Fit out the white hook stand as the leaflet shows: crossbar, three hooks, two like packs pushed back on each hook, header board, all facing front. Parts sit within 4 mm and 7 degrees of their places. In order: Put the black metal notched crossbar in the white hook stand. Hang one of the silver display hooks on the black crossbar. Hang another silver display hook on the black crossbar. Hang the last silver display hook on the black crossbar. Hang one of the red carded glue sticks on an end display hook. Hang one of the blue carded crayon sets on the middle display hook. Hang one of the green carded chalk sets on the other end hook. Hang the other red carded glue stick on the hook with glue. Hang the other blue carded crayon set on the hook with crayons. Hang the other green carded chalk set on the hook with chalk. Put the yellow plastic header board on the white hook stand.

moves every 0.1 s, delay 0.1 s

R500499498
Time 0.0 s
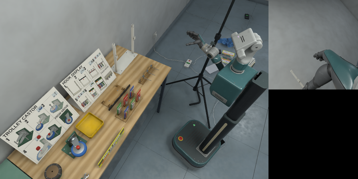C553 R608744557402505519517470594096t515488623i521606624m504606625r487607622l472604602e700806487

hold
Ri501500500r500489501l500498501
Ri502500500m501500500r500458494l502476507
Ri502500500m502500500r502437467l506446496
Rm502500500r503451448l507440468
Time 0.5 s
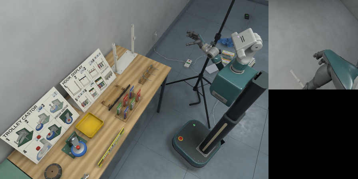C553 R608744557402505519517470594096t515488623i523605624m505606625r487575619l473588608e700806487

Rl505463455
Rl501490466
Rl500500486
Ri500498501r500501495l500501494
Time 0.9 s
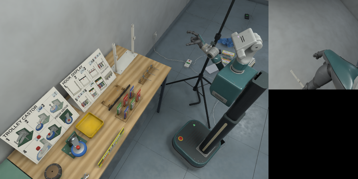C553 R608744557402505519517470594096t515488623i523606624m506606625r490540571l479538564e700806487

R499500499t500506501i500491501m500494500
Rt500511501i500486501m500488500
Rt500512501i501488500m500488500r500500499
Rt500513500i501490500m500488500
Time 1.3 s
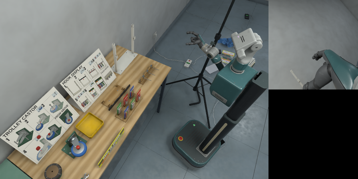C553 R608744557402505519517470594084t515496624i523593626m506597625r490541566l479539560e700806487

Rt500512500i500489500m500488500
Rt500513500i500489500m500488500
Rt500512500i500489500m500488500
Rt500511500i500488500m500488500
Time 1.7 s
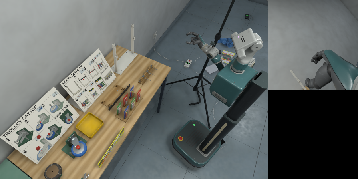C553 R608744557402505519517470594054t515512624i524580626m506582625r490540566l479539560e700806487

Rt500510500i500487500m500488500
R499499497t500509500i500494500m500488500
Rt500509500i500495500m500495500
Rt500503500m500496500
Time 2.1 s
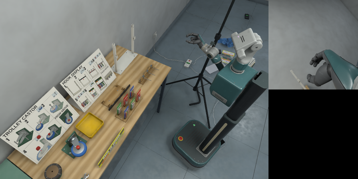C553 R608744557402505519517470594028t515524624i524567626m506567626r490540566l479539560e699806487

Rt500503500
Rt500506499i499495499m500495499r500500499l500500499
Rt500502500i500499500m500499500r500499500l501500500 B500500501
Ri500501500r500499500 B503502508
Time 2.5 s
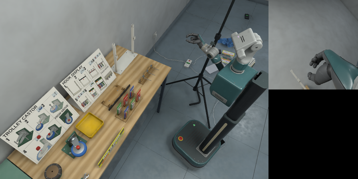C553 R608744557402505519517470594018t515530624i523563625m506563625r490540566l478539559e699806487

Rr500500501 B507507522
Rm500501500 B512512537
B516516550
B519519561
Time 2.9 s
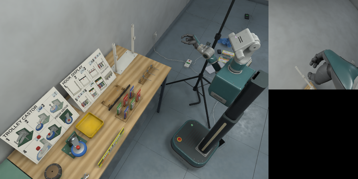C553 R594744553401505512510470595021t515529624i524565626m506564625r490540567l479539560e692806490

B522521569
B523523574
B523524576
B522524575
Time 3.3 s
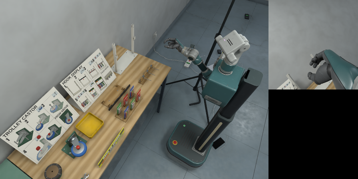C553 R557744538400505491490470595021t515529624i524565626m506565625r490540567l479539560e668806495

B522522571
B520519563
B517516553
R502499500 B512513541
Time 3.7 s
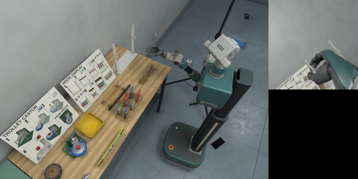C553 R525744515404505472472470591021t515529624i524565626m506565625r490540567l479539560e642806496

B508508528
B504504513
hold
hold
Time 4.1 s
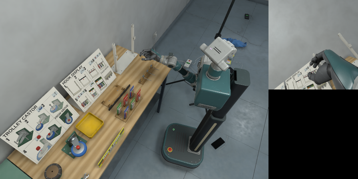C553 R516744506406505465465470589021t515529624i524565626m506565625r490540567l479539560e631806495

hold
hold
hold
hold
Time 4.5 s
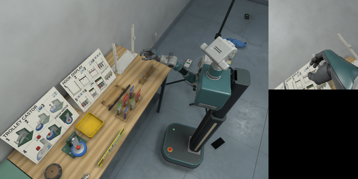C553 R516744506406505465466470589021t515529624i524565626m506565625r490540567l479539560e631806495

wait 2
R500499497
R497499494499498500500
R493498489498496500500
R488497483497494499500
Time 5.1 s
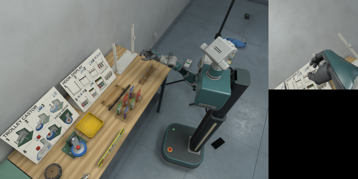C553 R516744505407504464465470589021t515529624i524565626m506565625r490540567l479539560e630806495

R484495476497492499500
R481494469496490498500e477497509
R479493463496488498500e473495512
R478492456496486497500e468494513
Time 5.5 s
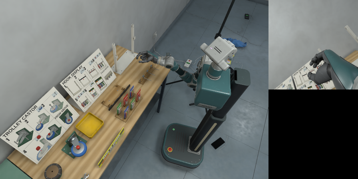C553 R508742494412504452453477585021t515529624i524565626m506565625r490540567l479539560e619805498

R478492450497484496500e464491513
R479491444498483494500e461487514
R481492440500482493500e458484515
R484495436502481491500e456480516
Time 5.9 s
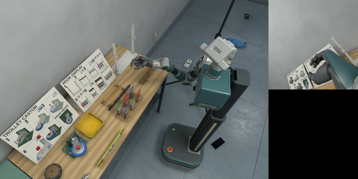C553 R499739472426507433433484572021t515529624i524565626m506565625r490540567l479539560e602800503

R488499435505482490500e455476517
R492503436508483489500e456471517
R496508439510483488500e456467517
R499513444513485486500e457463516
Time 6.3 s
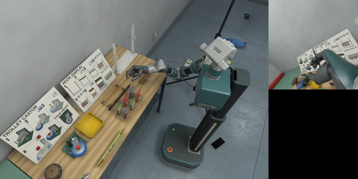C553 R494739448444519419417490555021t515529624i524565626m506565625r490540567l479539560e588793507

R502519452516488486500e460460515
R503523461518490486500e463457515
R503527472519493486500e467455514
R502529484521496487500e471453512
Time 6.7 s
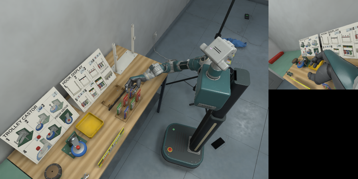C553 R495748428466546418407498537021t515529624i524565626m506565625r490540567l479539560e571777513

R502529494522499488500e475453511
R501528504522501488500e478454509
R499525512521503489500e482455508
R497522519520505491500e487457508
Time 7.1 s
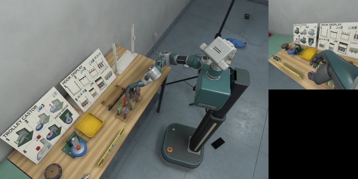C553 R495762425479573435407505536021t515529624i524565626m506565625r490540567l479539560e561758517

R496517524519506493500e490459506
R496513527518507494500e492464503
R496510527516508495500e494468502
R497507525514507496500e496471502
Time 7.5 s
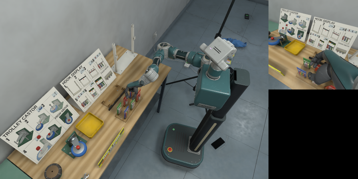C553 R494770436484590459411504545021t515529624i524565626m506565625r490540567l479539560e556741520

R497503523511507496500e498475503
R498501519509506497500e499482502
R499500514507504498500e499487500
R500500508505502499500e500492501
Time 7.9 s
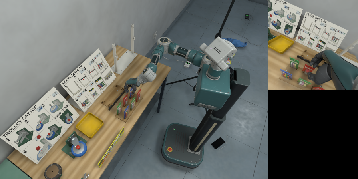C553 R493773447486596476416501554021t515529624i524565626m506565625r490540567l479539560e555731521

R500500503e500495501
hold
hold
hold
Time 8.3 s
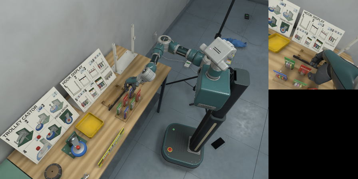C553 R492773450486597480417500556021t515529624i524565626m506565625r490540567l479539560e555728521

R493502503502501503500
R483505509504502507500
R473513515505502507500
R467521519504502506500
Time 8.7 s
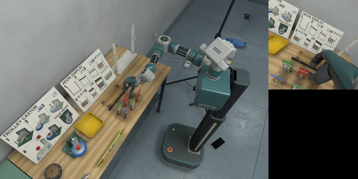C553 R487774453480597484418493557021t515529624i524565626m506565625r490540567l479539560e555730521

R468531519500500500500e501515499
R471538517496498495500e502515500
R476540515494497491500e501516498
R481538512493497490500e500516496
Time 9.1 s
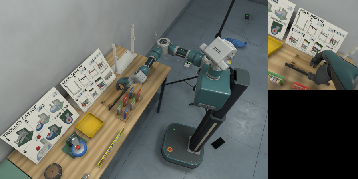C553 R475786460481597484418494557021t515529624i524565626m506565625r490540567l479539560e555734520

R487529507494497491500
R492520504495498494500
R496509501
R499503500
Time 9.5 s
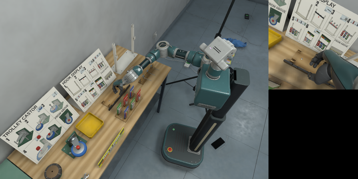C553 R469799464495597475416509553021t515529624i524565626m506565625r490540567l479539560e555739519

hold
hold
R501510499t500503500i500497500m500497500
R501520498t501508498i500496499m500496499r500500499l500500499
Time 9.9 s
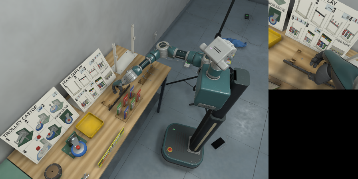C553 R469801464495596474416510553020t515530624i524564626m506564625r490540567l479539560e555741518

R501525498t500502500i500498500m500498500l499500500
R501524498t500507498i499496499m500497499l500500499
R501520499t501514495i499492498m500493497r500500497l500500498
R501516499t500498500i501500500m500501500r499500500l501500500e499507496
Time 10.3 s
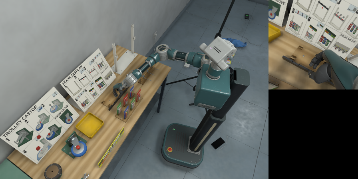C553 R469810464495596474416510553009t515536623i523560625m506560625r490540566l479539559e555745517

R500513500500500500500t499493502i501503501m500503501r500500501l500500501e499504497
R501512499m500504502
R501507499t500496502
Ri500501500
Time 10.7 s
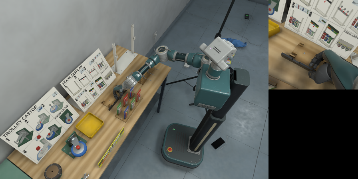C553 R469816464495596474416510553013t515533624i524561625m506562625r490540566l479539559e555748516

hold
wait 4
R501500500
hold
hold
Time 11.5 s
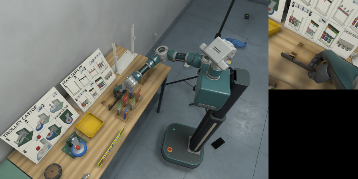C553 R469816464495596474416510553015t515532625i524562625m506561625r490540566l479539559e555748516

hold
Rt500507499i500495500m500496500
hold
Rt500506500i500495500m500495500
Rt500504500i500495500m500495500
Rt500499500i500495500m500495500
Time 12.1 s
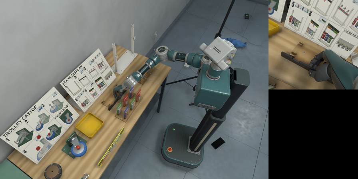C553 R469816464495596474416510553005t515538624i524557625m506557625r490540566l479539559e555748516

Rt500504498i499498499m500499499
Rt501513496i498497498m500497498r500500498l500501498
Rt502521492i498494497m500495496r500500497l501500497
Rt502520492i498492497m499492496l501501497
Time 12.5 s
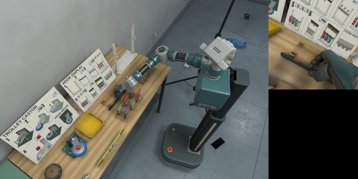C553 R469816464495596474416510553003t515538624i524555625m506555625r490540565l478539559e555748516

Rt502518493i498490496r500500497l501501497
R501492499r500500497
R501481499r500500497l500500498
R503471508502500501500r500500497l500500498
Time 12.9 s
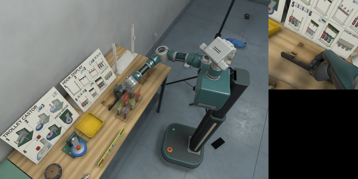C553 R469815464495596474416510553001t515540624i523556625m506556625r490540561l479540555e555748516

R507467523504501503500
R510465535505501505500m500491495r500501497l500501498e516479528
R511465540506501505500e519478529
R511466541506501505500e521479528
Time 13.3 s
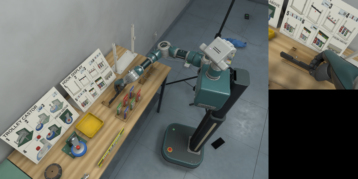C553 R471803473491597478416504554001t515540624i523556625m506556625r491540558l479540553e559741524

R511467540506501505500r499501499l500501499
R512467541506501505500
R512467541506501504500
R512469543505501503500r500502499
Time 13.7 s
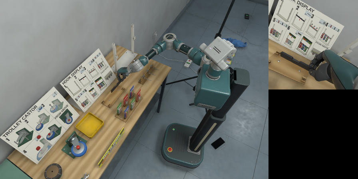C553 R476789491483598487417493556001t515540624i523556625m506556625r490541557l478542551e569733536

R512470544504501503500e528485520
R512473545503500502500e531485520
R512474546e529486517
R512477547
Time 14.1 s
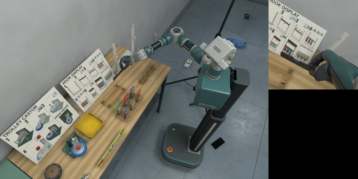C553 R480776510479597493418486556001t515540624i523556625m506556625r490543556l478542551e582727544

R512477548501500499500
R512480549500499498500
R512481550499499497500
R511482550498499497500e519493506
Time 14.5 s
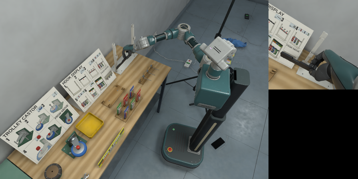C553 R486767531480598494417487555001t515540624i523556625m506556625r490543556l478542551e594724550

R510483549498499497500e516494505
R503486544498499498500e506496501
R493493536e493498498
R485498525500500499500
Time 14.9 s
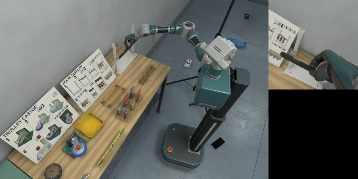C553 R489761552484598490416492554001t515540624i523556625m506556625r490543556l478542551e600721552

R483500516
R488502508501500500500
R495500503
hold
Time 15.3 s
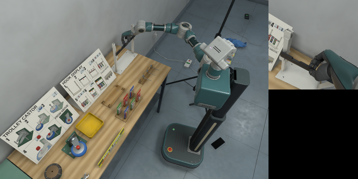C553 R483761561486598489416494554001t515540624i523556625m506556625r490543556l478542551e594721550

hold
hold
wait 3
R501498497
hold
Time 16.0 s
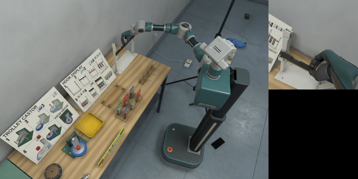C553 R482761561485598490416493554001t515540624i523556625m506556625r490543556l478542551e594722550

hold
hold
R501499499t502517494l501499501
hold
Rl501499501
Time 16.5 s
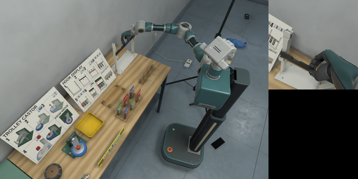C553 R482761561485598490416493554001t515540624i523556625m506556625r490543556l479541551e594722550

Rl501499501
hold
Rl501499501
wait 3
R501499499500499499500
R499500500499499499500
R497501501498499499500
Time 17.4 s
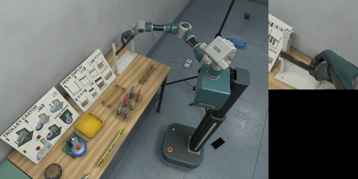C553 R483761561486598489416494553001t515540624i523556625m506556625r490543556l479540553e593722550

R496502502498498499500
R497502501499498499500
R499502500
R500503500
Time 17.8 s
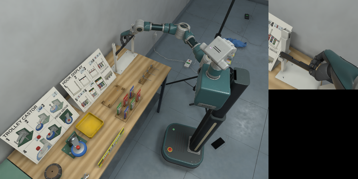C553 R481763562488598487414496551001t515540624i523556625m506555625r490543556l479540553e591722549

R500504499500500500500
R500504498
R499504497499500500500
R499504497
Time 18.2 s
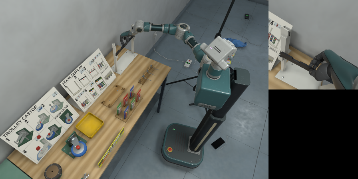C553 R481764562488598486414497551001t515539624i523555625m506555625r490543556l479540553e591723549

R500504498498500501500
R501504499498500502500
R502504499
R502505499
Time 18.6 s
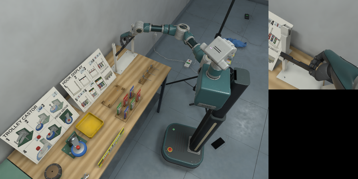C553 R480766562487598484414497551001t515539624i523555625m506555625r490543556l479540553e591724549

R501505499
R501504498
R501504498
R502503499
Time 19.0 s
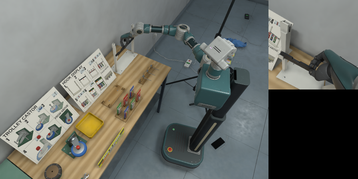C553 R480769562486598484414497551001t515539624i523555625m506555625r490543556l479540553e591725549

R502501499
hold
hold
R501500498t502513496i499493498m500494497l500499501
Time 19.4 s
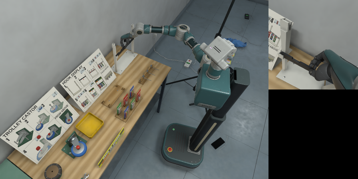C553 R481770562486598484414496551001t515539624i523555625m506555625r490543556l479540553e592726549

Rt500505499i500498499m500498499
Rt500499500i500501500m500501500l500501500
R500499498t500499500l500501500
R500496498t500498500i500502500m500502500
R501490498t500498500i500502500m500502500l501500500
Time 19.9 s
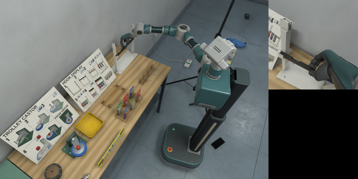C553 R481770562486598484414497551005t515537625i523557625m506557625r490543556l478540553e591725549

R502479498t500494500i500505500m500505500r500499501l501500501
R505474495501500501500t500493500i500506500m500506500r500500503l500500502e503489501
R514489483504501503500r500499504
R525511470508503504500r500496505l500500503
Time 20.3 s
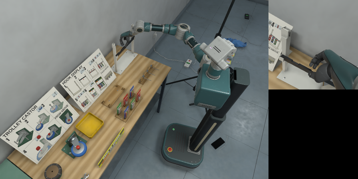C553 R481763561486598484414496551014t515532625i523562625m506562625r490543557l479540554e592723549

R532524463510503505500r500498506l500500503
R532527461510503506500r500499505
R532528460508502505500l500500502
R531528460505501504500r500500502
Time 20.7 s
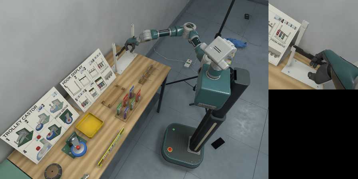C553 R493771548478598498417483554019t515530625i524564625m506564625r490540564l478540557e605725553

R531528462503501503500
R531528463501501502500l501500501
R531528463498500500500e510507501
R531528464495499499500e510505501
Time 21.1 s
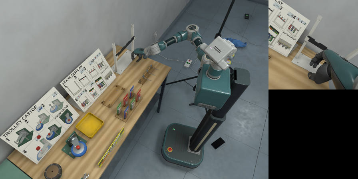C553 R505782532473596504420476554019t515530625i524564625m506564625r490540566l478540559e612730554

R529526466494498498500l500499501e509504501
R527524469493498498500
R520518476494499498500
R514513483496499498500
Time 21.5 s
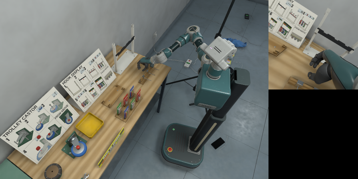C553 R517793518475597495418481554019t515530625i524564625m506564625r490540566l479539560e615732554

R507506491498499499500
hold
hold
hold
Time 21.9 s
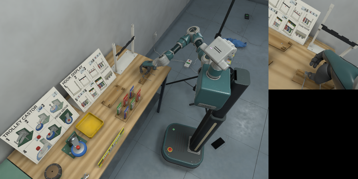C553 R521797514476597491417485554019t515530625i524564625m506564625r490540566l479539560e616734554

hold
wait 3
R500508500497499499500
R500516501494499498500
R501520501494499498500
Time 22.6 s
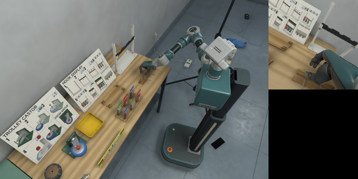C553 R521799514477597488417487554019t515530625i524564625m506564625r490540566l479539560e616734554

R501519499495499499500
R501516498
R501513499
R500507499
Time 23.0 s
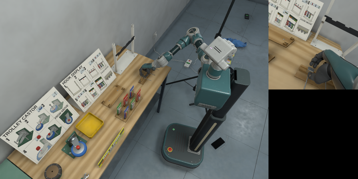C553 R521807514479596482416491554019t515530625i524564625m506564625r490540566l479539560e617736554

hold
hold
Rt500504499i500497500m500498500
Rt500506499i500495500m500496500
Rt500506500i500495500m500496500
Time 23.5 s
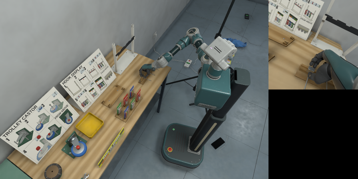C553 R521808514479596482416491554018t515530625i524563625m506564625r490540566l479539560e616737554

Ri500495500m500495500
Rt500498500i500495500m500495500
Ri500499500m500495500
Rt501505498i500498499m500500499l500500499
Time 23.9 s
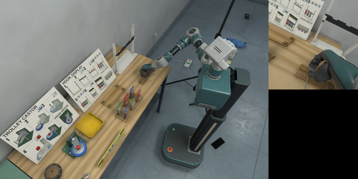C553 R521808514479596482416491554009t515534625i524558626m506558625r490540566l479539560e616737554

Rt501511497i499497498m500499498r500500498l500501498
Rt501515496i499495498m500497498r500500497l501500497
Rr500500497l501501497
R500497499t501511497i499494498r500500497
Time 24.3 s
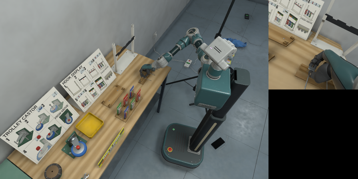C553 R521808514479596482416491554007t515535624i524558625m507558625r490540564l479539558e616737554

R500489499m499495498r500500497l501500498
R500480499r500500497l500500498
R500473499
R497469501501500500500r500500497l500500498
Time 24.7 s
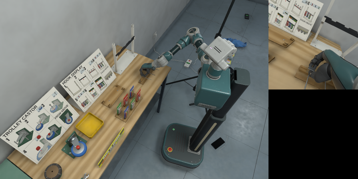C553 R521804514479596482416491554007t515536624i524558625m506558625r490540561l479540555e617735554

R487467508503500501500
R477465514506501502500r500501498l500501498e490490500
R471464518507502503500e485490499
R470464519507502502500e484490499
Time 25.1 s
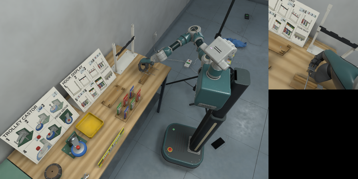C553 R516791518477596487417488554007t515536624i524558625m506558625r491540558l479540553e616732555

R470465521506502502500r499501499l500501499e483489498
R468467522504501501500e483490498
R466470524500500500500
R464474526497499499500r500501499
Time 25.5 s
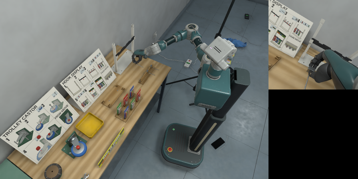C553 R502777527475597495418482555007t515536624i524558625m506558625r490541557l478541551e609727554

R463476527494499498500
R462479527492498497500
R464484525493498497500
R468490521495499498500
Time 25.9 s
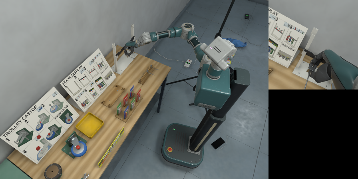C553 R484766541479597485416491554007t515536624i524558625m506558625r490542556l478542551e595724550

R475495515e476497490
R483498510499500500500
R492499505
hold
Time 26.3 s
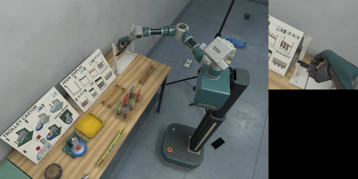C553 R475764546481596481416494553007t515536624i524558625m506558625r490542556l478542551e588723548

R501499499501500501500
hold
hold
R499500499
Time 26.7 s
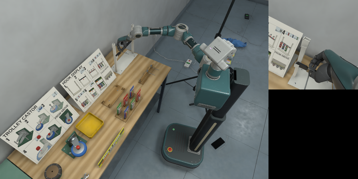C553 R474764547481596482416493553007t515536624i524558625m506558625r490542556l478542551e588723548

R498500500500501499500
R497500501
R497499501
R497499501501501499500
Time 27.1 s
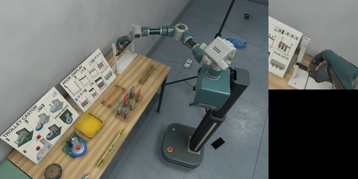C553 R473765548481597482416494554007t515536624i524558625m506558625r490542556l478542551e587723547

R498499500
R499501499
R500503500
R501505499
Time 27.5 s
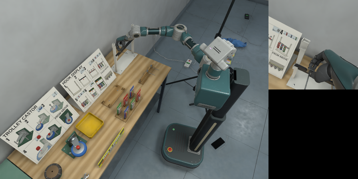C553 R472765548482597482416495555007t515536624i524558625m506558625r490542556l478542551e585723546

R501505499
R501505499
R501504499
R501504498
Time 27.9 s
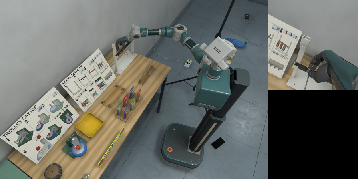C553 R472767549482597482416495555007t515535624i524557625m506558625r490542556l478542551e585724546

R501504498
R501505498
R501504499
R501502499
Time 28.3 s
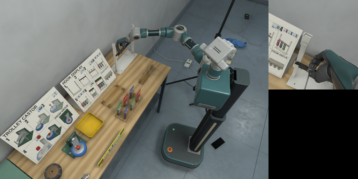C553 R472769549482597482416494555007t515535624i524557625m506558625r490542556l478542551e585725546

R501500498
hold
hold
hold
hold
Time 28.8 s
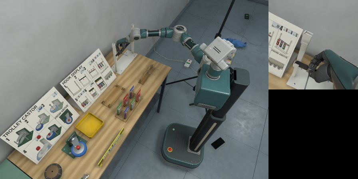C553 R472770549482597482416495555007t515535624i524557625m506558625r490542556l478542551e585725546

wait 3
R501500498t500505499i499497499m500497499
Rt500501500i500499500m500499500
Rt500499500i500501500m500501500
R501499498t500499500i500502500m500502500
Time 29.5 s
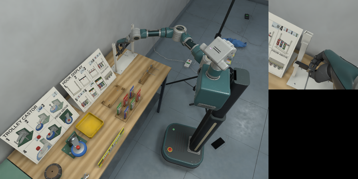C553 R472770548482597482416494555009t514534625i524558625m506558625r490542556l478542551e585725546

R501495498t500498500i500503500m500503500
R502490498t500497500i500503500m500503500
R506483497502501501500t500496500i500504500m500503500r500499501l500499501
R513482494505502503500m500503500r500497503l500498504
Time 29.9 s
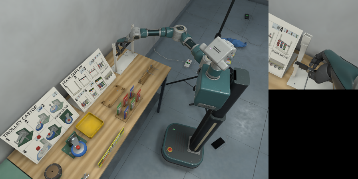C553 R473767548482597483417494555016t514531625i524562625m506562625r490542556l478541551e586724547

R523490490510503505500i500502500r500499506l500499503
R533504487514503506500t501500500r500500505l501499505e532501513
R541514484514503506500t501500500r500499503l501499504e536503513
R545520482512502505500r500500502l501499504
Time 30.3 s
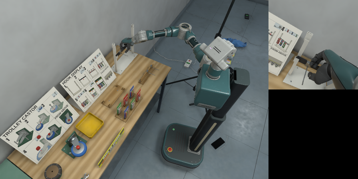C553 R485767544473596501420477556019t515530625i524564625m506564625r490540562l479539557e599724552

R545524482506501503500r500500502l500500502
R544527483500499500500r500500502
R543529485497498498500r500500502l500500501
R543530485495498497500
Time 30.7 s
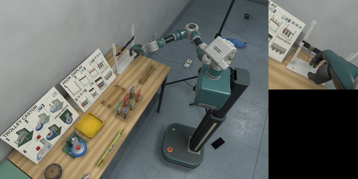C553 R502776538471596506421473555019t515530624i524564625m506564625r490540565l478539559e610727554

R543531485494498497500
R542530486495498497500
R540528487495498497500
R536525488495498497500
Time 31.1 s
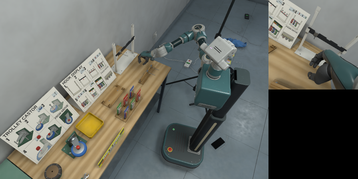C553 R519789532474597498419480555019t515530624i524564625m506564625r490540566l478539560e624729555

R528519490
R519513493498499499500
R509506496
R503502498
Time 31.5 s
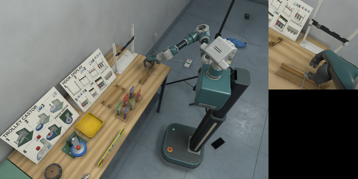C553 R530797529477597493417484554019t515530624i524564625m506564625r490540566l478539560e633730554

hold
hold
R501507500496499499500
R500515500493498498500
R501520501493499498500
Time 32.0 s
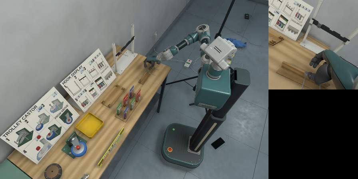C553 R530798528477597491417486554019t515530624i524564625m506564625r490540566l478539560e633730554

R500519500494499499500
R501517499
R501513498
R501507498
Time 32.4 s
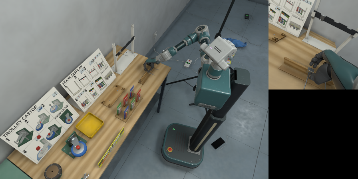C553 R530807528480596482416492553019t515530624i524564625m506564625r490540566l478539560e631731554

hold
R500500499
hold
Rt500503500i500497500m500497500
Rt500505500i500495500m500495500
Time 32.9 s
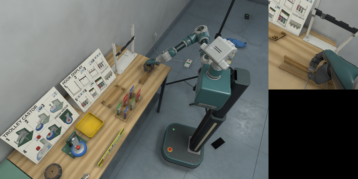C553 R530808528479596482416492553019t515530625i524563625m506564625r490540566l478539560e631732554

Rt500505500i500495500m500495500
Rt500505500i500495500m500495500
Rt500505500i500498500m500495500
Rt500501499m500499499
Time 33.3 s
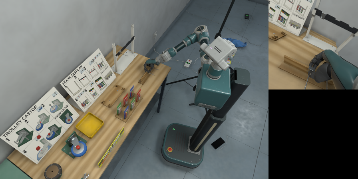C553 R530808528479596482416492553009t515535625i524559626m506559626r490540566l478539560e631732554

Rt500505498i499497499m500498498l500500499
Rt501509497i499494498m500496497r500500498l501500497
R501498499t501511496i499493497m499494497r500500497
R501490499r500500497l501501497
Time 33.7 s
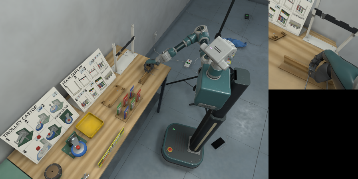C553 R530808528479596482416492553008t515536624i524558626m507559625r490540564l479539558e631732554

R501480499r500500497l501500497
R500472499m500495498r500500497l500500498
R497469501501500500500t501511497i499495499r500500497l500500498
R487466508504501501500
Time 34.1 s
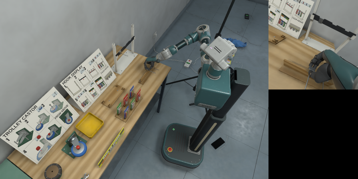C553 R530800529479596482416492553007t515536624i524557625m506558625r490540561l479539555e633730554

R478465517507502502500r500501497l500501498e490494502
R472464521508502502500e485493502
R471464522508502502500
R471466523507502502500i498494498r500501499l500501499
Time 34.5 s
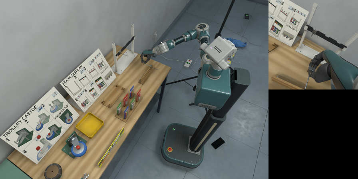C553 R520785536477597492417485554007t515536624i524558626m506558625r490541558l479540552e630727555

R470467524
R467470526500500500500
R466473528497499499500r499501499l500501499
R464477530493498498500
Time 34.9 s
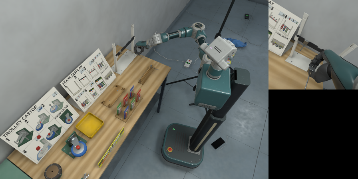C553 R507772548476597495418483554007t515536624i523558626m506558625r490541557l478541552e621726555

R464479530491498497500
R466484527492498498500
R469489523494499499500
R476495517
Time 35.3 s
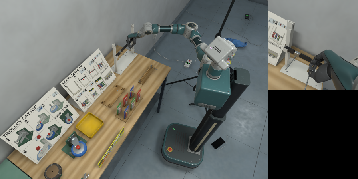C553 R492765560480597483416492553007t515536624i523558626m506558625r490542556l478542551e607724554

R483498511500500500500
R492500505
hold
hold
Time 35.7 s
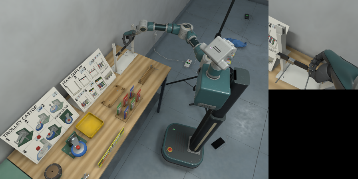C553 R485765565481596481415494553007t515536624i523558626m506558625r490542556l478542551e598724551

hold
hold
R499499499
R497499500
R496499500
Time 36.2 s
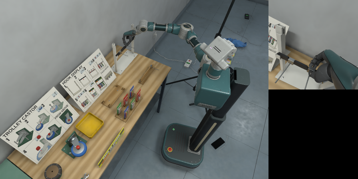C553 R485765565481596482416493553007t515536624i523558626m506558625r490542556l478542551e598724551

R497499500
R497499501
R497499501501500501500
R498501500
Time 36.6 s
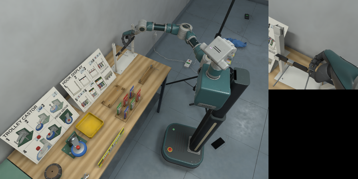C553 R483765566481596482416493553007t515536624i523558626m506558625r490542556l478542551e596724551

R500503499
R500505499
R500505499
R501505499m500496499r500501500
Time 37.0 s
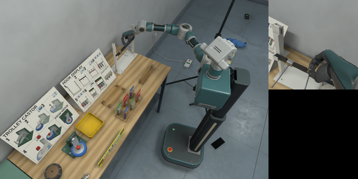C553 R483766566480596482416492553007t515535624i523557626m506558625r490542556l478542551e596725551

R501505499
R501505499
R501504498
R501504498
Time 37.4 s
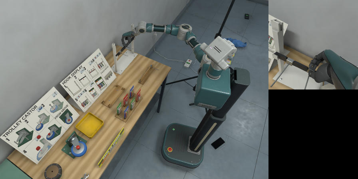C553 R483768566480596482416493553007t515535624i523557625m506558625r490543556l478542551e596726551

R501504498
hold
R501500499
Re498493500
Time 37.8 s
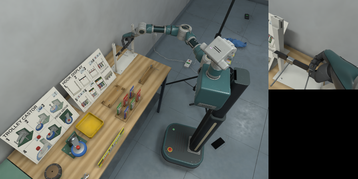C553 R483770566480596482416492553007t515535624i523557625m506558625r490543556l478542551e596727551

hold
hold
hold
hold
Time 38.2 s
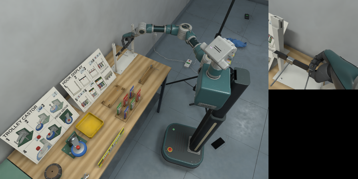C553 R483770566480596482416492553007t515535624i523557625m506558625r490543556l478542551e596725551

R501500498t500507498i500497499m500498499
Rt500501500i500499500m500499500
Rt500499500i500501500m500501500
R501499499t500498500i500501500m500502500
R501495498t500498500i500502500m500502500
R501490498t500498500i500503500m500503500
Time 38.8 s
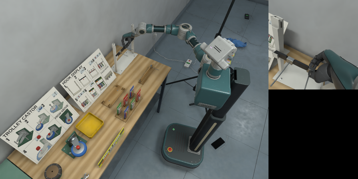C553 R483770566480596482416492553010t515534624i523559626m507559625r490543556l478542551e596725551

R505483496503501501500t500496500i500505500m500504500r500499502l500499502
R512481493507501501500t500497500r500497504l500499503
R522491489512502502500m500502500r500498506l501498505
R529503485515503503500r500499504l501499503
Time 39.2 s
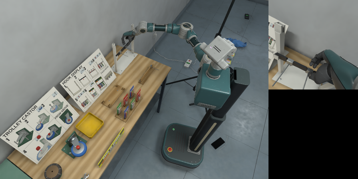C553 R485765565479597487416489554018t515530625i524563626m507563625r490541558l478541553e599723552

R536513482517502503500l501498503
R539517480517502502500r500500502l501499503
R542523479513501499500r500500502
R543527480509501496500r500500502l500500502
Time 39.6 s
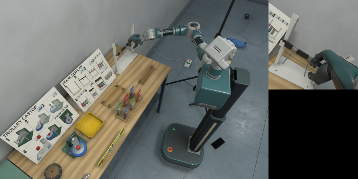C553 R501770558475596513419472552020t515529624i524564626m507564625r490540563l479539558e616725555

R543530481505500493500r500500502
R542531481503500492500r500500502l500500501
R542531482502500492500
R541531482502500492500
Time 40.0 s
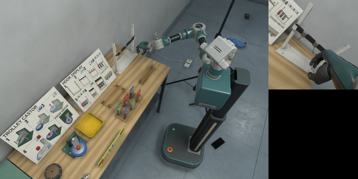C553 R517781552483596520417475550020t515529625i524564626m507564625r490540566l479539559e624727555

R539530483502499492500
R536527484502499493500
R528520487502500495500
R519514491501500496500
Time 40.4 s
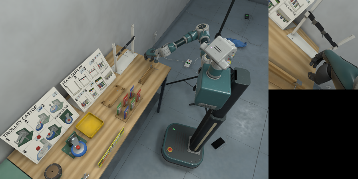C553 R534793545493597523415482549020t515529625i524564626m507564625r490540566l479539559e632728554

R509507495
hold
hold
hold
hold
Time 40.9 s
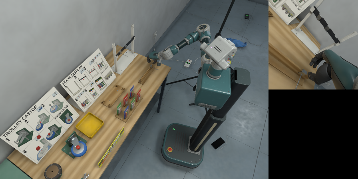C553 R539797543496597524414485549020t515529625i524564626m507564625r490540566l479539559e633728554

R500499499
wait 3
R500508499501501497500
R499516499502501493500e483502502
R499520498501501493500
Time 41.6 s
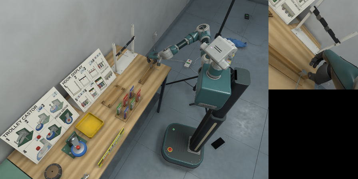C553 R539798543498597524414486549020t515529625i524564626m507564625r490540566l479539559e632729554

R499518499501501496500
R502516498
R502512499500500499500
R501507499
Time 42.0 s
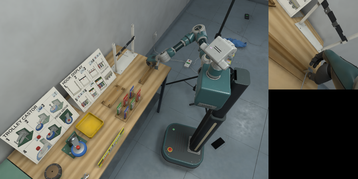C553 R538807543505597525414491550020t515529625i524564626m507564625r490540566l479539559e626731555

hold
hold
Rt501500500
Rt501503500i500496500m500497500
Rt501505500i500494500m500495500
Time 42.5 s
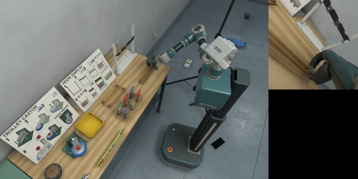C553 R538808543505597525414492550019t514530624i524563626m507563625r490540566l479539559e625731555

Ri500493500m500495500
Rt501505500i500493500m500494500
Rt501505500i500493500m500494500
Rt501501500i500498499m500497500
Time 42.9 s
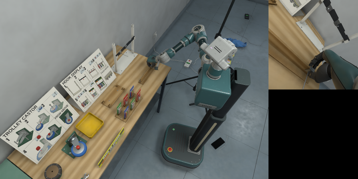C553 R538808543505597525414492550009t514533625i524557627m507558626r490540566l479539559e625731555

Rt501505498i499496498m499498498r500500499
Rt502510496i498494497m499497497r500500497l500501498
R501499499t502514496i498492497m499495497l501500497
R501490499t502512496r500500497l501500497
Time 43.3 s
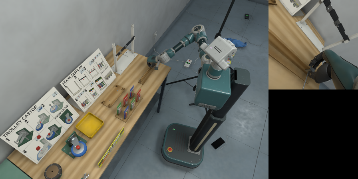C553 R538808543505597525414492550007t514534624i524556626m506557625r490540564l479540558e625731555

R501480499m500495498r500500497l501501498
R500472499t502510497i499493498m500496498r500500497l501500498
R497469502500500501500t501508498i499494498m500497499r500500497l500500498
R488466510500499504500l500500498
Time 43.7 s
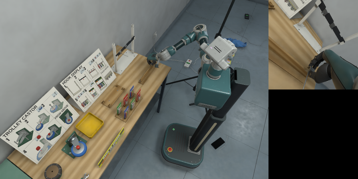C553 R538800543505597525414491550007t514534624i524556626m506557625r490540561l479540555e628729555

R480465519500498506500i499495498r500501497l500500498
R475464525500498507500l500501498
R473464526500498507500
R472465526500499506500
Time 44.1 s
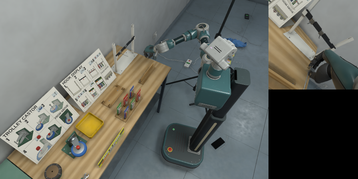C553 R529785552496597525414485548008t514534624i524556626m506557625r490541558l479540552e630727555

R471467527r500501499l500501499
R469470529500500500500t502510497
R467474530500500497500
R465476531500501494500t502511497i499494498m500496498r499501499
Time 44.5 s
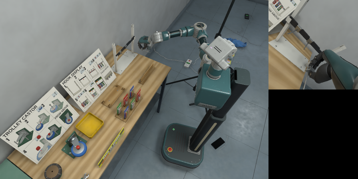C553 R516772565494597524414483548007t514534624i524556626m506557625r490542557l478541551e624725555

R465479531501502492500t502512497m500495498
R467484527501502493500i498493498r500501499
R470489523501502495500
R476494518501501497500
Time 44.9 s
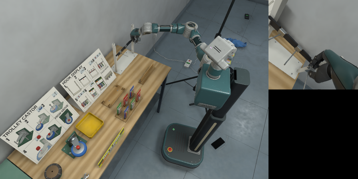C553 R502765578505597524413492549007t514534624i524556626m506557625r490542556l478542551e606723553

R483499512
R492500505
R498500500t502510497i499494498
Rt502509497i499495498m500496498
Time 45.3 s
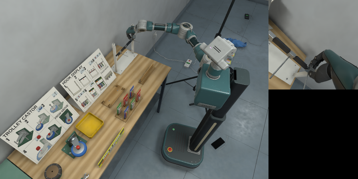C553 R495765583507597524414494550007t514534624i524556626m506557625r490543556l478542551e597723551

hold
hold
hold
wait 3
R501499499500501501500
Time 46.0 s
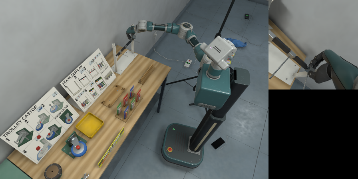C553 R495765582506597525414493550007t514534624i524556626m507557625r490543556l478542551e597723551

R499499500501502502500
R497499501502502503500
R496499501502502503500
R498500500501502503500
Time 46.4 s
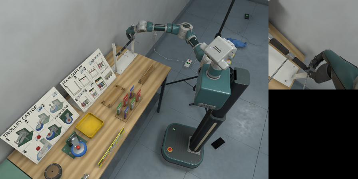C553 R494765583504597526415490552007t514534624i524556626m507557625r490543556l478542551e596723551

R500502499
R501503499
R501504499
R500505499
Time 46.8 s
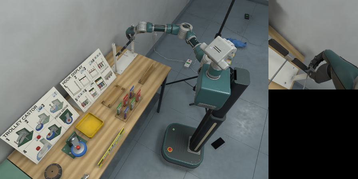C553 R494766584503596526416488553007t514534624i524556626m507557625r490543556l478542551e596724551

R500505498
R501504498
R501504498
R501504499
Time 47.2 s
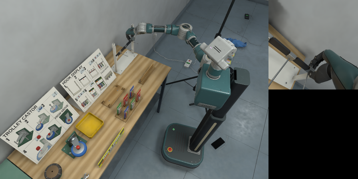C553 R494768583503596526416488553007t514534624i524556626m507557625r490543556l478542551e596725551

R501504499
R501503499
hold
hold
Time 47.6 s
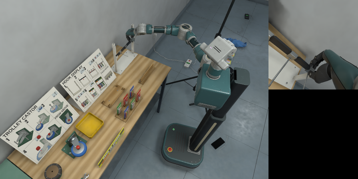C553 R494770584503596526416488553007t514534624i524556626m507557625r490543556l478542551e596725551

hold
R501500498t501505499i500498499m500498499
Rt501500500i500499500m500499500
Rt500499500i500501500m500501500
R501499499t500498500i500501500m500502500
R501496499t500498500i500502500m500502500
R501491498t500497500i500503500m500503500
R501482493500500501500t500496500i499504500m500504500
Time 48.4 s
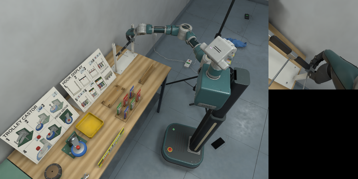C553 R494770584503596526416488553012t514532624i524558626m507559625r490543556l478542551e596725551

R501477485500499503500t501498500i499505500r500500503l500499501
R500482469499498507500t501501500r500499504l501498505
R500493454497498510500i500502499m499501500r500498507l500499504
R500500446496498511500l500499502e512503504
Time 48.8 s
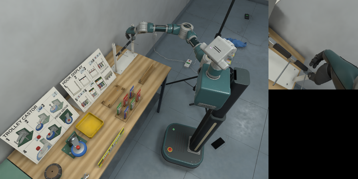C553 R493763577497597526416484552019t514529624i523563626m507563625r490542558l478540553e599724552

R500500445496498511500r499500503l500500502e509501502
R500501445496498510500r500500502
R499502445495498509500r500500502
R498504445495498507500l500500502
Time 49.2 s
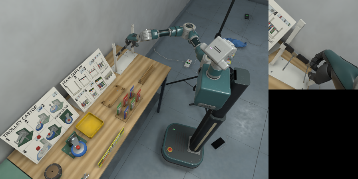C553 R492763552480596520418472551018t515531624i523564625m506563625r490541564l478540557e603726553

R499506445495498505500r500500502
R499507445495499503500
R498508446495499501500l501500501e479503493
R498509446494499500500e477501492
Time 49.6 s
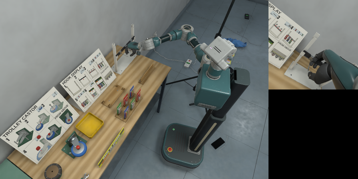C553 R491765532473595513419470551018t515531624i523564625m506563625r490541566l478540558e599728551

R498508446494499500500
R498509446494499500500
R498509447495499500500
R498509447495499500500
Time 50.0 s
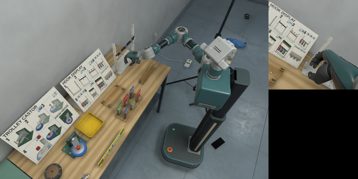C553 R490769509472596504419474552018t515531624i523564625m506563625r490541566l479540559e588730547

R498509446494499500500e471508482
R499510446494499500500e471507480
R499510446494499500500e471509478
R498510446495499500500e471511476
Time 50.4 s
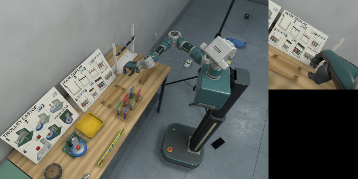C553 R488773487472596496418478553018t515531624i523564625m506563625r490541566l479540559e575734540

R498509447495499500500e472511474
R498508450495499500500e475510474
R499507456495499500500e480510477
R500506467496500500500e485508481
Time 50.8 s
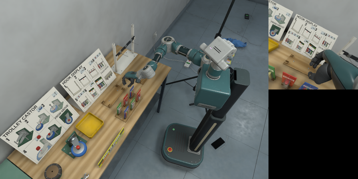C553 R487778462472595487417483554018t515531624i523564625m506563625r490541566l479540559e561739526

R500503477
R500501488499500500500
hold
R501500499
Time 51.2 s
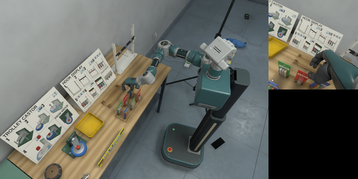C553 R487779454472595485417485554018t515531624i523564625m506563625r490541566l479540559e558741523

hold
R501501498
R500508499498499499500
R500516500496498497500
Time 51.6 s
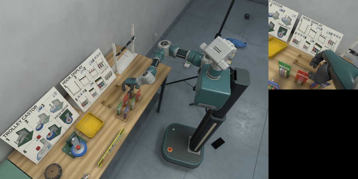C553 R487779454473595484417485554018t515531624i523564625m506563625r490541566l479540559e558741523

R500518500
R501516500498499499500
R501514499
R501511499
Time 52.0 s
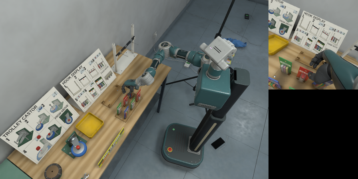C553 R487786454476595480416490553018t515531624i523564625m506563625r490541566l479540559e560745524

R501506498
hold
hold
hold
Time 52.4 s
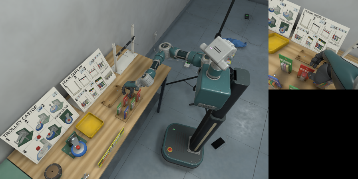C553 R487789454476595479416490553018t515531624i523564625m506563625r490541566l479540559e561747524

Rt500505500i500496500m500495500
hold
Rt500505500i500496500m500495500
Rt500505500i500496500m500495500
Rt500504500i500496500m500495500
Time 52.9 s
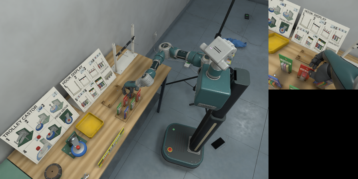C553 R487789454476595479416490553008t515536624i523559625m506558626r490541566l479540559e561747524

Rt500504500i500496500m500494500
Rt500505500i500496500m500495500
Rt500500499i500496500m500499499
Rt500500499i500495500m500500499
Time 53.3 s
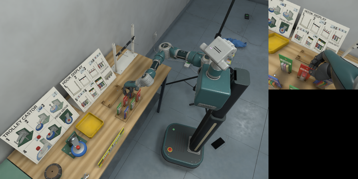C553 R487789454476595479416490553000t515539625i524554625m506553627r490541566l479540559e561747524

Rt501507498i500499499m500496498r500500499
Rt501512497i499499499m500494498r500500497l500500498
Rt501515495i499498498m499493497
R500494499t501513496i499496498r500500497l501500497
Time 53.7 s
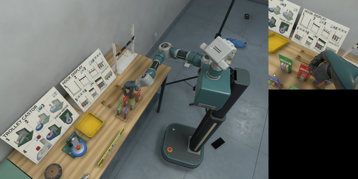C553 R487789454476595479416490553000t515540624i524554625m507553626r490541565l479540558e561747524

R500484499i499495498m499492496r500500497e498490502
R492479505r500500497l501501498e497485502
R479481514r500500497l500500498
R476485527501501500500
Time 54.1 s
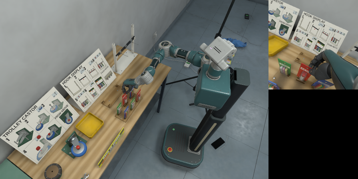C553 R484783456476595480416490553000t515541624i524554625m506553626r490541561l479540555e560743524

R487486540503501501500r500500497l500500498
R502488548505501503500e523490526
R513489551506502504500e530491530
R517491551506502503500t501511496r500501498l500501498e534490531
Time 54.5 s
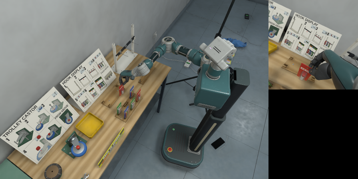C553 R480778474473595485417485554000t515541624i524554625m506553626r490540558l479540553e565739531

R518492551505502502500
R518493551504501502500
R518494551r499501499l500501500
R518494552500500501500e545491523
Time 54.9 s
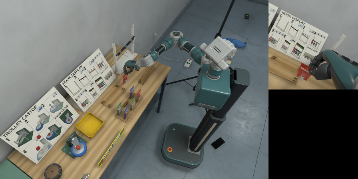C553 R488775496470595491419479554000t515541624i524554625m506552626r490541557l478541551e581736543

R517494552498499500500
R517495552497499500500
R517496553496499499500
R514496552496498499500
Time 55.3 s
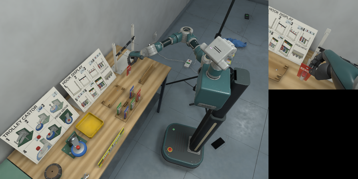C553 R496773522470595487418481554000t515541624i524554625m506552626r490542556l478542551e605732553

R507496549496498500500
R499497539497499500500
R490498525e498496500
R488498512
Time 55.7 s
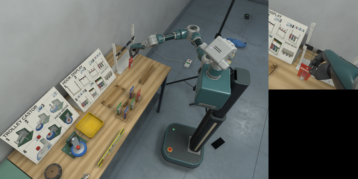C553 R497772538471594483417484553000t515541624i524554625m506552626r490542556l478542551e612731554

R493499503
hold
R502499499
hold
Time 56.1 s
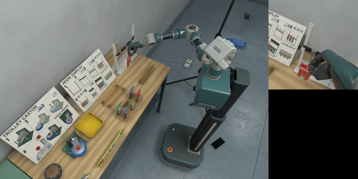C553 R494772540471594483417484553000t515541624i524554625m506552626r490542556l478542551e610730554

hold
R497500500501497500500
R494500502502494501500
R492499503502494501500
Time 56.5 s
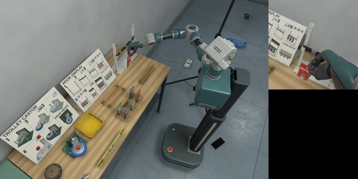C553 R493772540471594483415483550000t515541624i524554625m506552626r490542556l478542551e610730554

R493499503
R492499503
R492500504
R490500505
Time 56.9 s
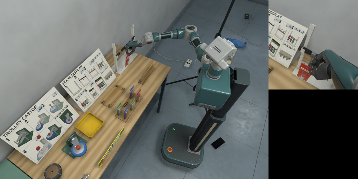C553 R490772542472594483413482547000t515541624i524554625m506552626r490542556l478542551e607730553

R489500506
R489500505
R491500504t500511496m500491495r500501500
R495500501
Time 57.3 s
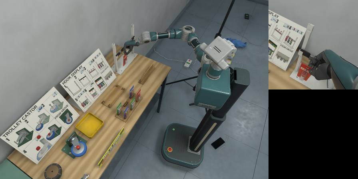C553 R485772545472594483413482547000t515541624i524554625m506552626r490542556l478542551e603731553

hold
hold
R501500499500499500500t500509497i499497499m498494497
Rt500503499i500499499m499498499
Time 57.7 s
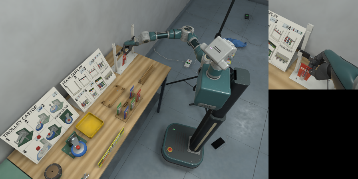C553 R484772545471594483413482547000t515540625i524554625m508552625r490543556l478542551e602731552

R500500500t500499500i500501500m500501500
R499500500501500500500t500499500i500501500m501501500
R500494498502501501500t500498500i500502500m501502500
R502488497504503501500t500498499i500503500m500502499
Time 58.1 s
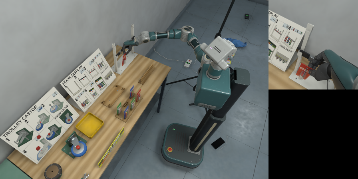C553 R484773546472594483413482546001t515538625i524555625m508554626r490543556l478542551e602731552

R504484495508506501500t500495499i500506500m500507499r500499501l500499501
R507485490513509502500t500490500i500511501m499512500r500498504l500500503
R512495477515511502500t500486500i500515500m499515500r500499503l500499504
R517506466516512503500t500484500i500517500m499516500r500499507e494504498
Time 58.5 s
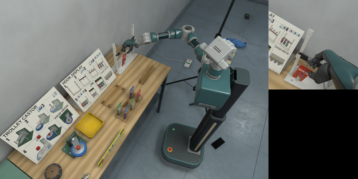C553 R486767542468595502420472552023t515528624i524567625m507566625r490541559l478541554e602730552

R515512471517511503500i500510500l501497504e488506496
R510513482516510503500i500504500l501498503
R505514493510507501500r500500502l501499503
R501512498
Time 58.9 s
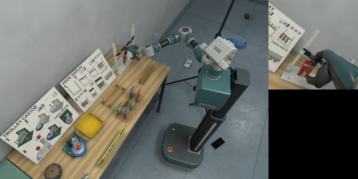C553 R491772535466591525428458556044t515518624i524576625m507576625r490540565l479539558e598732551

R497507502r500500501
R495502502l500500501
R493499503
R492499503
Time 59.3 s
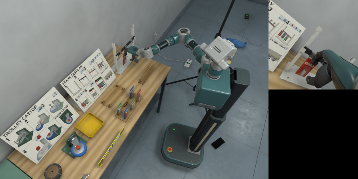C553 R489774536467591526429458556044t515517624i524576625m507577625r490540566l479539559e596734550

R492499503
R493499504
R493499504
R494499503
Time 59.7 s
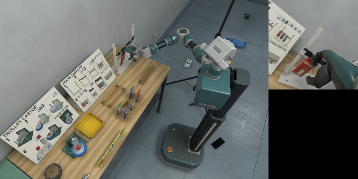C553 R485774539467591526429458556044t515517624i524576625m507577625r490540566l479539560e594734549

R496499501
hold
hold
hold
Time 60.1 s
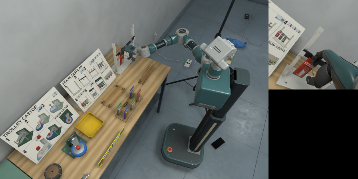C553 R484774540467591526429458556044t515517624i524576625m507577625r490540566l479539560e593734549

hold
hold
hold
hold
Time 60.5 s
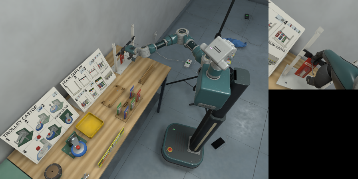C553 R484774540467591526429458556044t515517624i524576625m507577625r490540566l479539560e593734549

R508492494t500504500i500497500m500497500
R515483489t500509500i500491500m500491500
R519473482499500500500t500511500i500489500m500489500
R519470475498499500500t500504500i500496500m500496500e507487504
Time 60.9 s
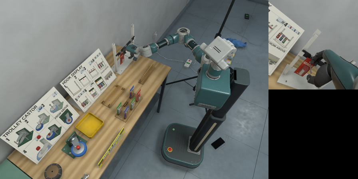C553 R488770537467591526429458556033t515523624i524570625m507571625r490540566l479539560e595733550

R514484463496498500500t500504500i500499500m500499500r500500499l500500499e498492500
R510503452493497499500t500499500i500498500m500498500r500500501l501500500e488501495
R506513447492496498500t500503500i500496500m500496500r500500501e485507494
R506515447492496498500t500501500i500499500m499500500r500500501e482508492
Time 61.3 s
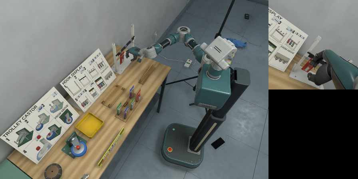C553 R493767517467593517426463557023t515527624i524565625m507565625r490540567l479539559e592731549

R507514447492496499500t500506499i500498499m500499499r500500498l500500499
R508514447491496498500t500502500i500499500m500498500r500500499l499500500
R507513447491496498500t500502500i500498500m500498500
R506514448491495497500t500505499i500497500m500497500r500500498l500501498e479509487
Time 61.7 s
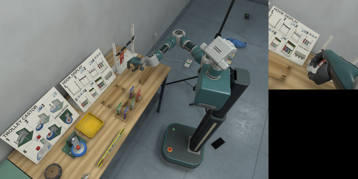C553 R495772498468595504423471556018t515531624i524564625m506564625r490540566l478539559e585735546

R506514450491495497500t500499500i500501500m500501500r500500501l501500500e480510486
R506512454491496497500t500503500i500499500m500498500r500501500l501500500e482511486
R505510464493497498500t500497501i500501501m500500501r500500501l500500501e486510488
R503506476495498498500l500500501e491506492
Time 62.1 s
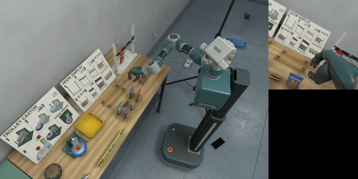C553 R498778478472596491418481554015t515533624i524563625m506563625r490541565l479539559e577739540

R502503488e496502497
R501500496t500499500
hold
hold
hold
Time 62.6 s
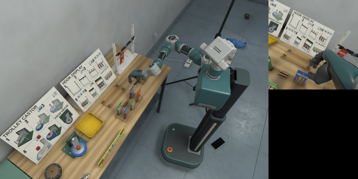C553 R498779473473596487417484554018t515530624i524563626m506563626r490540566l479539560e574741538

R500508499497499499500
R500515499495498498500
R501518500496498498500
R501516499498499499500
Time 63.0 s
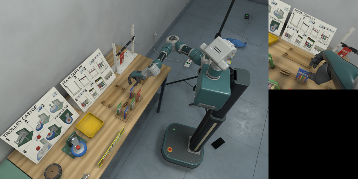C553 R498783473475595482416488553018t515530624i524563626m506563626r490540566l479539560e575742538

R501514499
R501511498
R501507499
hold
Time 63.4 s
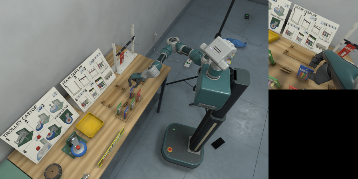C553 R498789473476595481416490553018t515530624i524563626m506563626r490540566l479539560e577745538

hold
hold
Rt500505500i500493499m500494499
hold
Ri500494500m500495500
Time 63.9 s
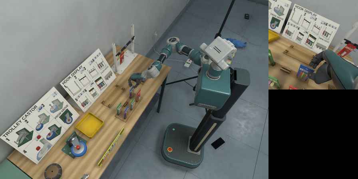C553 R498789473476595481416489553012t515533624i524559626m506560625r490540566l479539560e577746538

Rt500504500i500495500m500496500
Rt500504500i500495500m500496500
Rt500504500i500495500m500495500
Rt500504500m500496500
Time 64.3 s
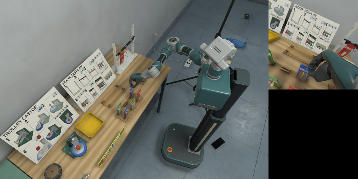C553 R498789473476595481416489553001t515537624i524553626m506554625r490540566l479539560e577746538

Rt500502499i499498499m500500499
Rt500506498i499497498m500499499r500500499l500500499
Rt501510496i498495498m499497498r500500497l501500497
R501494498t501511496i499494498
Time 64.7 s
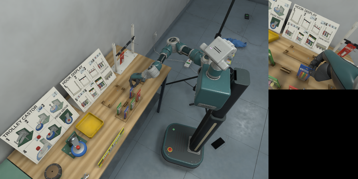C553 R498789473476595481416489553000t515539624i524552625m506553625r490540565l479539559e577746538

R501485498m500496498r500500497l501501497e499491502
R501477504r500500497e502486505
R503476515502501501500r500500497l500500498e509485510
R506479528504501501500r500500497l500500498e519485516
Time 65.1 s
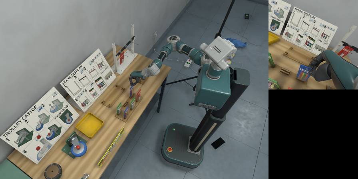C553 R498783475476595482416489553000t515539624i524552626m507553625r490540561l479540555e577743539

R508485541505501502500
R508490549506502502500m499496498r500501497l500501498
R509493551506502502500
R509493550505501502500
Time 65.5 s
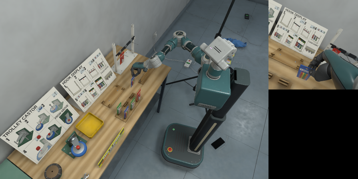C553 R501777493473596490418483554000t515539624i524552626m506553625r490541558l479540553e588738546

R509492550504501502500r499501499l500501498e542488516
R509493551e542488513
R509494552e541488510
R509495552499500501500i498494497r500501499
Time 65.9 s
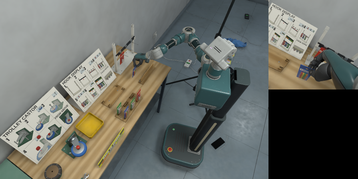C553 R505774518471596494419479554000t515539624i524552626m506553625r490542557l478542551e609732554

R509495553498499501500
R509495553496498500500
R509495553495498500500
R505496550495499500500
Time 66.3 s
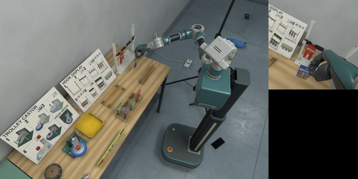C553 R509772540471595488417481553000t515539624i524551625m506553625r490542556l478542551e624729555

R499496546496499500500
R492497536
R487498523499500500500
R488500510
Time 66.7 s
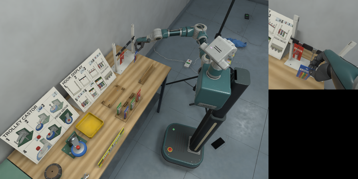C553 R507772556471595484417484553000t515539624i524551625m506553625r490542556l478542551e625728555

hold
R500499500
hold
hold
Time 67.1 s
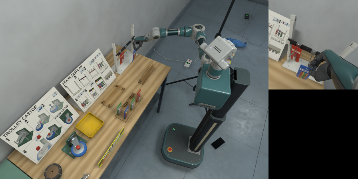C553 R505772557472594484417484553000t515539624i524551625m506553625r490542556l478542551e622729555

R497499500501503499500
R494498501501505499500
R492497502501505500500
R492498503501503500500
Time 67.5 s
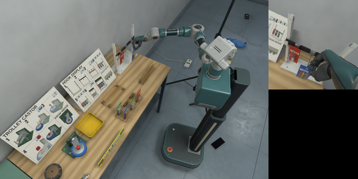C553 R503771559471595486420484557000t515539624i524551625m506553625r490542556l478542551e620729555

R492499504
R492500504e490497500
R491500505e490499499
R489499505e488500499
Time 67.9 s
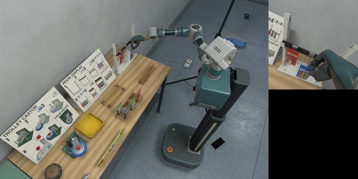C553 R499772561472595487420484558000t515539624i524551625m506553625r490542556l478542551e617729555

R490501505e488502498
R491501505e490501499
Re494502499
R499499500
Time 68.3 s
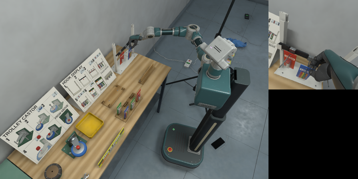C553 R495772563472595487420484558000t515539624i524551625m506553625r490542556l478542551e612729554

hold
hold
Rt502508498i499496499m500497499r500501500
R500500499t501503499i500499499m500499499r500501500
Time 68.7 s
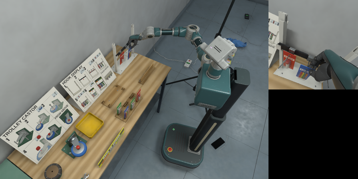C553 R495772563472595487420484558000t515539624i524551625m506553625r490542556l478542551e612730554

Rt500499500i500500499m500501500r500499500
R500499499t500499500i500501500m500501500r500499500
R500493498502501500500t500498500i500502500m500502500
R501487497504502501500t500498500i500503500m500503500
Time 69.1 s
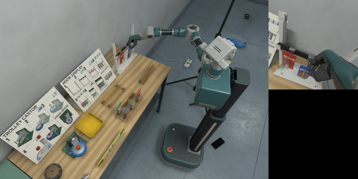C553 R495772564472595487420484558001t515537624i524553625m506554625r490542556l478542551e611730554

R504484495508502501500t500494500i500507500m500506500r500500501l500499501
R508486491512503502500t500489500i500513500m500512500r500498503
R513496478515505502500t500484500i500517500m500516500r500499506l500498505
R517508467517505503500t500485500i499516500m500515500
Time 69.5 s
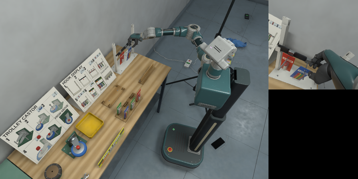C553 R496766562469595501423474558019t515529624i524563625m506564625r490541558l478540552e613729554

R515514471517505503500t500491500r500500503
R511514483515504503500r500500502l501500504
R505513494510503501500r500500502l501500504
R501512498504501500500r500500502l501500502
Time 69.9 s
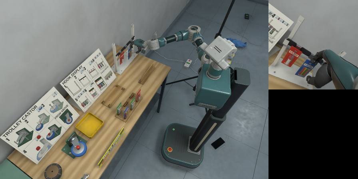C553 R502772553466591525428458556043t515518624i523576625m506576625r490540563l478539558e615732554

R496506501r500500502l500500501
R494502503r500500502
R493499504
R493499503e495496500
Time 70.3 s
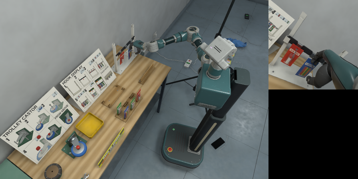C553 R500774554467591526428458556044t515517624i523576625m506576625r490540566l478539559e613733554

R493499503e495496500
R492499503e493500499
R493499503
R494499503
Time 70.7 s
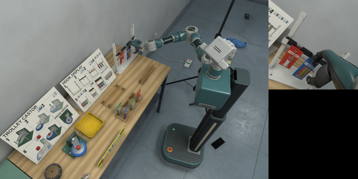C553 R496774556467591526428458556044t515517624i523576625m506576625r490540566l478539559e610732554

R496499502
hold
hold
hold
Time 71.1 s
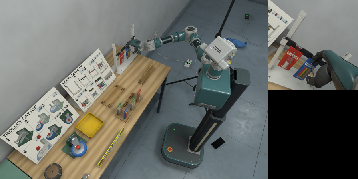C553 R495774557467591526428458556044t515517624i523576625m506576625r490540566l478539559e609733553

hold
R501499499
hold
hold
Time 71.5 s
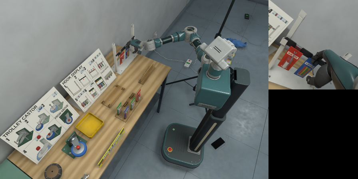C553 R495774557467591526428458556044t515517624i523576625m506576625r490540566l478539559e609733553

R508491494t500504500i500497500m500496500
R515483489t500510500i500491500m500491500
R518472482t500512500i500489500m500489500
R514468476499500500500t500504500i500496500m500497500
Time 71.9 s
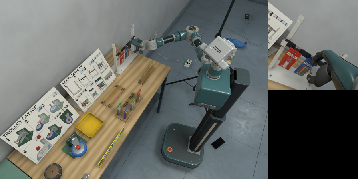C553 R499770555467591526429458556031t515524624i523570625m506570625r490540566l478539559e611732554

R504480463497499500500t500504499i500499500m500499500r500500499
R494497452495498500500t500500501i500499500m500498500r500499500
R489506446495498499500t500503500i500497500m500496500e472502495
R488507446495498499500i500496500r500500501
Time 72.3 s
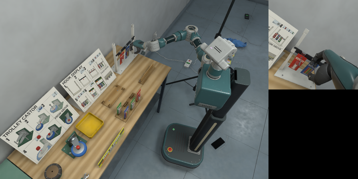C553 R499764538466592521428460556023t515528624i523566625m506566625r490540566l478539559e609731554

R489507446495498500500t500504499i500499500m500499500r500501500
R490508446495497500500t501507498i500498499m500498499r500501498l501500499
R489507447495497500500t500499500i500501500m500500501r499500500l501500500
R489507447495498499500t500502500i500499500m500498500r500500499e465507484
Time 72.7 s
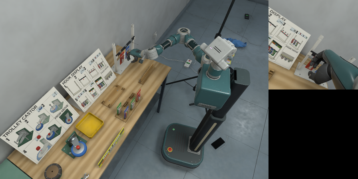C553 R494767516465593513426464556014t516534623i523563624m506563624r490541565l479539559e595733550

R489507446495498499500t500505499i500497500m500497499r500500497l500500498e463504481
R489506446495498500500t501509498i499495499m500495498
R489507447495498500500t500497501i500502501m500501501r500500502l500500501
R489507447495498499500t499493502i501502501m500503501r500500502l500500502
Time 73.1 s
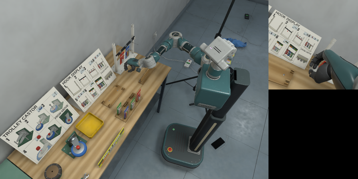C553 R488771491466594504424470557007t516538623i523561624m506560624r490540563l479539558e576737540

R489507446495498499500i501502501r500500502e466507471
R489507446494498499500r500500501e469506471
R489507447494497499500e472508470
R489508447494497499500e474508469
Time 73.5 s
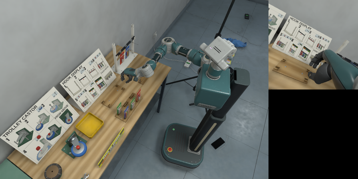C553 R483774471467594496422475557017t515531624i524563625m506563625r490540566l479539559e565740530

R489507447495498499500
R489507447495498499500
R490507450495498499500
R491506455495498499500e484506469
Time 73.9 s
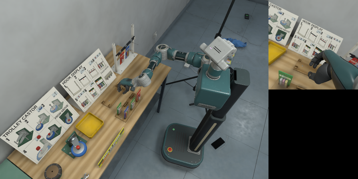C553 R478777449470595488419481556017t515531624i524563625m506563625r490540566l479539559e554743516

R493504465496498499500e488503476
R496502476497499500500e493502484
R498501488498499500500
R500500496
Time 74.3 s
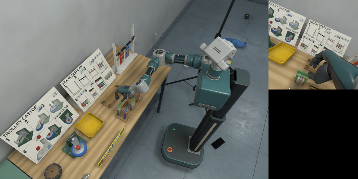C553 R475779436471594482418485555017t515531624i524563625m506563625r490540566l479539559e548745505

R501500499500500500500
hold
hold
R500508500498499499500
R500516500497498497500
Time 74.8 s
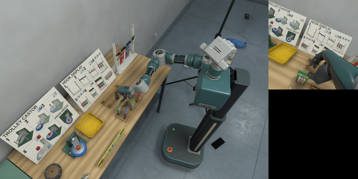C553 R475779436471594482418485555017t515531624i524563625m506563625r490540566l479539559e548745504

R500519500
R501516499499499499500
R501513499
R501511500
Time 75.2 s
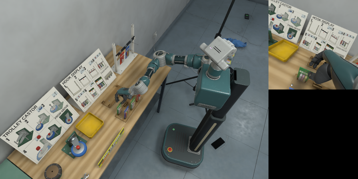C553 R475786436474594479416490554017t515531624i524563625m506563625r490540566l479539559e550749505

R501507499
hold
hold
hold
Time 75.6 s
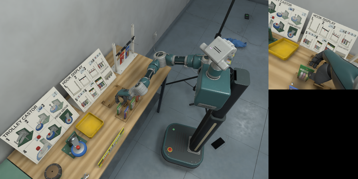C553 R475789436475594478416490554017t515531624i524563625m506563625r490540566l479539559e550751505

Rt500506500i500495500m500496500
hold
Rt500506500i500494500m500496500
Rt500505500i500494500m500496500
Rt500505500i500494500m500496501
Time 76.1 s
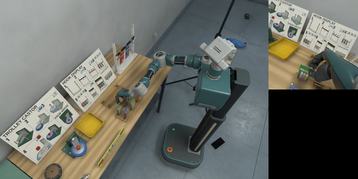C553 R475789436475594478416490554006t515537625i524557626m506559625r490540566l479539559e550751505

Rt500505500i500494500m500495501
R501494499t500501500i499498500m500495500
R501484499t500504499i499497499m500499499e497491501
R502478505t501509497i498495498m500498498r500500499l500500499e498486507
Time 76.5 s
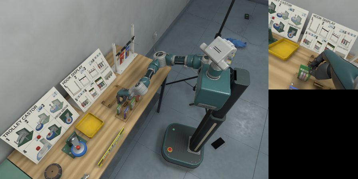C553 R475787436475594478416490554000t515538625i524552626m506553626r490540566l479539559e550751505

R506476516501501500500t502515494i499496498m499497497r500500497l501500497
R511481530502501500500t502516494m499496497
R516488542503501501500t503515495i500498499r500500497l501501497
R518494549504501501500t503513496m500495498r500500497e525494540
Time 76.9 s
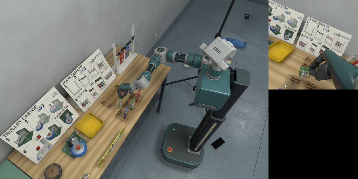C553 R479779448473595481417488554000t514540625i523550625m506554625r490540563l479539556e554746515

R519495551504501501500l500500498e528493540
R518495550504501501500r500500497l500500498e531493539
R518496549504501501500e534495537
R518495550504501501500r500501497l500501498e537492536
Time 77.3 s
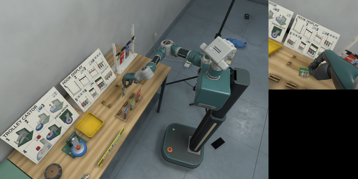C553 R486777467472595486418484555000t514539625i523550625m506554625r490540560l479540554e563744528

R519495551503501501500e540492534
R519495551503501501500e543492532
R518496550t503514495i499499499r499501498l500501499e545491529
R518496550502500500500
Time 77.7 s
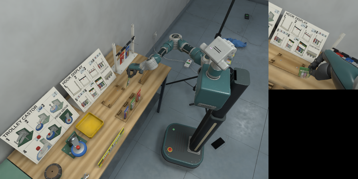C553 R494775489470595491419480555000t514539625i523550625m506554625r490541557l479541552e580740542

R518496551
R518496551r500502499l500500499
R518496551500500501500
R519497551499500501500
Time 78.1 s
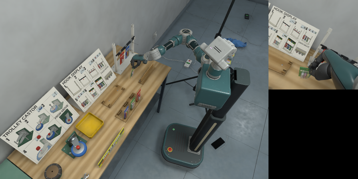C553 R501774511470595492419479555000t514540625i523550626m506554625r490543556l478542551e600737551

R519497552
R518496552498499500500
R518497551498499500500
R518497552497499500500
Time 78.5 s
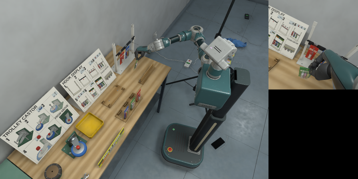C553 R509773533470595489418480554000t514540625i523550626m506554625r490543556l478542551e620732555

R518497552497499500500
R518497552497499500500
R518497551497499500500
R515497550
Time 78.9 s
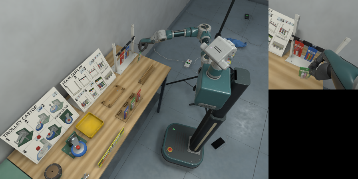C553 R517772555470594484418483554000t514540625i523550626m506554625r490543556l478542551e633728554

R508498547498499501500
R499499538
R490499525
R488499511
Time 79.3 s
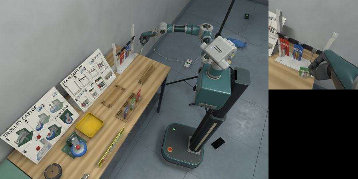C553 R519771574470593481417484553000t514540625i523550626m506554625r490543556l478542551e636727554

Re491500502
hold
R502498499
hold
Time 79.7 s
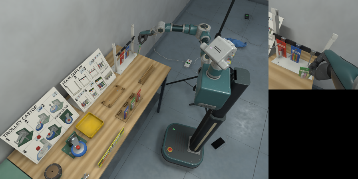C553 R516771576470594482417483553000t514540625i523550626m506554625r490543556l478542551e632728554

hold
R498499499498503499500
R497498500496507498500
R496498501495510498500
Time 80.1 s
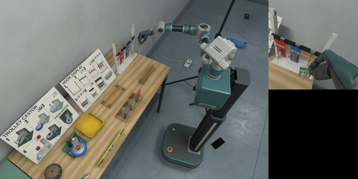C553 R515771576470593481419485556000t514540625i523550626m506554625r490543556l478542551e632728555

R496498501495511498500
R495498501496509498500
R493498502498505499500
R493499503499502499500
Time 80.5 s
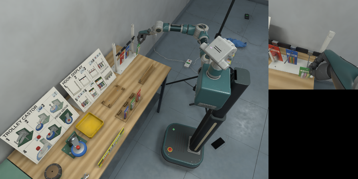C553 R513771577470593478427492567000t514540625i523550626m506554625r490543556l478542551e628728555

R492500504
R490500505
R489500506
R489500505t504514495i500499499m499494497
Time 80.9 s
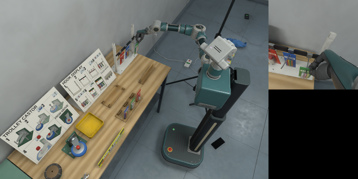C553 R509771580470593478427493568000t514540625i523550626m506554625r490543556l478542551e623729555

R491500504
R495500502
hold
hold
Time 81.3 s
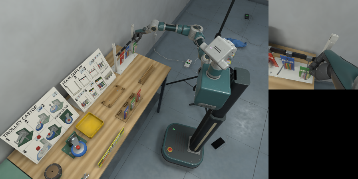C553 R506772582470593478427493568000t514540625i523550626m506554625r490543556l478542551e619730555

hold
Rt502507498i500499500m500497499
R500500499t499500500i500501500m500499500
Rt500499500m500501500
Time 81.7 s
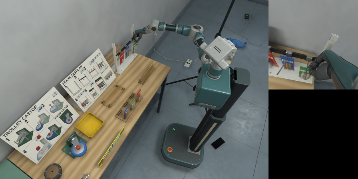C553 R506772582470593478427493568000t514539625i523551626m506554625r490543556l478542551e619730555

R500499499t500499500i500502501m500502500
R500493498502500501500t501499499i500505501m500503499
R501487497505500501500t501498500m500503500
R504483495511500501500t501492499i500515501m500508500r500498504l500499503
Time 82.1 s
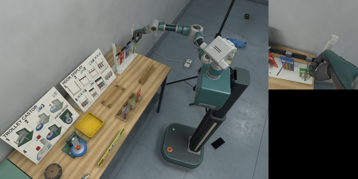C553 R505770582470593480427491568002t514537625i523551626m506557624r490543556l478542551e619730555

R507484492516500501500t501488500i500513500m500513501
R509493486516500501500t501485500i501519499m500517501r500498507l501498506
R510503480513500501500t500487500i501516499m500515500r500500504l501500503
R510508477512500501500m501507500r500500504l500500503
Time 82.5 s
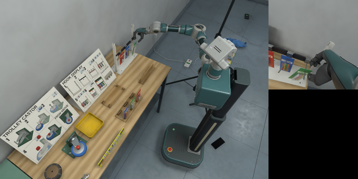C553 R508766579468595499427476565033t515523625i523569626m506573626r490541562l478540556e623729555

R510508478511500501500l500500502
R508507484511500501500r500500502
R506507491511500501500m500499500r500500502l501500501
R505506494511500501500l501500501
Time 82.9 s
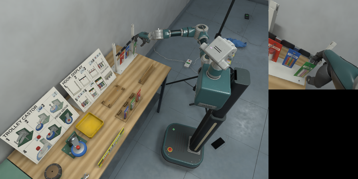C553 R511769572467593515428465560045t515517624i524577626m507577625r490541565l478540558e628729555

R504506495510500501500r500499501
R503509497506500500500l500499501
R500510499
R497507501e495498501
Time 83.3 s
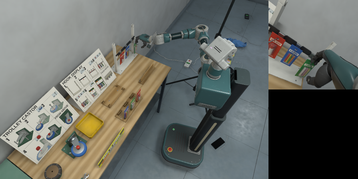C553 R513773571467591526428458556044t515517624i524577626m507576625r490540566l479539559e629730555

R494502503e492499500
R492498504
R493500502
R493499503
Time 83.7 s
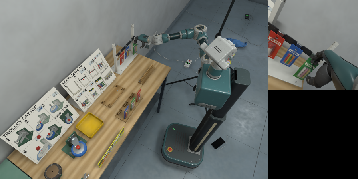C553 R510774573467591525428458556044t515517624i524577626m507576625r490540566l478539559e627730555

R493498503
R492498504
R493499503
hold
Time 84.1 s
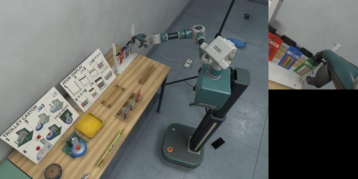C553 R506774575467591525428458556044t515517624i524577626m507576625r490540566l478539559e623731555

R499499499
hold
hold
hold
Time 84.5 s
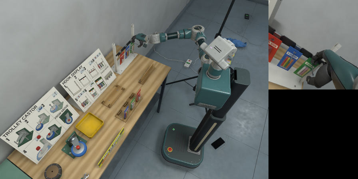C553 R506774576467591525428458556044t515517624i524577626m507576625r490540566l478539559e622731555

R501499499501498500500
R502499500501496500500
R502500500500496500500
R502500500500497500500
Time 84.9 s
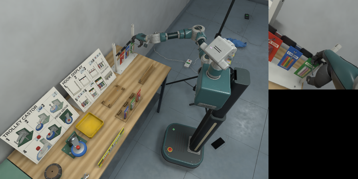C553 R506774576466591525426458553044t515517624i524577626m507576625r490540566l478539559e623731555

R502499499500498500500
R501499499
hold
hold
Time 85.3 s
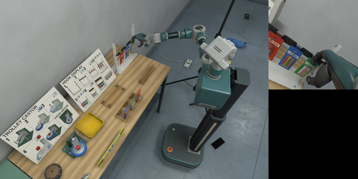C553 R506774576465591524425458551044t515517624i524577626m507576625r490540566l478539559e624731555

hold
hold
hold
R508492494t500503500i500496500m500497500
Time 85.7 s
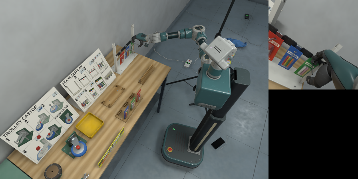C553 R506774576465591524425458551044t515517624i524577626m507576625r490540566l478539559e624731555

R515483489t500509500i500491500m500491500
R519472483t500512500i500487500m500488500
R517468477t501502500i500498500m500499500
R510479464498499499500t501506499i500496499m500497499r500500499l501500499
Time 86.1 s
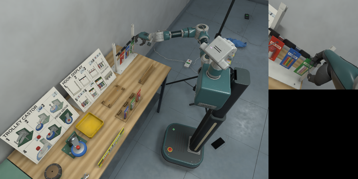C553 R513765570465590524425457551025t515526624i524566626m507567626r490540566l478539559e631728555

R504497452497499499500t500503500i500497500m500496500r500500501l501500500
R500506447496499499500i500496500m500495500r500500501
R499508446496499498500t499500500i500499500m500499500l500500501
R500508445496499498500t500506499i500496499m500498499r500500499l500500499e482503501
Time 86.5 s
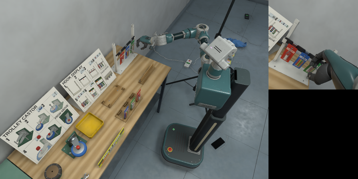C553 R513765552466592519424461552020t515529624i524564626m507564625r490540567l479539559e629729555

R500508445496499498500t500501500i500499500m500499500r500500499l500501500e478503500
R500507446496499498500t501504499i500497499m500497499r500500499l500500499e475506499
R500509446496498498500t500498500i500502500m500500501l500500501e473507498
R499509446496498499500
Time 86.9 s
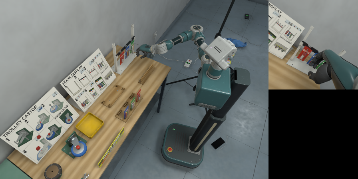C553 R513768529468594514422466553014t515533624i524561625m506562625r490540566l479539559e619731555

R499508446495499499500t500498501r500500501
R500508445495499498500m500501500
R500507446495498498500
R500508446495498498500e462511487
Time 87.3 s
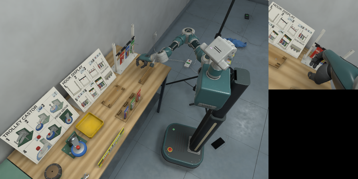C553 R512772506469595506421471554018t515530624i524563625m507563626r490540566l479539560e605735552

R500509446494498498500e461510484
R499508446494498498500e461511482
R500508447494498498500e462513479
R500508450494499498500e465513478
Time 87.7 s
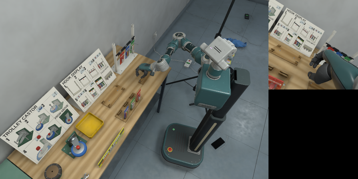C553 R512776484472596497419477554018t515530625i524563625m507564626r490540566l479539560e587740546

R500507454494499498500
R500505465495499499500
R501504476497499499500
R501501488
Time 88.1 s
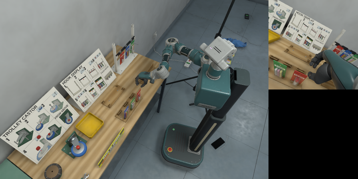C553 R511779467474596490418483554018t515530625i524563625m507564626r490540566l479539560e574745536

hold
hold
R501500499
R501501499
R500509499498499499500
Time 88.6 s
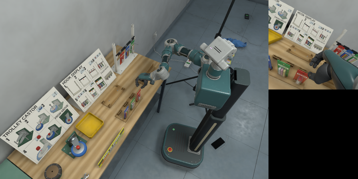C553 R511779465474596489417484554018t515530625i524563625m507564626r490540566l479539560e572746535

R500516499497499497500
R500518499497499497500
R501516499
R501514499e505504503
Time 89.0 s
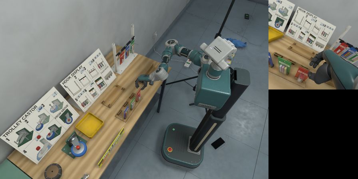C553 R511785465478596485416489553018t515530625i524563625m507564626r490540566l479539560e575750535

R501511499e503502502
R500506499
hold
hold
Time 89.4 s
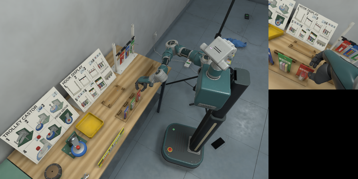C553 R511789465478596485416489553018t515530625i524563625m507564626r490540566l479539560e575751535

hold
Rt500506500i500496500m500494500
hold
Rt500506500i500496500m500494500
Rt500505499i500496500m500494499
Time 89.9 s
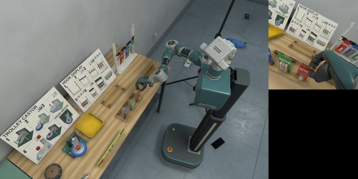C553 R511789465478596485416489553009t515535625i524560625m507558626r490540566l479539560e575751535

Rt500505500i500496501m500494500
Rt500504500i500495500m500494500
Rt500499500i500494500m500499500
Rt500503499i500498499m499498499r500500499
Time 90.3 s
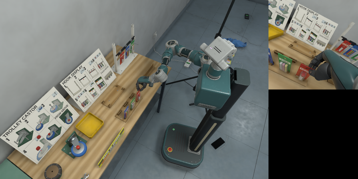C553 R511789465478596485416489553000t515539625i524555626m507553626r490540566l479539560e575751535

Rt501508497i499498498m499496497r500500498l500500498
R501500499t501512496i499497498m499495497r500500497l501500497
R501494499t501512496i499496498m500494497r500500497
R501484499r500500497l501501497
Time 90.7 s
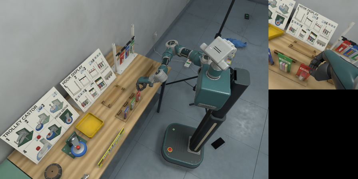C553 R511789465478596485416489553000t515540624i524554625m506553625r490540563l479539557e575750536

R500477505r500500497
R498476515502500501500r500500497l500500498
R496479529504501502500t501510496r500500497l500500498
R494484542505501503500e527481522
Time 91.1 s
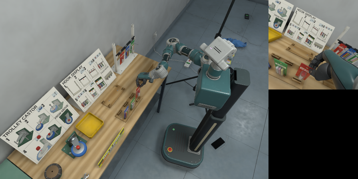C553 R511780470476596487416487553000t515541624i524554625m507553625r490540560l479540555e576747538

R493489550505501503500r500501497l500501498
R492491553505502503500
R492492552
R492493552502501502500t500510497r499501499l500501498
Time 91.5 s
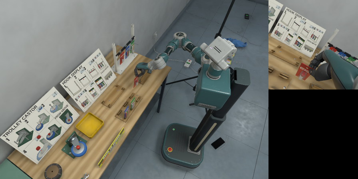C553 R507775494473596494418480554000t515540624i524554625m507553625r490541557l479541552e593739548

R492493553e538487515
R492494553499499500500
R492494553498499500500i499496499r500502499
R492495554496499500500
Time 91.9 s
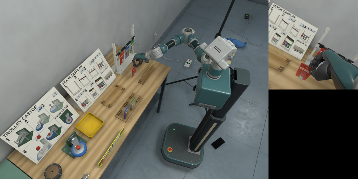C553 R503773517472596493418480553000t515540624i524554625m507553625r490542556l478542551e607734553

R489496551496499500500
R486496545497499499500
R483497534
R482498522499500500500
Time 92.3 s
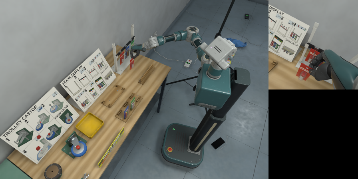C553 R499772535474596488417484553000t515540624i524554625m507552625r490543556l478542551e611733554

R487499511
hold
R500499499
hold
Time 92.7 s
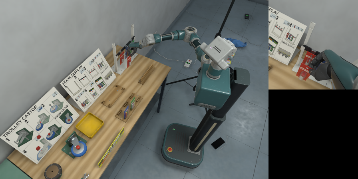C553 R494772540474596487417484553000t515540624i524554625m507552625r490543556l478542551e608733553

hold
R497499500501497502500
R494499502501494503500
R493499504501495502500e498497500
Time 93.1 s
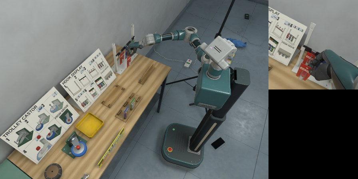C553 R493772540472595487416482551000t515540624i524554625m507552625r490543556l478542551e608733553

R493499504
R493498503500499501500
R493500503
R492501504
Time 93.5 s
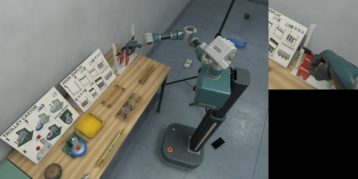C553 R490772542472595487414481547000t515540624i524554625m507552625r490543556l478542551e607733553

R492502503
R496501502
hold
hold
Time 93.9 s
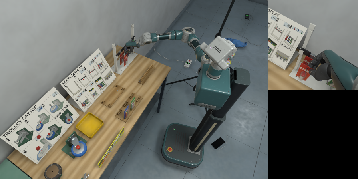C553 R487772544472595487414481547000t515540624i524554625m507552625r490543556l478542551e604733552

hold
R500500499t500508497i499497499m499495498
Rt500503499i500499499m500498499
R500500499t500499500i500501500m500501500
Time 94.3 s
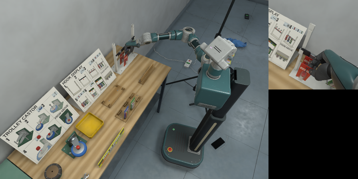C553 R487772544471595487414481547000t515540624i523554625m507552625r490543556l478542551e604733552

R500499499t500499500i500501500m500502500
R500494498502501500500t500498500i500502500m500502500
R501488497504502501500t500498500i500503500m500502500
R504484495507504502500t500495500i500506500m500507500r500499501l500499501
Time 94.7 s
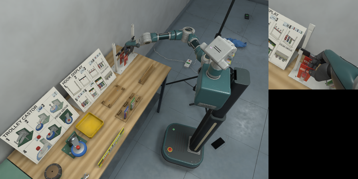C553 R487771544471595489415480548002t515538624i524556625m507555626r490543556l478542551e604733552

R508485491511507502500t500489500i500511500m500512500r500499502
R513495478514508503500t500485500i500515500m500515500r500498506l500499504
R516507466515509503500t500484500i500515500m500515500r500499504
R515513471515509503500r500497504l501499506
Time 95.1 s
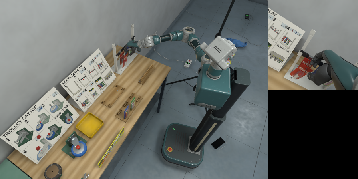C553 R490768539468594507420469552029t515525624i524570625m507569626r490541560l478540553e604733552

R510513483514508503500r500499505
R505513494509505502500l501499504
R501512498l500500502
R498507501l500500501
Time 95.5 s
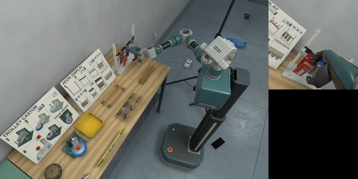C553 R494774534466590525427457553044t515517624i524577625m507576626r490540565l479539559e600738551

R495502502e498499500
R493500503e497497500
R494499503
R497499501
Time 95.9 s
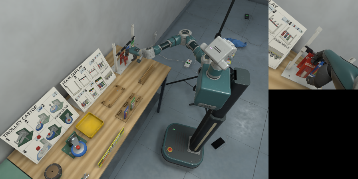C553 R491775535466591525427458553044t515517624i524577625m507576626r490540566l479539559e599738551

hold
hold
hold
hold
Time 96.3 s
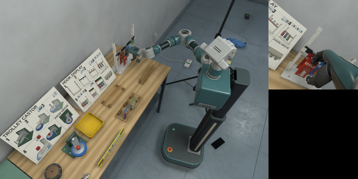C553 R491775536466591525427458553044t515517624i524577625m507576626r490540566l479539559e599738550

hold
hold
R508491494t500502500i500499500m500498500
R515482489t500507500i500493500m500492500
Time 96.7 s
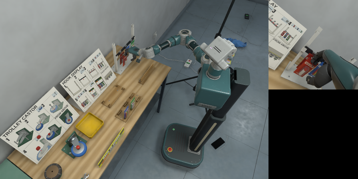C553 R491774535466591525427458553044t515517624i524577625m507576626r490540566l479539559e599738550

R518472480499500501500t500512500i500489500m500488500
R516470471498500500500t500511500i500489500m500494500
R508482459496499499500t500504500i500496500m500494500
R499499448495498499500i500499500m500499500e472502490
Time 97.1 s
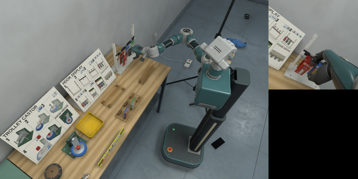C553 R498763526465591523427458554022t515529624i524565625m507566626r490540566l479539559e600735551

R495509443494498499500t500503499i500499500m499496499e466506486
R495509443494498499500t500501500m500499500e466509484
R496508443494498499500t500502500i500499500m500498500e465510481
R496508443494498500500t500505499i500498500m500497499r500501499l500500499e465511478
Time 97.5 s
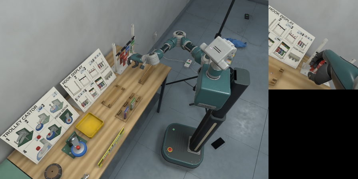C553 R495767503466593514425464555019t515530624i524564625m506563625r490540566l479539559e587737546

R496509443494499500500t500501500i500499500m500499500r500500501l501500500e465512475
R496509443494499499500m500501500r500500501e466513473
R496509443494498499500l500500501e467512470
R496509443493498499500e469512468
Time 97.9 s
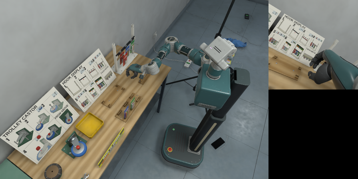C553 R493771479466594505423469557016t515531624i524563625m506562625r490540566l479539559e572742536

R496509443493498499500e471512466
R496509443493498498500e473512464
R496509443494498498500e475511462
R495508444494498497500e477510461
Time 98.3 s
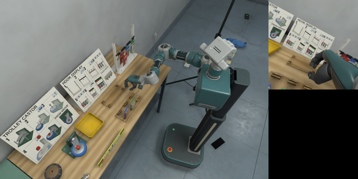C553 R490775452469595493421478557017t515531624i524563625m506563625r490540566l478539560e556748517

R495508445493498497500e480509461
R496508448493498497500e484509463
R498506459495498497500e489507471
R499504472496498498500e493504480
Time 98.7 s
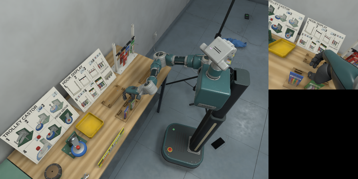C553 R489778433473595485419486557017t515531624i524563625m506563625r490540566l478539560e550751504

R499502486498499499500
hold
hold
hold
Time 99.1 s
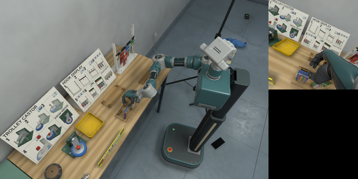C553 R488779427475595482418489556017t515531624i524563625m506563625r490540566l478539560e548752499

R501500499
R501501499
R501508500499499498500
R501516500498499496500
R501518501498499497500
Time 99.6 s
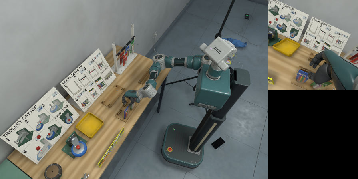C553 R488781427477595481417491555017t515531624i524563625m506563625r490540566l478539560e549754500

R501516500
R501513499
R501511499500500499500
R501506499
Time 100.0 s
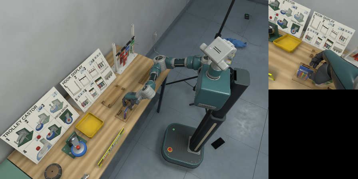C553 R488787428479596480417493555017t515531624i524563625m506563625r490540566l478539560e550756500

R501502499500500500500
hold
hold
Rt500502500i500498500m500497500
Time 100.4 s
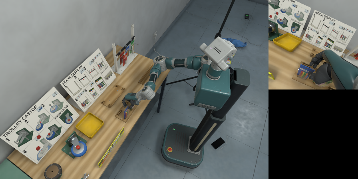C553 R488789428479596479417494555017t515531624i524563625m506563625r490540566l478539560e550757500

Rt500504500i500496500m500495500
Rt500504500i500496500m500495500
Rt500504500i500496500m500495500
Rt500504500i500495500m500495500
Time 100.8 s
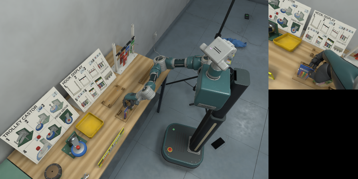C553 R488789428479596479417494555009t515535624i524559625m506558625r490540566l478539560e550757500

Rt500504500m500495500
Rt500504500i500495500m500495500
Rt500504500i500495500
Rt500501500i500499500m500499499
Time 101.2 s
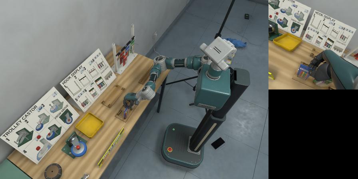C553 R488789428479596479417494555000t515538625i524554626m507553626r490540566l478539560e550757500

Rt500505498i499499499m499497498r500500499l501500499
Rt501510496i499498498m499495497r500500497l501500497
Rt501511496i499496498m499494497
R500498499r500500497l501500497
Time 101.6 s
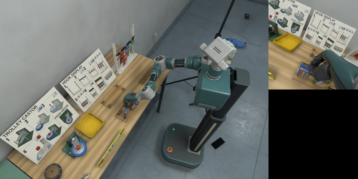C553 R488789428479596479417494555000t515540624i523553625m506553625r490540564l479539558e550757500

R500489499m500493497r500500497l501500497
R498480501r500500497e496488502
R487480508r500500497l500500498e496485505
R475484519
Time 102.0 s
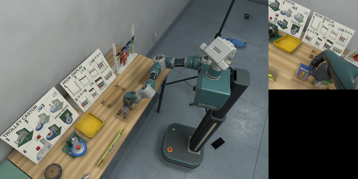C553 R487784428479596479417493555000t515540624i523553625m507552625r490540561l480539555e549755500

R479488534501500500500m499495497r500501497l500500498
R492489545502501502500
R506491551503501503500e520495540
R513493552504501503500r499501498l500501499e524494542
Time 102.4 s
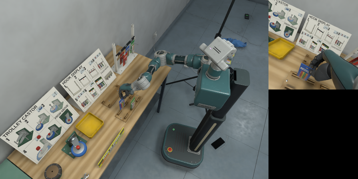C553 R481779447477596482417490555000t516540624i523553625m506552625r490541558l479539553e554750513

R515494552504501502500e527493541
R515495551504501502500e529494538
R515495551504501502500r500502499l500501499e533494538
R516495551504500502500e536492537
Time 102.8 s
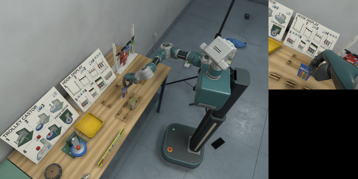C553 R487777466474596487418485556000t516540624i523553625m506552625r490541556l478540552e563748526

R516494551503500502500
R515495551502500502500
R515496552502500501500
R515496552
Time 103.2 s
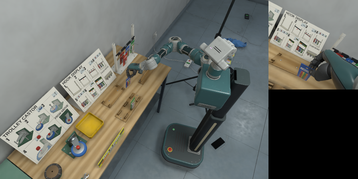C553 R493775489471595491419481555000t516540624i523553625m506552625r490543556l478541551e580745540

R515495552e546487524
R515496552500500501500e547485521
R515496552499500501500e548484518
R515497553498499500500
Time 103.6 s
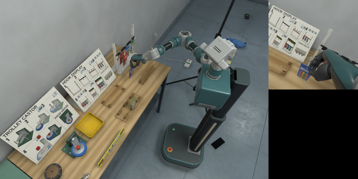C553 R500773511471595492419480555000t516540624i523553625m506552625r490543556l478541551e599740550

R515497553498499500500
R515497553498499500500t499510497l500501500
R515497553498499500500
R514497552498499500500
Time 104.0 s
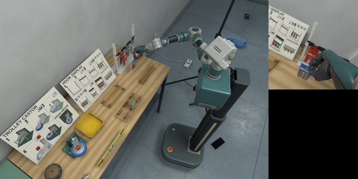C553 R506772534471595488418482554000t515540624i523553625m506552625r490543556l478542551e617735554

R509497549498499500500
R501497544498499500500
R492498531
R487499518
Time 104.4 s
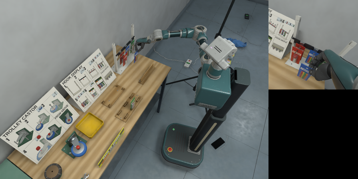C553 R508772554472595485417484553000t515540624i523553625m506552625r490543556l478542551e626732555

R491500506
hold
R501499498
hold
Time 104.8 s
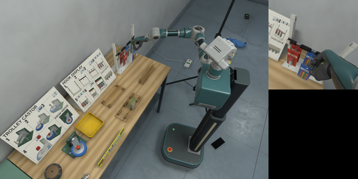C553 R505772557472595485417484553000t515540624i523553625m506552625r490543556l478542551e622733555

R500499499
R497499501500497500500
R494498503499495501500
R492497504499495501500
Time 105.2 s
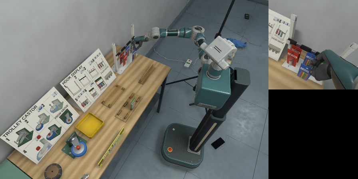C553 R504772558472595484415484551000t515540624i523553625m506552625r490543556l478542551e622733555

R492498503
R492499503
R493500503
R493501504
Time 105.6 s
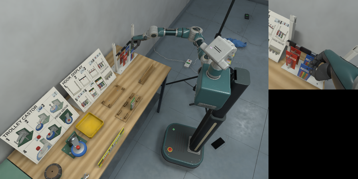C553 R500771560472594482414484548000t515540624i523553625m506552625r490543556l478542551e619734554

R493502503
R495501501e494497500
R499499500e498497500
hold
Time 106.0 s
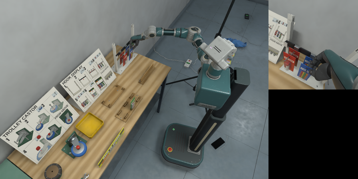C553 R498772562472594482414484548000t515540624i523553625m506552625r490543556l478542551e616734554

hold
Rt500508497i500497499m500496498
R500500499t500503499i500499499m500499499
R499500499t500499500i500501500m500501500
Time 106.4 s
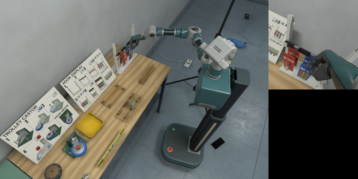C553 R498772562472594482414483548000t515540624i524553625m507552625r490543556l478542551e616734554

Rt500499500m500501500
R501494498502501500500t500498500i500502500m500502500
R502487497504502501500t500498500i500503500m500502500
R504483495509504502500t500494500i500506500m500507500r500499501l500499501
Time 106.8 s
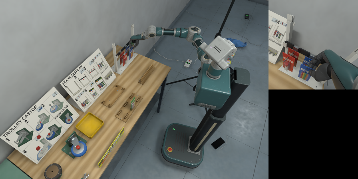C553 R498771562472595484414483549002t515538624i524555625m507555625r490543556l478542551e615734554

R507485491513506502500t500489500i500511500m500512500r500499502l500500503
R513496478515508503500t500485500i500515500m500516500r500498506l500499504
R517508466516509503500t500485500i500515500m500515500r500499504l501498506
R516514471517509503500
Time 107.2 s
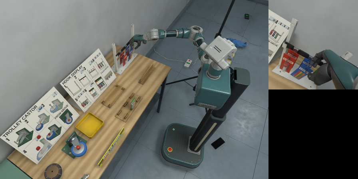C553 R501768557468595504420470552029t515525624i524569625m507569625r490541560l478541554e618733555

R510513484516508503500r500498503l501500502
R504513494510505502500r500498503l500500502
R501512498504502501500r500499503
R498507500
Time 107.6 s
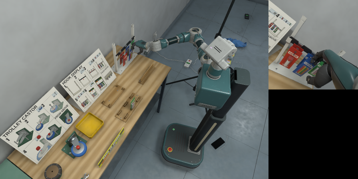C553 R505774552466591525427458553043t515517624i524576625m507576625r490539564l478540559e618736554

R495502502r500501501l501499501
R493499503r500501501
R494499503r500501501
R497499501
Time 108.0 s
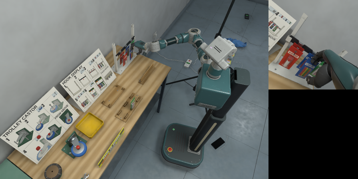C553 R502774553466591525427458553044t515517624i524576625m507576625r490540565l479539560e617737554

hold
hold
hold
hold
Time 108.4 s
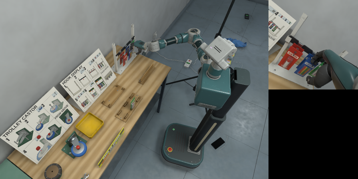C553 R502774553466591525427458553044t515517624i524576625m507576625r490540566l479539560e616737554

hold
hold
hold
R500500499
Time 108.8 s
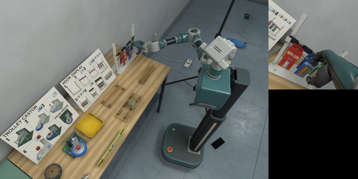C553 R502774553466591525427458553044t515517624i524576625m507576625r490540566l479539560e616737554

R499500499
hold
hold
hold
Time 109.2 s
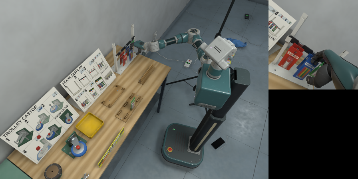C553 R501775554466591525427458553044t515517624i524576625m507576625r490540566l479539560e616738554

hold
hold
R501499499
hold
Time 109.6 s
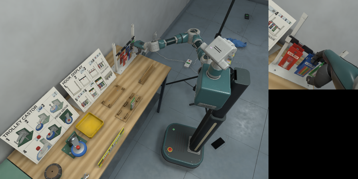C553 R501775554466591525427458553044t515517624i524576625m507576625r490540566l479539560e616738554

R504495497t500505500i500496500m500495500
R511487492t500511500i500490500m500489500
R517478486t500512500i500489500m500488500
R518470477499500500500t500504500i500494501m500495500
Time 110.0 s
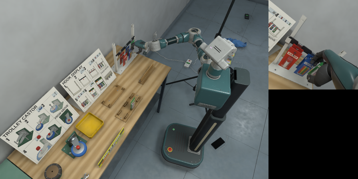C553 R505770551466591525427458553025t515526624i524567625m507566625r490540566l479539560e619736554

R513473467498499500500t500503500i500496500m500497500
R504489454496498499500t500502499i500500499m500498499e486499499
R497503446495498498500t500501500i500498500m500499500e474505497
R495509442495498498500t500501500m500499500e469510495
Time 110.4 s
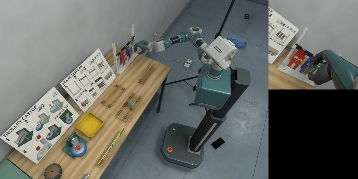C553 R508764536466592520426460554019t515529624i524564625m507563625r490540566l479539560e617734554

R496509442495498499500t500505499i500497500m499498499r500500499l500500499e467512492
R497509443494498499500t500501500i500499500m499500500r500500501e466513490
R496509443494498499500m500501500r500500501e463514487
R496509443494498498500e461514484
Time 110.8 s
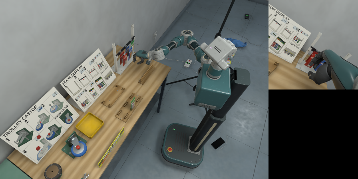C553 R505769510467594511423466555017t515531624i524563625m506563625r490540566l479539559e598741550

R496509443495498498500l500500501e460514481
R496509443495498498500e461514479
R496509443494498498500e462514476
R496509443494498498500
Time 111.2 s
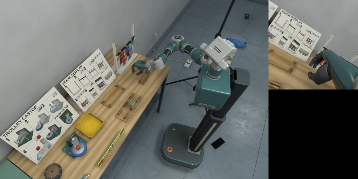C553 R503772489469595503421472555018t515530624i524563625m506563625r490540566l479539560e585745543

R496509443494498498500
R496509443494497497500e466514467
R496508444493498497500e469511467
R496508447494498498500e473511466
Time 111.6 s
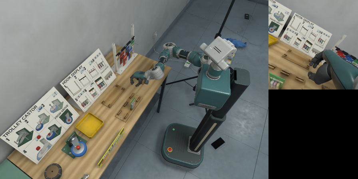C553 R501777462473596492418481555018t515530624i524563625m506563625r490540566l479539560e566753527

R497507454495498498500e479510470
R498505466496498498500e486507478
R500503479
R500501491499500500500
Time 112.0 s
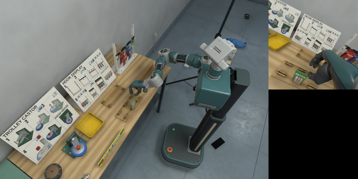C553 R500779448475596486417486554018t515530624i524563625m506563625r490540566l479539560e560755518

R501500497
hold
hold
R500508499498499499500
R500517499497498497500
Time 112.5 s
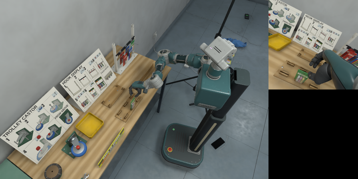C553 R500779446475596486417487554018t515530624i524563625m506563625r490540566l479539560e559756516

R500519500498499497500
R500516499
R500513499
R501511499
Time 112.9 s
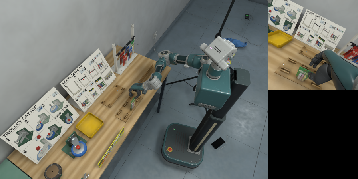C553 R500786447479596483416491553018t515530624i524563625m506563625r490540566l479539560e561760517

R501506499
hold
hold
hold
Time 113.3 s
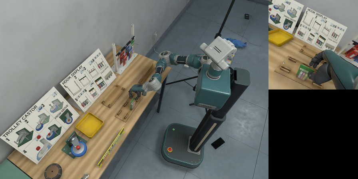C553 R500789447479596483416491553018t515530624i524563625m506563625r490540566l479539560e562761517

Rt500504500i500495500m500496500
hold
Rt500504500i500494500m500496500
Rt500504500i500494500m500496500
Rt500504500i500494500m500496500
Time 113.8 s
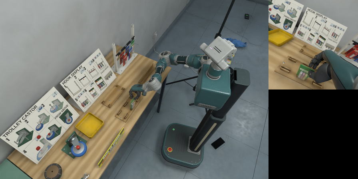C553 R500789447479596483416491553008t515535624i524557626m506559625r490540566l479539560e562761517

Rt500504500i500494499m500496500
Rt500504500m500495500
Rt500499500i500499500m500495500
Rt500501500i499499500m499500500
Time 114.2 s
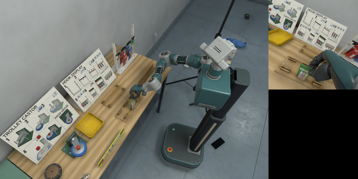C553 R500789447479596483416491553000t515537625i525552626m506553625r490540566l479539560e562761517

Rt500506498i498497499m500500499r500500499l500500499
Rt501511497i498495498m500498498r500500497l501500497
Rt501512496i499494498m500496498
R501494499t501510496i499494497r500500497l501501497
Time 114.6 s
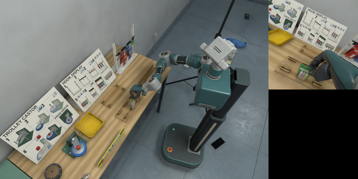C553 R500789447479596483416491553000t515539624i523552626m506553624r490540565l479539558e562761517

R501484499t501510496i498492497r500500497l501500497e495490502
R502477506r500500497l501500498
R504476519501500500500i498493498r500500497l500500498
R507481535503500501500
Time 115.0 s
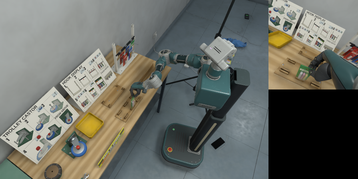C553 R500781450478596483416491553000t515539624i523551625m506553624r490540561l479539555e562757520

R509488547504501502500i499494498r500500497l500500498
R511493553504501502500e535488539
R511495555504501502500r500501498l500501498e540486539
R511494555504501502500e543485536
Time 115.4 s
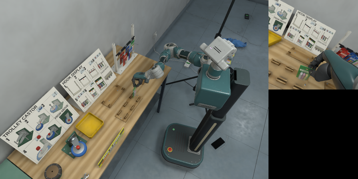C553 R504778469476596488417486553000t515539624i524551626m506553625r491540558l479539553e572754531

R510495554504501501500e545486533
R510495555504501501500m499496498r499501499l500501499e547484529
R511495555503501501500
R511495555502501502500
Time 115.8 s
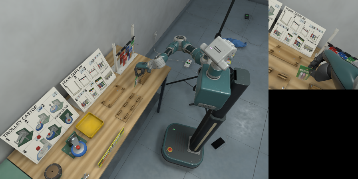C553 R509775496474596494418481554000t515539624i524551626m506553625r490541557l478541551e596745548

R511495556r500502499l500501500
R510495556
R510496556
R510496556499499501500
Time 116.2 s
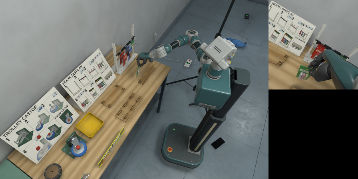C553 R513774517473596495418479554000t515539624i524551626m505553625r490543556l478542551e612740553

R511496556
R511496556498499500500
R510497556497499500500
R510497557497499500500
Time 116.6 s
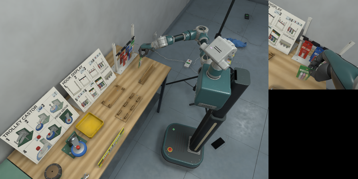C553 R517773541473596492417481553000t515539624i524551626m505553625r490543556l478542551e629732554

R510497557497499500500
R507496554497500500500
R502497550498500500500
R494498540499499500500
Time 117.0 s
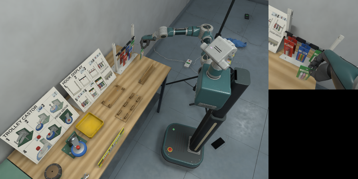C553 R520772567473595487417484553000t515539624i524551626m505553625r490543556l478542551e636728554

R487499526
R487499513500500500500e485503502
Re491499501
hold
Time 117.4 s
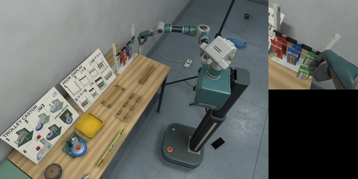C553 R515772575473595486416484552000t515539624i524551626m505553625r490543556l478542551e631730555

hold
hold
R497499500499504501500
R495498502499507502500
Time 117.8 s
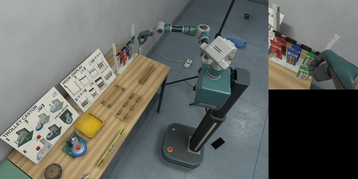C553 R516772575473595486417484553000t515539624i524551626m505553625r490543556l478542551e631730554

R493497502499507502500
R493498502499505501500
R492499503
R492500504
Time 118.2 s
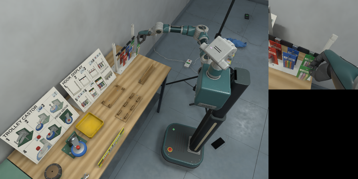C553 R513771577470594487422484561000t515539624i524551626m505553625r490543556l478542551e629731555

R492501504
R492501504
R495500502
hold
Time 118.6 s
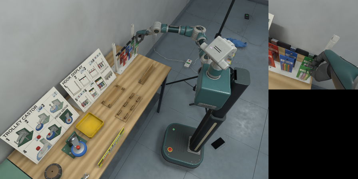C553 R509772579470594487422484560000t515539624i524551626m505553625r490543556l478542551e624732555

hold
R501499498
Rt501508498i498495498m500497499
R500500499t500503499i499498499m500499499
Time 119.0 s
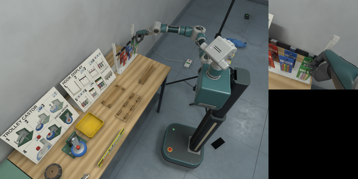C553 R509772579470594487422484560000t515539624i524551626m505553625r490543556l478542551e624732555

R500500499t500499500i500501500m500501500
R500500499i500502500m500501500
R500499499t500498500i500502500m500502500
R500493498502501500500t500498500i500503500m500503500
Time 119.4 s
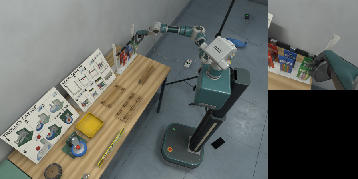C553 R508772580470594487422484561001t514537624i524552626m506554625r490543556l478542551e624733555

R501487497504501501500t500495500i500507500m500506500r500499501l500499501
R504484495509501501500t501489500i500514500m500511500r500500503l500500503
R508486492513502501500t501485500i500517500m500515501r500498505l500499504
R513496478516503502500t500484500i500517500m500515501r500499503l501498506
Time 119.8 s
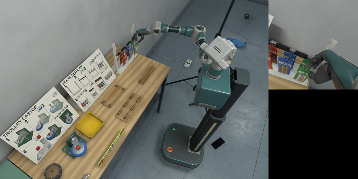C553 R510767579469595499424476560025t515526624i524566625m506566625r490542559l478541554e626731555

R518509467517503502500t500491500m501510500r500497504
R516514471517502502500i500505500r500498504l500500502
R511513484515502502500l500500502
R504513494510501501500r500500502
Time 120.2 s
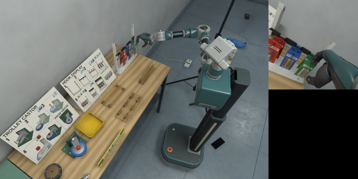C553 R515770570466592520426461555044t515517624i524576626m506576625r490539564l478540558e632730554

R500512498
R497507501r500501501
R495502503r500501501
R493499503
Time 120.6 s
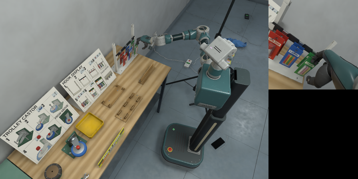C553 R515775570466591525427458554044t515517624i524576626m507576625r490540565l478540559e632732554

R493499502l501499500
hold
hold
R501499499
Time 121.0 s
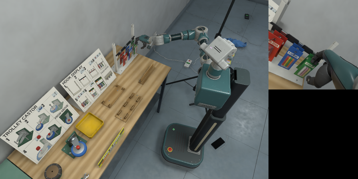C553 R512775571466591525427458554044t515517624i524576626m507576625r490540566l479539559e629733554

hold
hold
hold
hold
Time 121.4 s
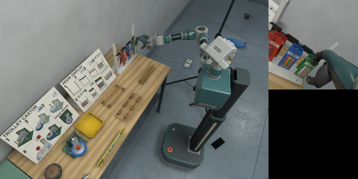C553 R512775571466591525427458554044t515517624i524576626m507576625r490540566l479539559e629733554

hold
hold
hold
R508491494t500504500i500495500m500496500
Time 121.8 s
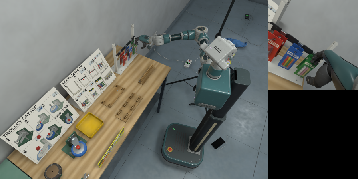C553 R512775571466591525427458554044t515517624i524576626m507576625r490540566l479539559e629733554

R515481489t500510500i500489500m500490500
R517470481499501501500t500512500i500488500m500489500
R512467472t500504500i500498500m500499500
R499478460497500500500i500498500m500499500
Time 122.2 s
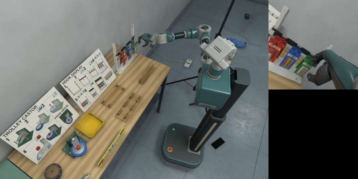C553 R518764564465591525428457555023t515528624i524566626m507567625r490540566l479539559e634729554

R487492450496500499500t500502500i500498500m500497500
R481501445495501499500t500504499i500496499m500497499
R481502445495501500500t500501500i500498500m500499500e462513499
R483501445495500500500t500501500i500499500m499500500
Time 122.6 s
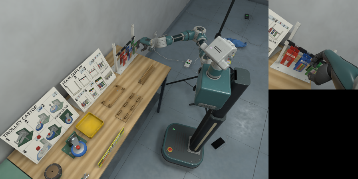C553 R512763545466592520428461558020t515529624i524563625m507565625r490540566l479539559e625733555

R484501444496500500500t500505499i499497499m500498500r500500499l500500499
R483501444496501500500t501500500i500499500m500500501r500500501l500500501
R482501444495501500500t500503500i500498500m500498500r500500499l500501500
R482501445495501500500t500498501i500502501m500500501r500500501l500500501e452512484
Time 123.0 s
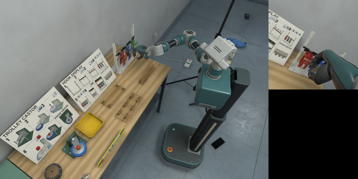C553 R505764522466593514429465561017t515531624i524562625m506565625r490540566l479539559e606740552

R482501445495500500500i500502500m500499500e452510480
R482501445496500500500e453511476
R483502445496501500500e454509473
R483502445495501500500
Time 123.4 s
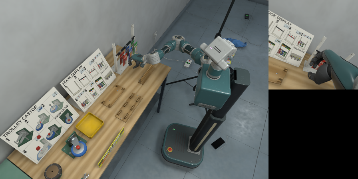C553 R496764500466594508429469563019t515530624i524564625m506564625r490540566l479539560e585745544

R483501444495500500500
R483501445495500500500
R483502445496501500500e463505462
R483502445496501500500e466503460
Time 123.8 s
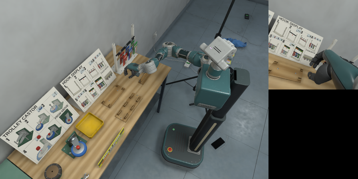C553 R489765477466594501430474566019t515530624i524564625m506564625r490540566l479539560e567749529

R483501445496501501500e469503458
R483502445495500500500e473503458
R483502445495500500500e475502455
R483501445495501500500e478500454
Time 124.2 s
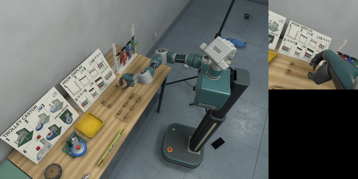C553 R481766454466594495430479568019t515530624i524564625m506564625r490540566l479539560e553750512

R483501445495501501500e481499453
R483501446495500501500e484498453
R484501446496500501500e485490455
R485501450496500501500e486479461
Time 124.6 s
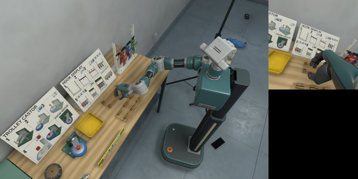C553 R473767431466593489431484570019t515530624i524564625m506564625r490540566l479539560e545749492

R487501456496501501500e488471467
R490501466496501500500e492473475
R493500476e495481480
R496499488e498490490
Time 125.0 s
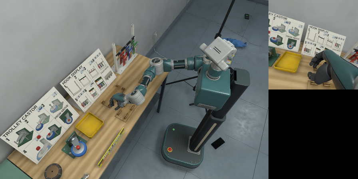C553 R467768413466593485432487572019t515530624i524564625m506564625r490540566l479539560e539739477

Re499496496
hold
R502500500
hold
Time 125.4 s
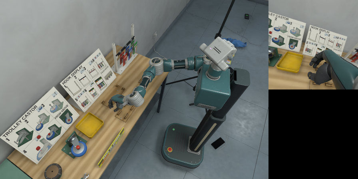C553 R466768412466593484432487572019t515530624i524564625m506564625r490540566l479539560e539736474

hold
R501499501
hold
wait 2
R501500500 B500503505
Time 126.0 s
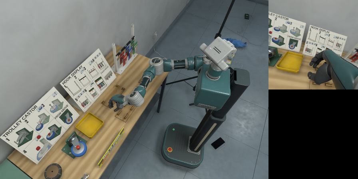C553 R466768412466593484432487572019t515530624i524564625m506564625r490540566l479539560e539736474

B500511518
B499521537
B499530552
B499534559
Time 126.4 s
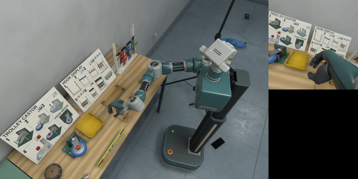C553 R466768396467593481427488567019t515530624i524564625m506564625r490540566l479539560e535737466

B499533555
B499525542
B500513522
hold
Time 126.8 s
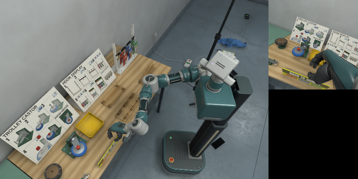C553 R469768359470593478418487556019t515530624i524564625m506564625r490540566l479539560e527737439

hold
hold
hold
hold
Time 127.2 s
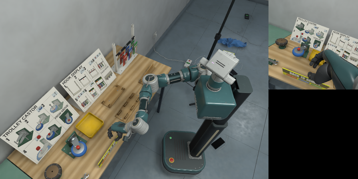C553 R469768361470593477418487556019t515530624i524564625m506564625r490540566l479539560e527737438

hold
hold
hold
R499509502e499498501
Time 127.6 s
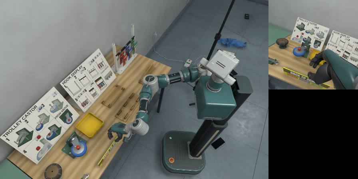C553 R469768360470593477418487556019t515530624i524564625m506564625r490540566l479539560e527737437

R496520503500500499500e499498503
R492531505e501508504
R491538506500499498500e502515503
R491540507
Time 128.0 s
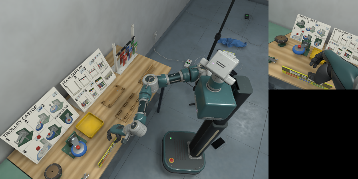C553 R467778362471593477418488555019t515530624i524564625m506564625r490540566l479539560e527737438

R492536506500499499500
R494528504
R497519503500500499500
R499508501
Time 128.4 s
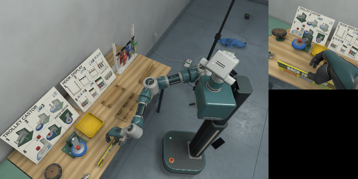C553 R463792364473594477417490555019t515530624i524564625m506564625r490540566l479539560e528744439

hold
hold
hold
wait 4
R500510501499499499500
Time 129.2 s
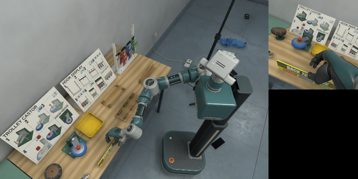C553 R463793364474594477417490555019t515530624i524564625m506564625r490540566l479539560e528746439

R500521501499499497500
R500524501
R502519499e503507497
R502516499e502505497
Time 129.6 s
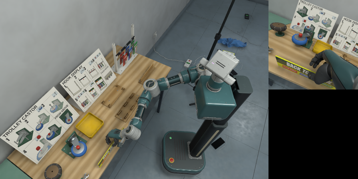C553 R463801364477594476416493554019t515530624i524564625m506564625r490540566l479539560e529749438

R501514500
R501508501
hold
hold
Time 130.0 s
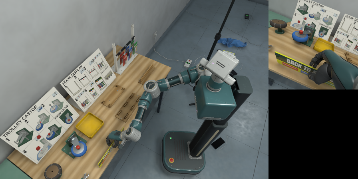C553 R463806364477594476416493554019t515530624i524564625m506564625r490540566l479539560e530751437

hold
Rt500503500i500498500m500497500
Rt500505500i500495500m500495500
Rt500505500m500495500
Rt500505500i500495500m500495500
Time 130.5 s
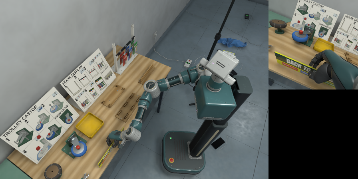C553 R463806364477594476416493554012t515533625i524561625m506560626r490540566l479539560e530751438

Rt500505500i500495500m500495500
Rt500505500i500495500m500495500
Rt500505500i500495500m500494500
Rt500501499i500497500m500499499
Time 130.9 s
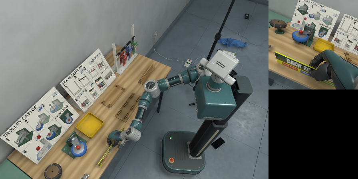C553 R463805364477594476416493554001t515538625i524555626m506554626r490540566l479539560e530751438

Rt500507498i499498499m500497498r500500499l500500499
Rt501513495i499496498m499495497r500500497l501500497
Rt501516494i498495497m499493496
Rr500500497l501501497
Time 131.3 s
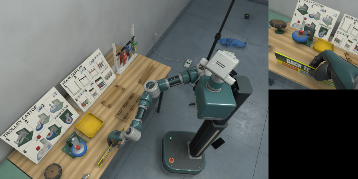C553 R463806364477594476416493554000t515539624i524554625m506554626r490540564l479539558e530751438

R501498500i498493497m500492496r500500497l501500497
R501488500i499492497r500500497l500500498
R501476503r500500497l500500498
R504470519501500501500
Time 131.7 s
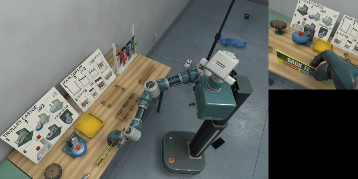C553 R463802364477594476416493554000t515540624i523554625m507554625r491540561l479539555e530750438

R507470535502500501500r500501497l500501498e492485538
R508471546503500502500e494484547
R509472548503500502500e497485548
R510472548503500502500i498493498r499501498l500501498e500485547
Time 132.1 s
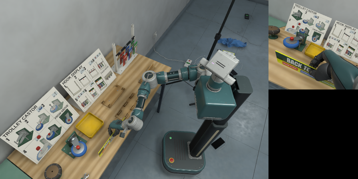C553 R466789382474594479416489554000t515540624i524554625m507554625r491541558l479540553e527743457

R509472548503500502500
R509472548504500502500
R509472548504500501500r500502499l500501500
R509472547504500502500e511483543
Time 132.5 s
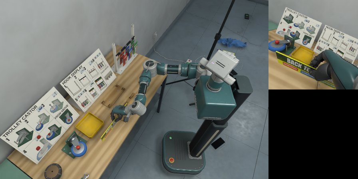C553 R470777402471594484417484553000t515540624i523554626m507553625r490542556l478541551e530737476

R509472547503500502500e514482543
R510472546503500502500e516482540
R509472546503501502500e519484540
R509473546504501502500e521485538
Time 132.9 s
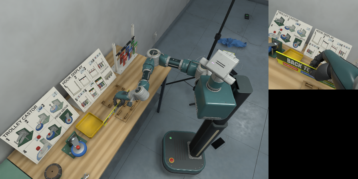C553 R473767420468594487417479552000t515540624i523554626m507553625r490543556l478542551e535732490

R509473547504500502500e525486539
R509473547503500502500e528487538
R509473548503500502500
R510475548503500502500
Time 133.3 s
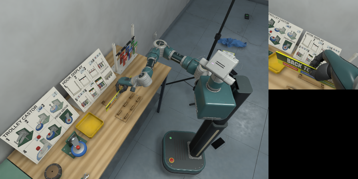C553 R477755441465593492419474552000t515540624i523554626m507553625r490543556l478542551e545725506

R510477548503500503500
R509478549503500503500e539493531
R509479550502500503500e542493529
R510480550502500503500e545496528
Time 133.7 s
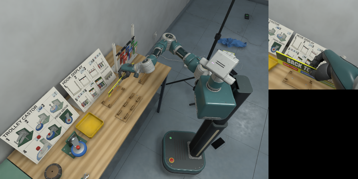C553 R480746462461592495420469550000t515540624i523554626m507553625r490543556l478542551e560722520

R510481551502500503500e546500525
R510482551502499503500e548500522
R510483551502499504500e547502518
R510484551502500504500e546503515
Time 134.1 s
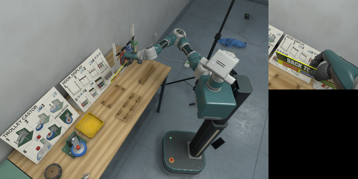C553 R484738484457590497421464549000t515540624i523554626m507553625r490543556l478542551e579721530

R510486552501500504500e546503512
R510486552501500504500e544502509
R511486553502499504500
R510486552502499504500
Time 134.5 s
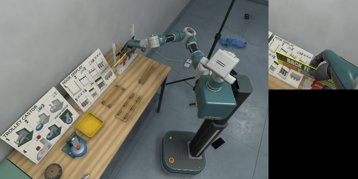C553 R488732507452588499423458548000t515540624i523554626m507553625r490543556l478542551e598722535

R510487552501500504500
R510486552501500504500
R511486553501499504500
R511486552502499504500
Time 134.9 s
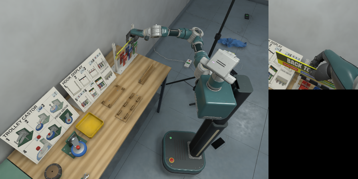C553 R492726532447585500424453546000t515540624i523554626m507553625r490543556l478542551e614723536

R510487552502500505500
R505489549501500505500
R499492545501500504500
R491497537502500503500
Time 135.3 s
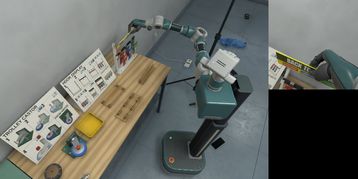C553 R495722551443582501427448545000t515540624i523554626m507553625r490543556l478542551e618723535

R485501528502500503500
R484504519
R487504513501500502500t502514495m499493497
R493502506
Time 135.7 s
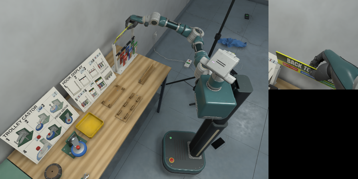C553 R488723563440580502428445543000t515540624i523554626m507553625r490543556l478542551e613723536

hold
hold
hold
hold
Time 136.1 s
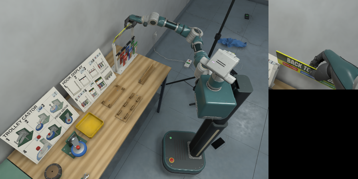C553 R487723564439579503429444543000t516540624i523554626m507553625r490543556l478542551e611723536

hold
R501499497
R501499496
hold
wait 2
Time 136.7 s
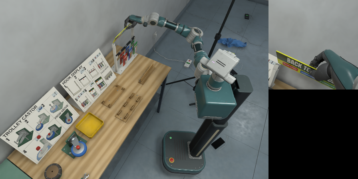C553 R487723564439579503429444543000t516540624i523554626m507553625r490543556l478541552e611723536

Rl501499501
hold
hold
Rl501499501
hold
Rl501499501
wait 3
R501501498502498502500
R502503499504497504500
R502505499503497504500
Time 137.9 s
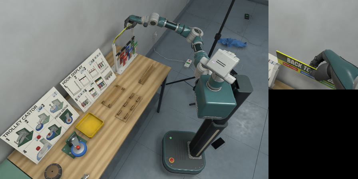C553 R487724564438578503429442541000t516540624i523554626m507553625r490543556l479540553e612723536

R502505498
R501504497
R501503497499500501500
R502504498498500502500
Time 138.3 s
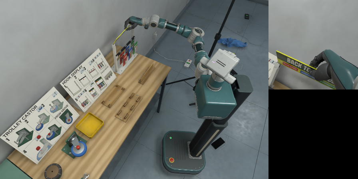C553 R487726564436577503430440538000t516540624i523554626m507553625r490543556l479540553e613723536

R502504499497500501500
R499502500496500498500
R496498501494500493500
R493496503493500489500
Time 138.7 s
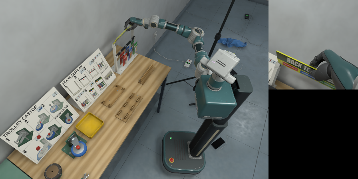C553 R487728564437577499429443542000t516539624i523554626m507553625r490543556l479540553e613723536

R491495504492500486500
R491496505491500485500e462493496
R491497505491500484500e459489494
R491499505491500485500e458487492
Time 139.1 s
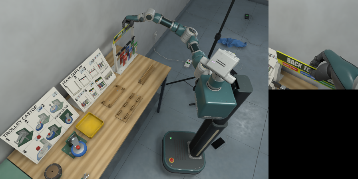C553 R483727567453588488420464547000t516540624i523554626m507553625r490543556l479540553e601722535

R492500503492500486500
R494502502494501489500
R497502501496501492500
R500505500
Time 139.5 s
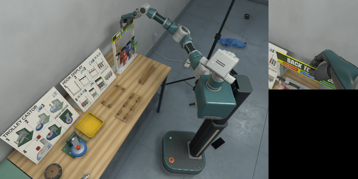C553 R480728568471593477415486551000t516540624i523554626m507553625r490543556l479540553e584716531

R501506499500500499500
hold
hold
R501499498
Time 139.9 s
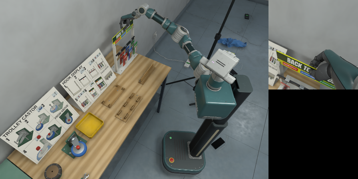C553 R480730569472593477415487551000t516540624i523554626m507553625r490543556l479540553e583717531

hold
Rt501511496i499495498m499495497l500499501
R501500498t500504499i500498499m500498499
Rt500499500i500501500m500501500l500501500
Rt500499500i500501500m500501500l500501499
R501498498t500498500i500502500m500502500
R501495498t500498500i500502500m500502500l501500500
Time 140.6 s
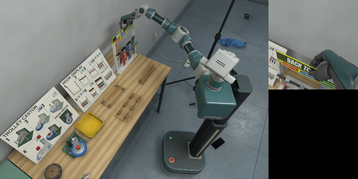C553 R480731569472593477415487551002t516538624i524556626m507555626r490543556l478540553e583717531

R502490498t500495500i500506500m500506500r500499502l501500501
R502482498t500490500i500510500m500511500l500500503
R504476497501500500500t500485500i500514500m500515500r500498506l500499503
R515479489505501500500t500482500i500516500m500517500r500499504
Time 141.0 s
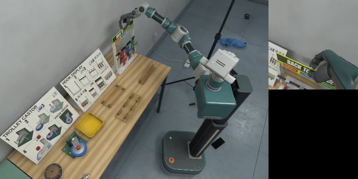C553 R480727568472593477415487551014t515532624i524562626m507561625r490542557l479540554e582715531

R528486480510503499500t500482500i500517500m500517500r500497504l500500502
R540493474514504499500t500487500i500514500m499513500r500498503l501500502
R544498471516504500500r500499503
R544501469516504499500t500497500l500500502
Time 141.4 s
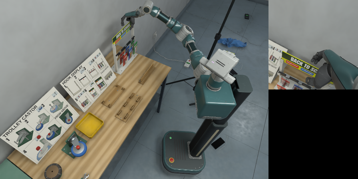C553 R490721562472596491417481552056t515511625i524582626m507582626r490539563l478539557e594717534

R542502469515504498500r500500502l500500502
R539502471514504499500r500501502
R535502475513504499500
R527502481510503499500
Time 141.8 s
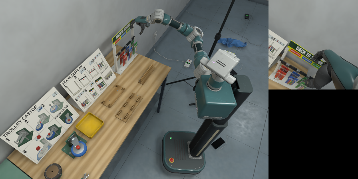C553 R507721551473595514420470551062t515508625i524586626m506585625r490540565l479539559e613722536

R518501487506501498500
R509501493503500499500
R503500497501500499500
hold
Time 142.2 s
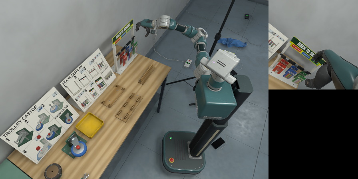C553 R515722546474593525421465550062t515508625i524586626m506585625r490540566l479539559e619724535

hold
hold
hold
hold
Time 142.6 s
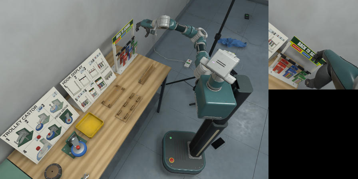C553 R515722546475594525421465550062t515508625i524586626m506585625r490540566l479539559e619724535

hold
hold
hold
hold
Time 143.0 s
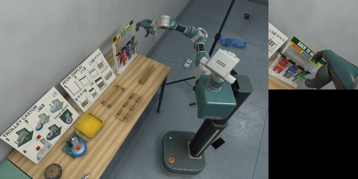C553 R515722546475594525421465550062t515508625i524586626m506585625r490540566l479539559e619724535

hold
hold
hold
hold
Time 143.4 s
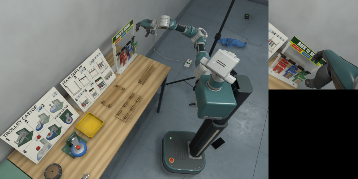C553 R515722546475594525421465550062t515508625i524586626m506585625r490540566l479539559e619724535

done
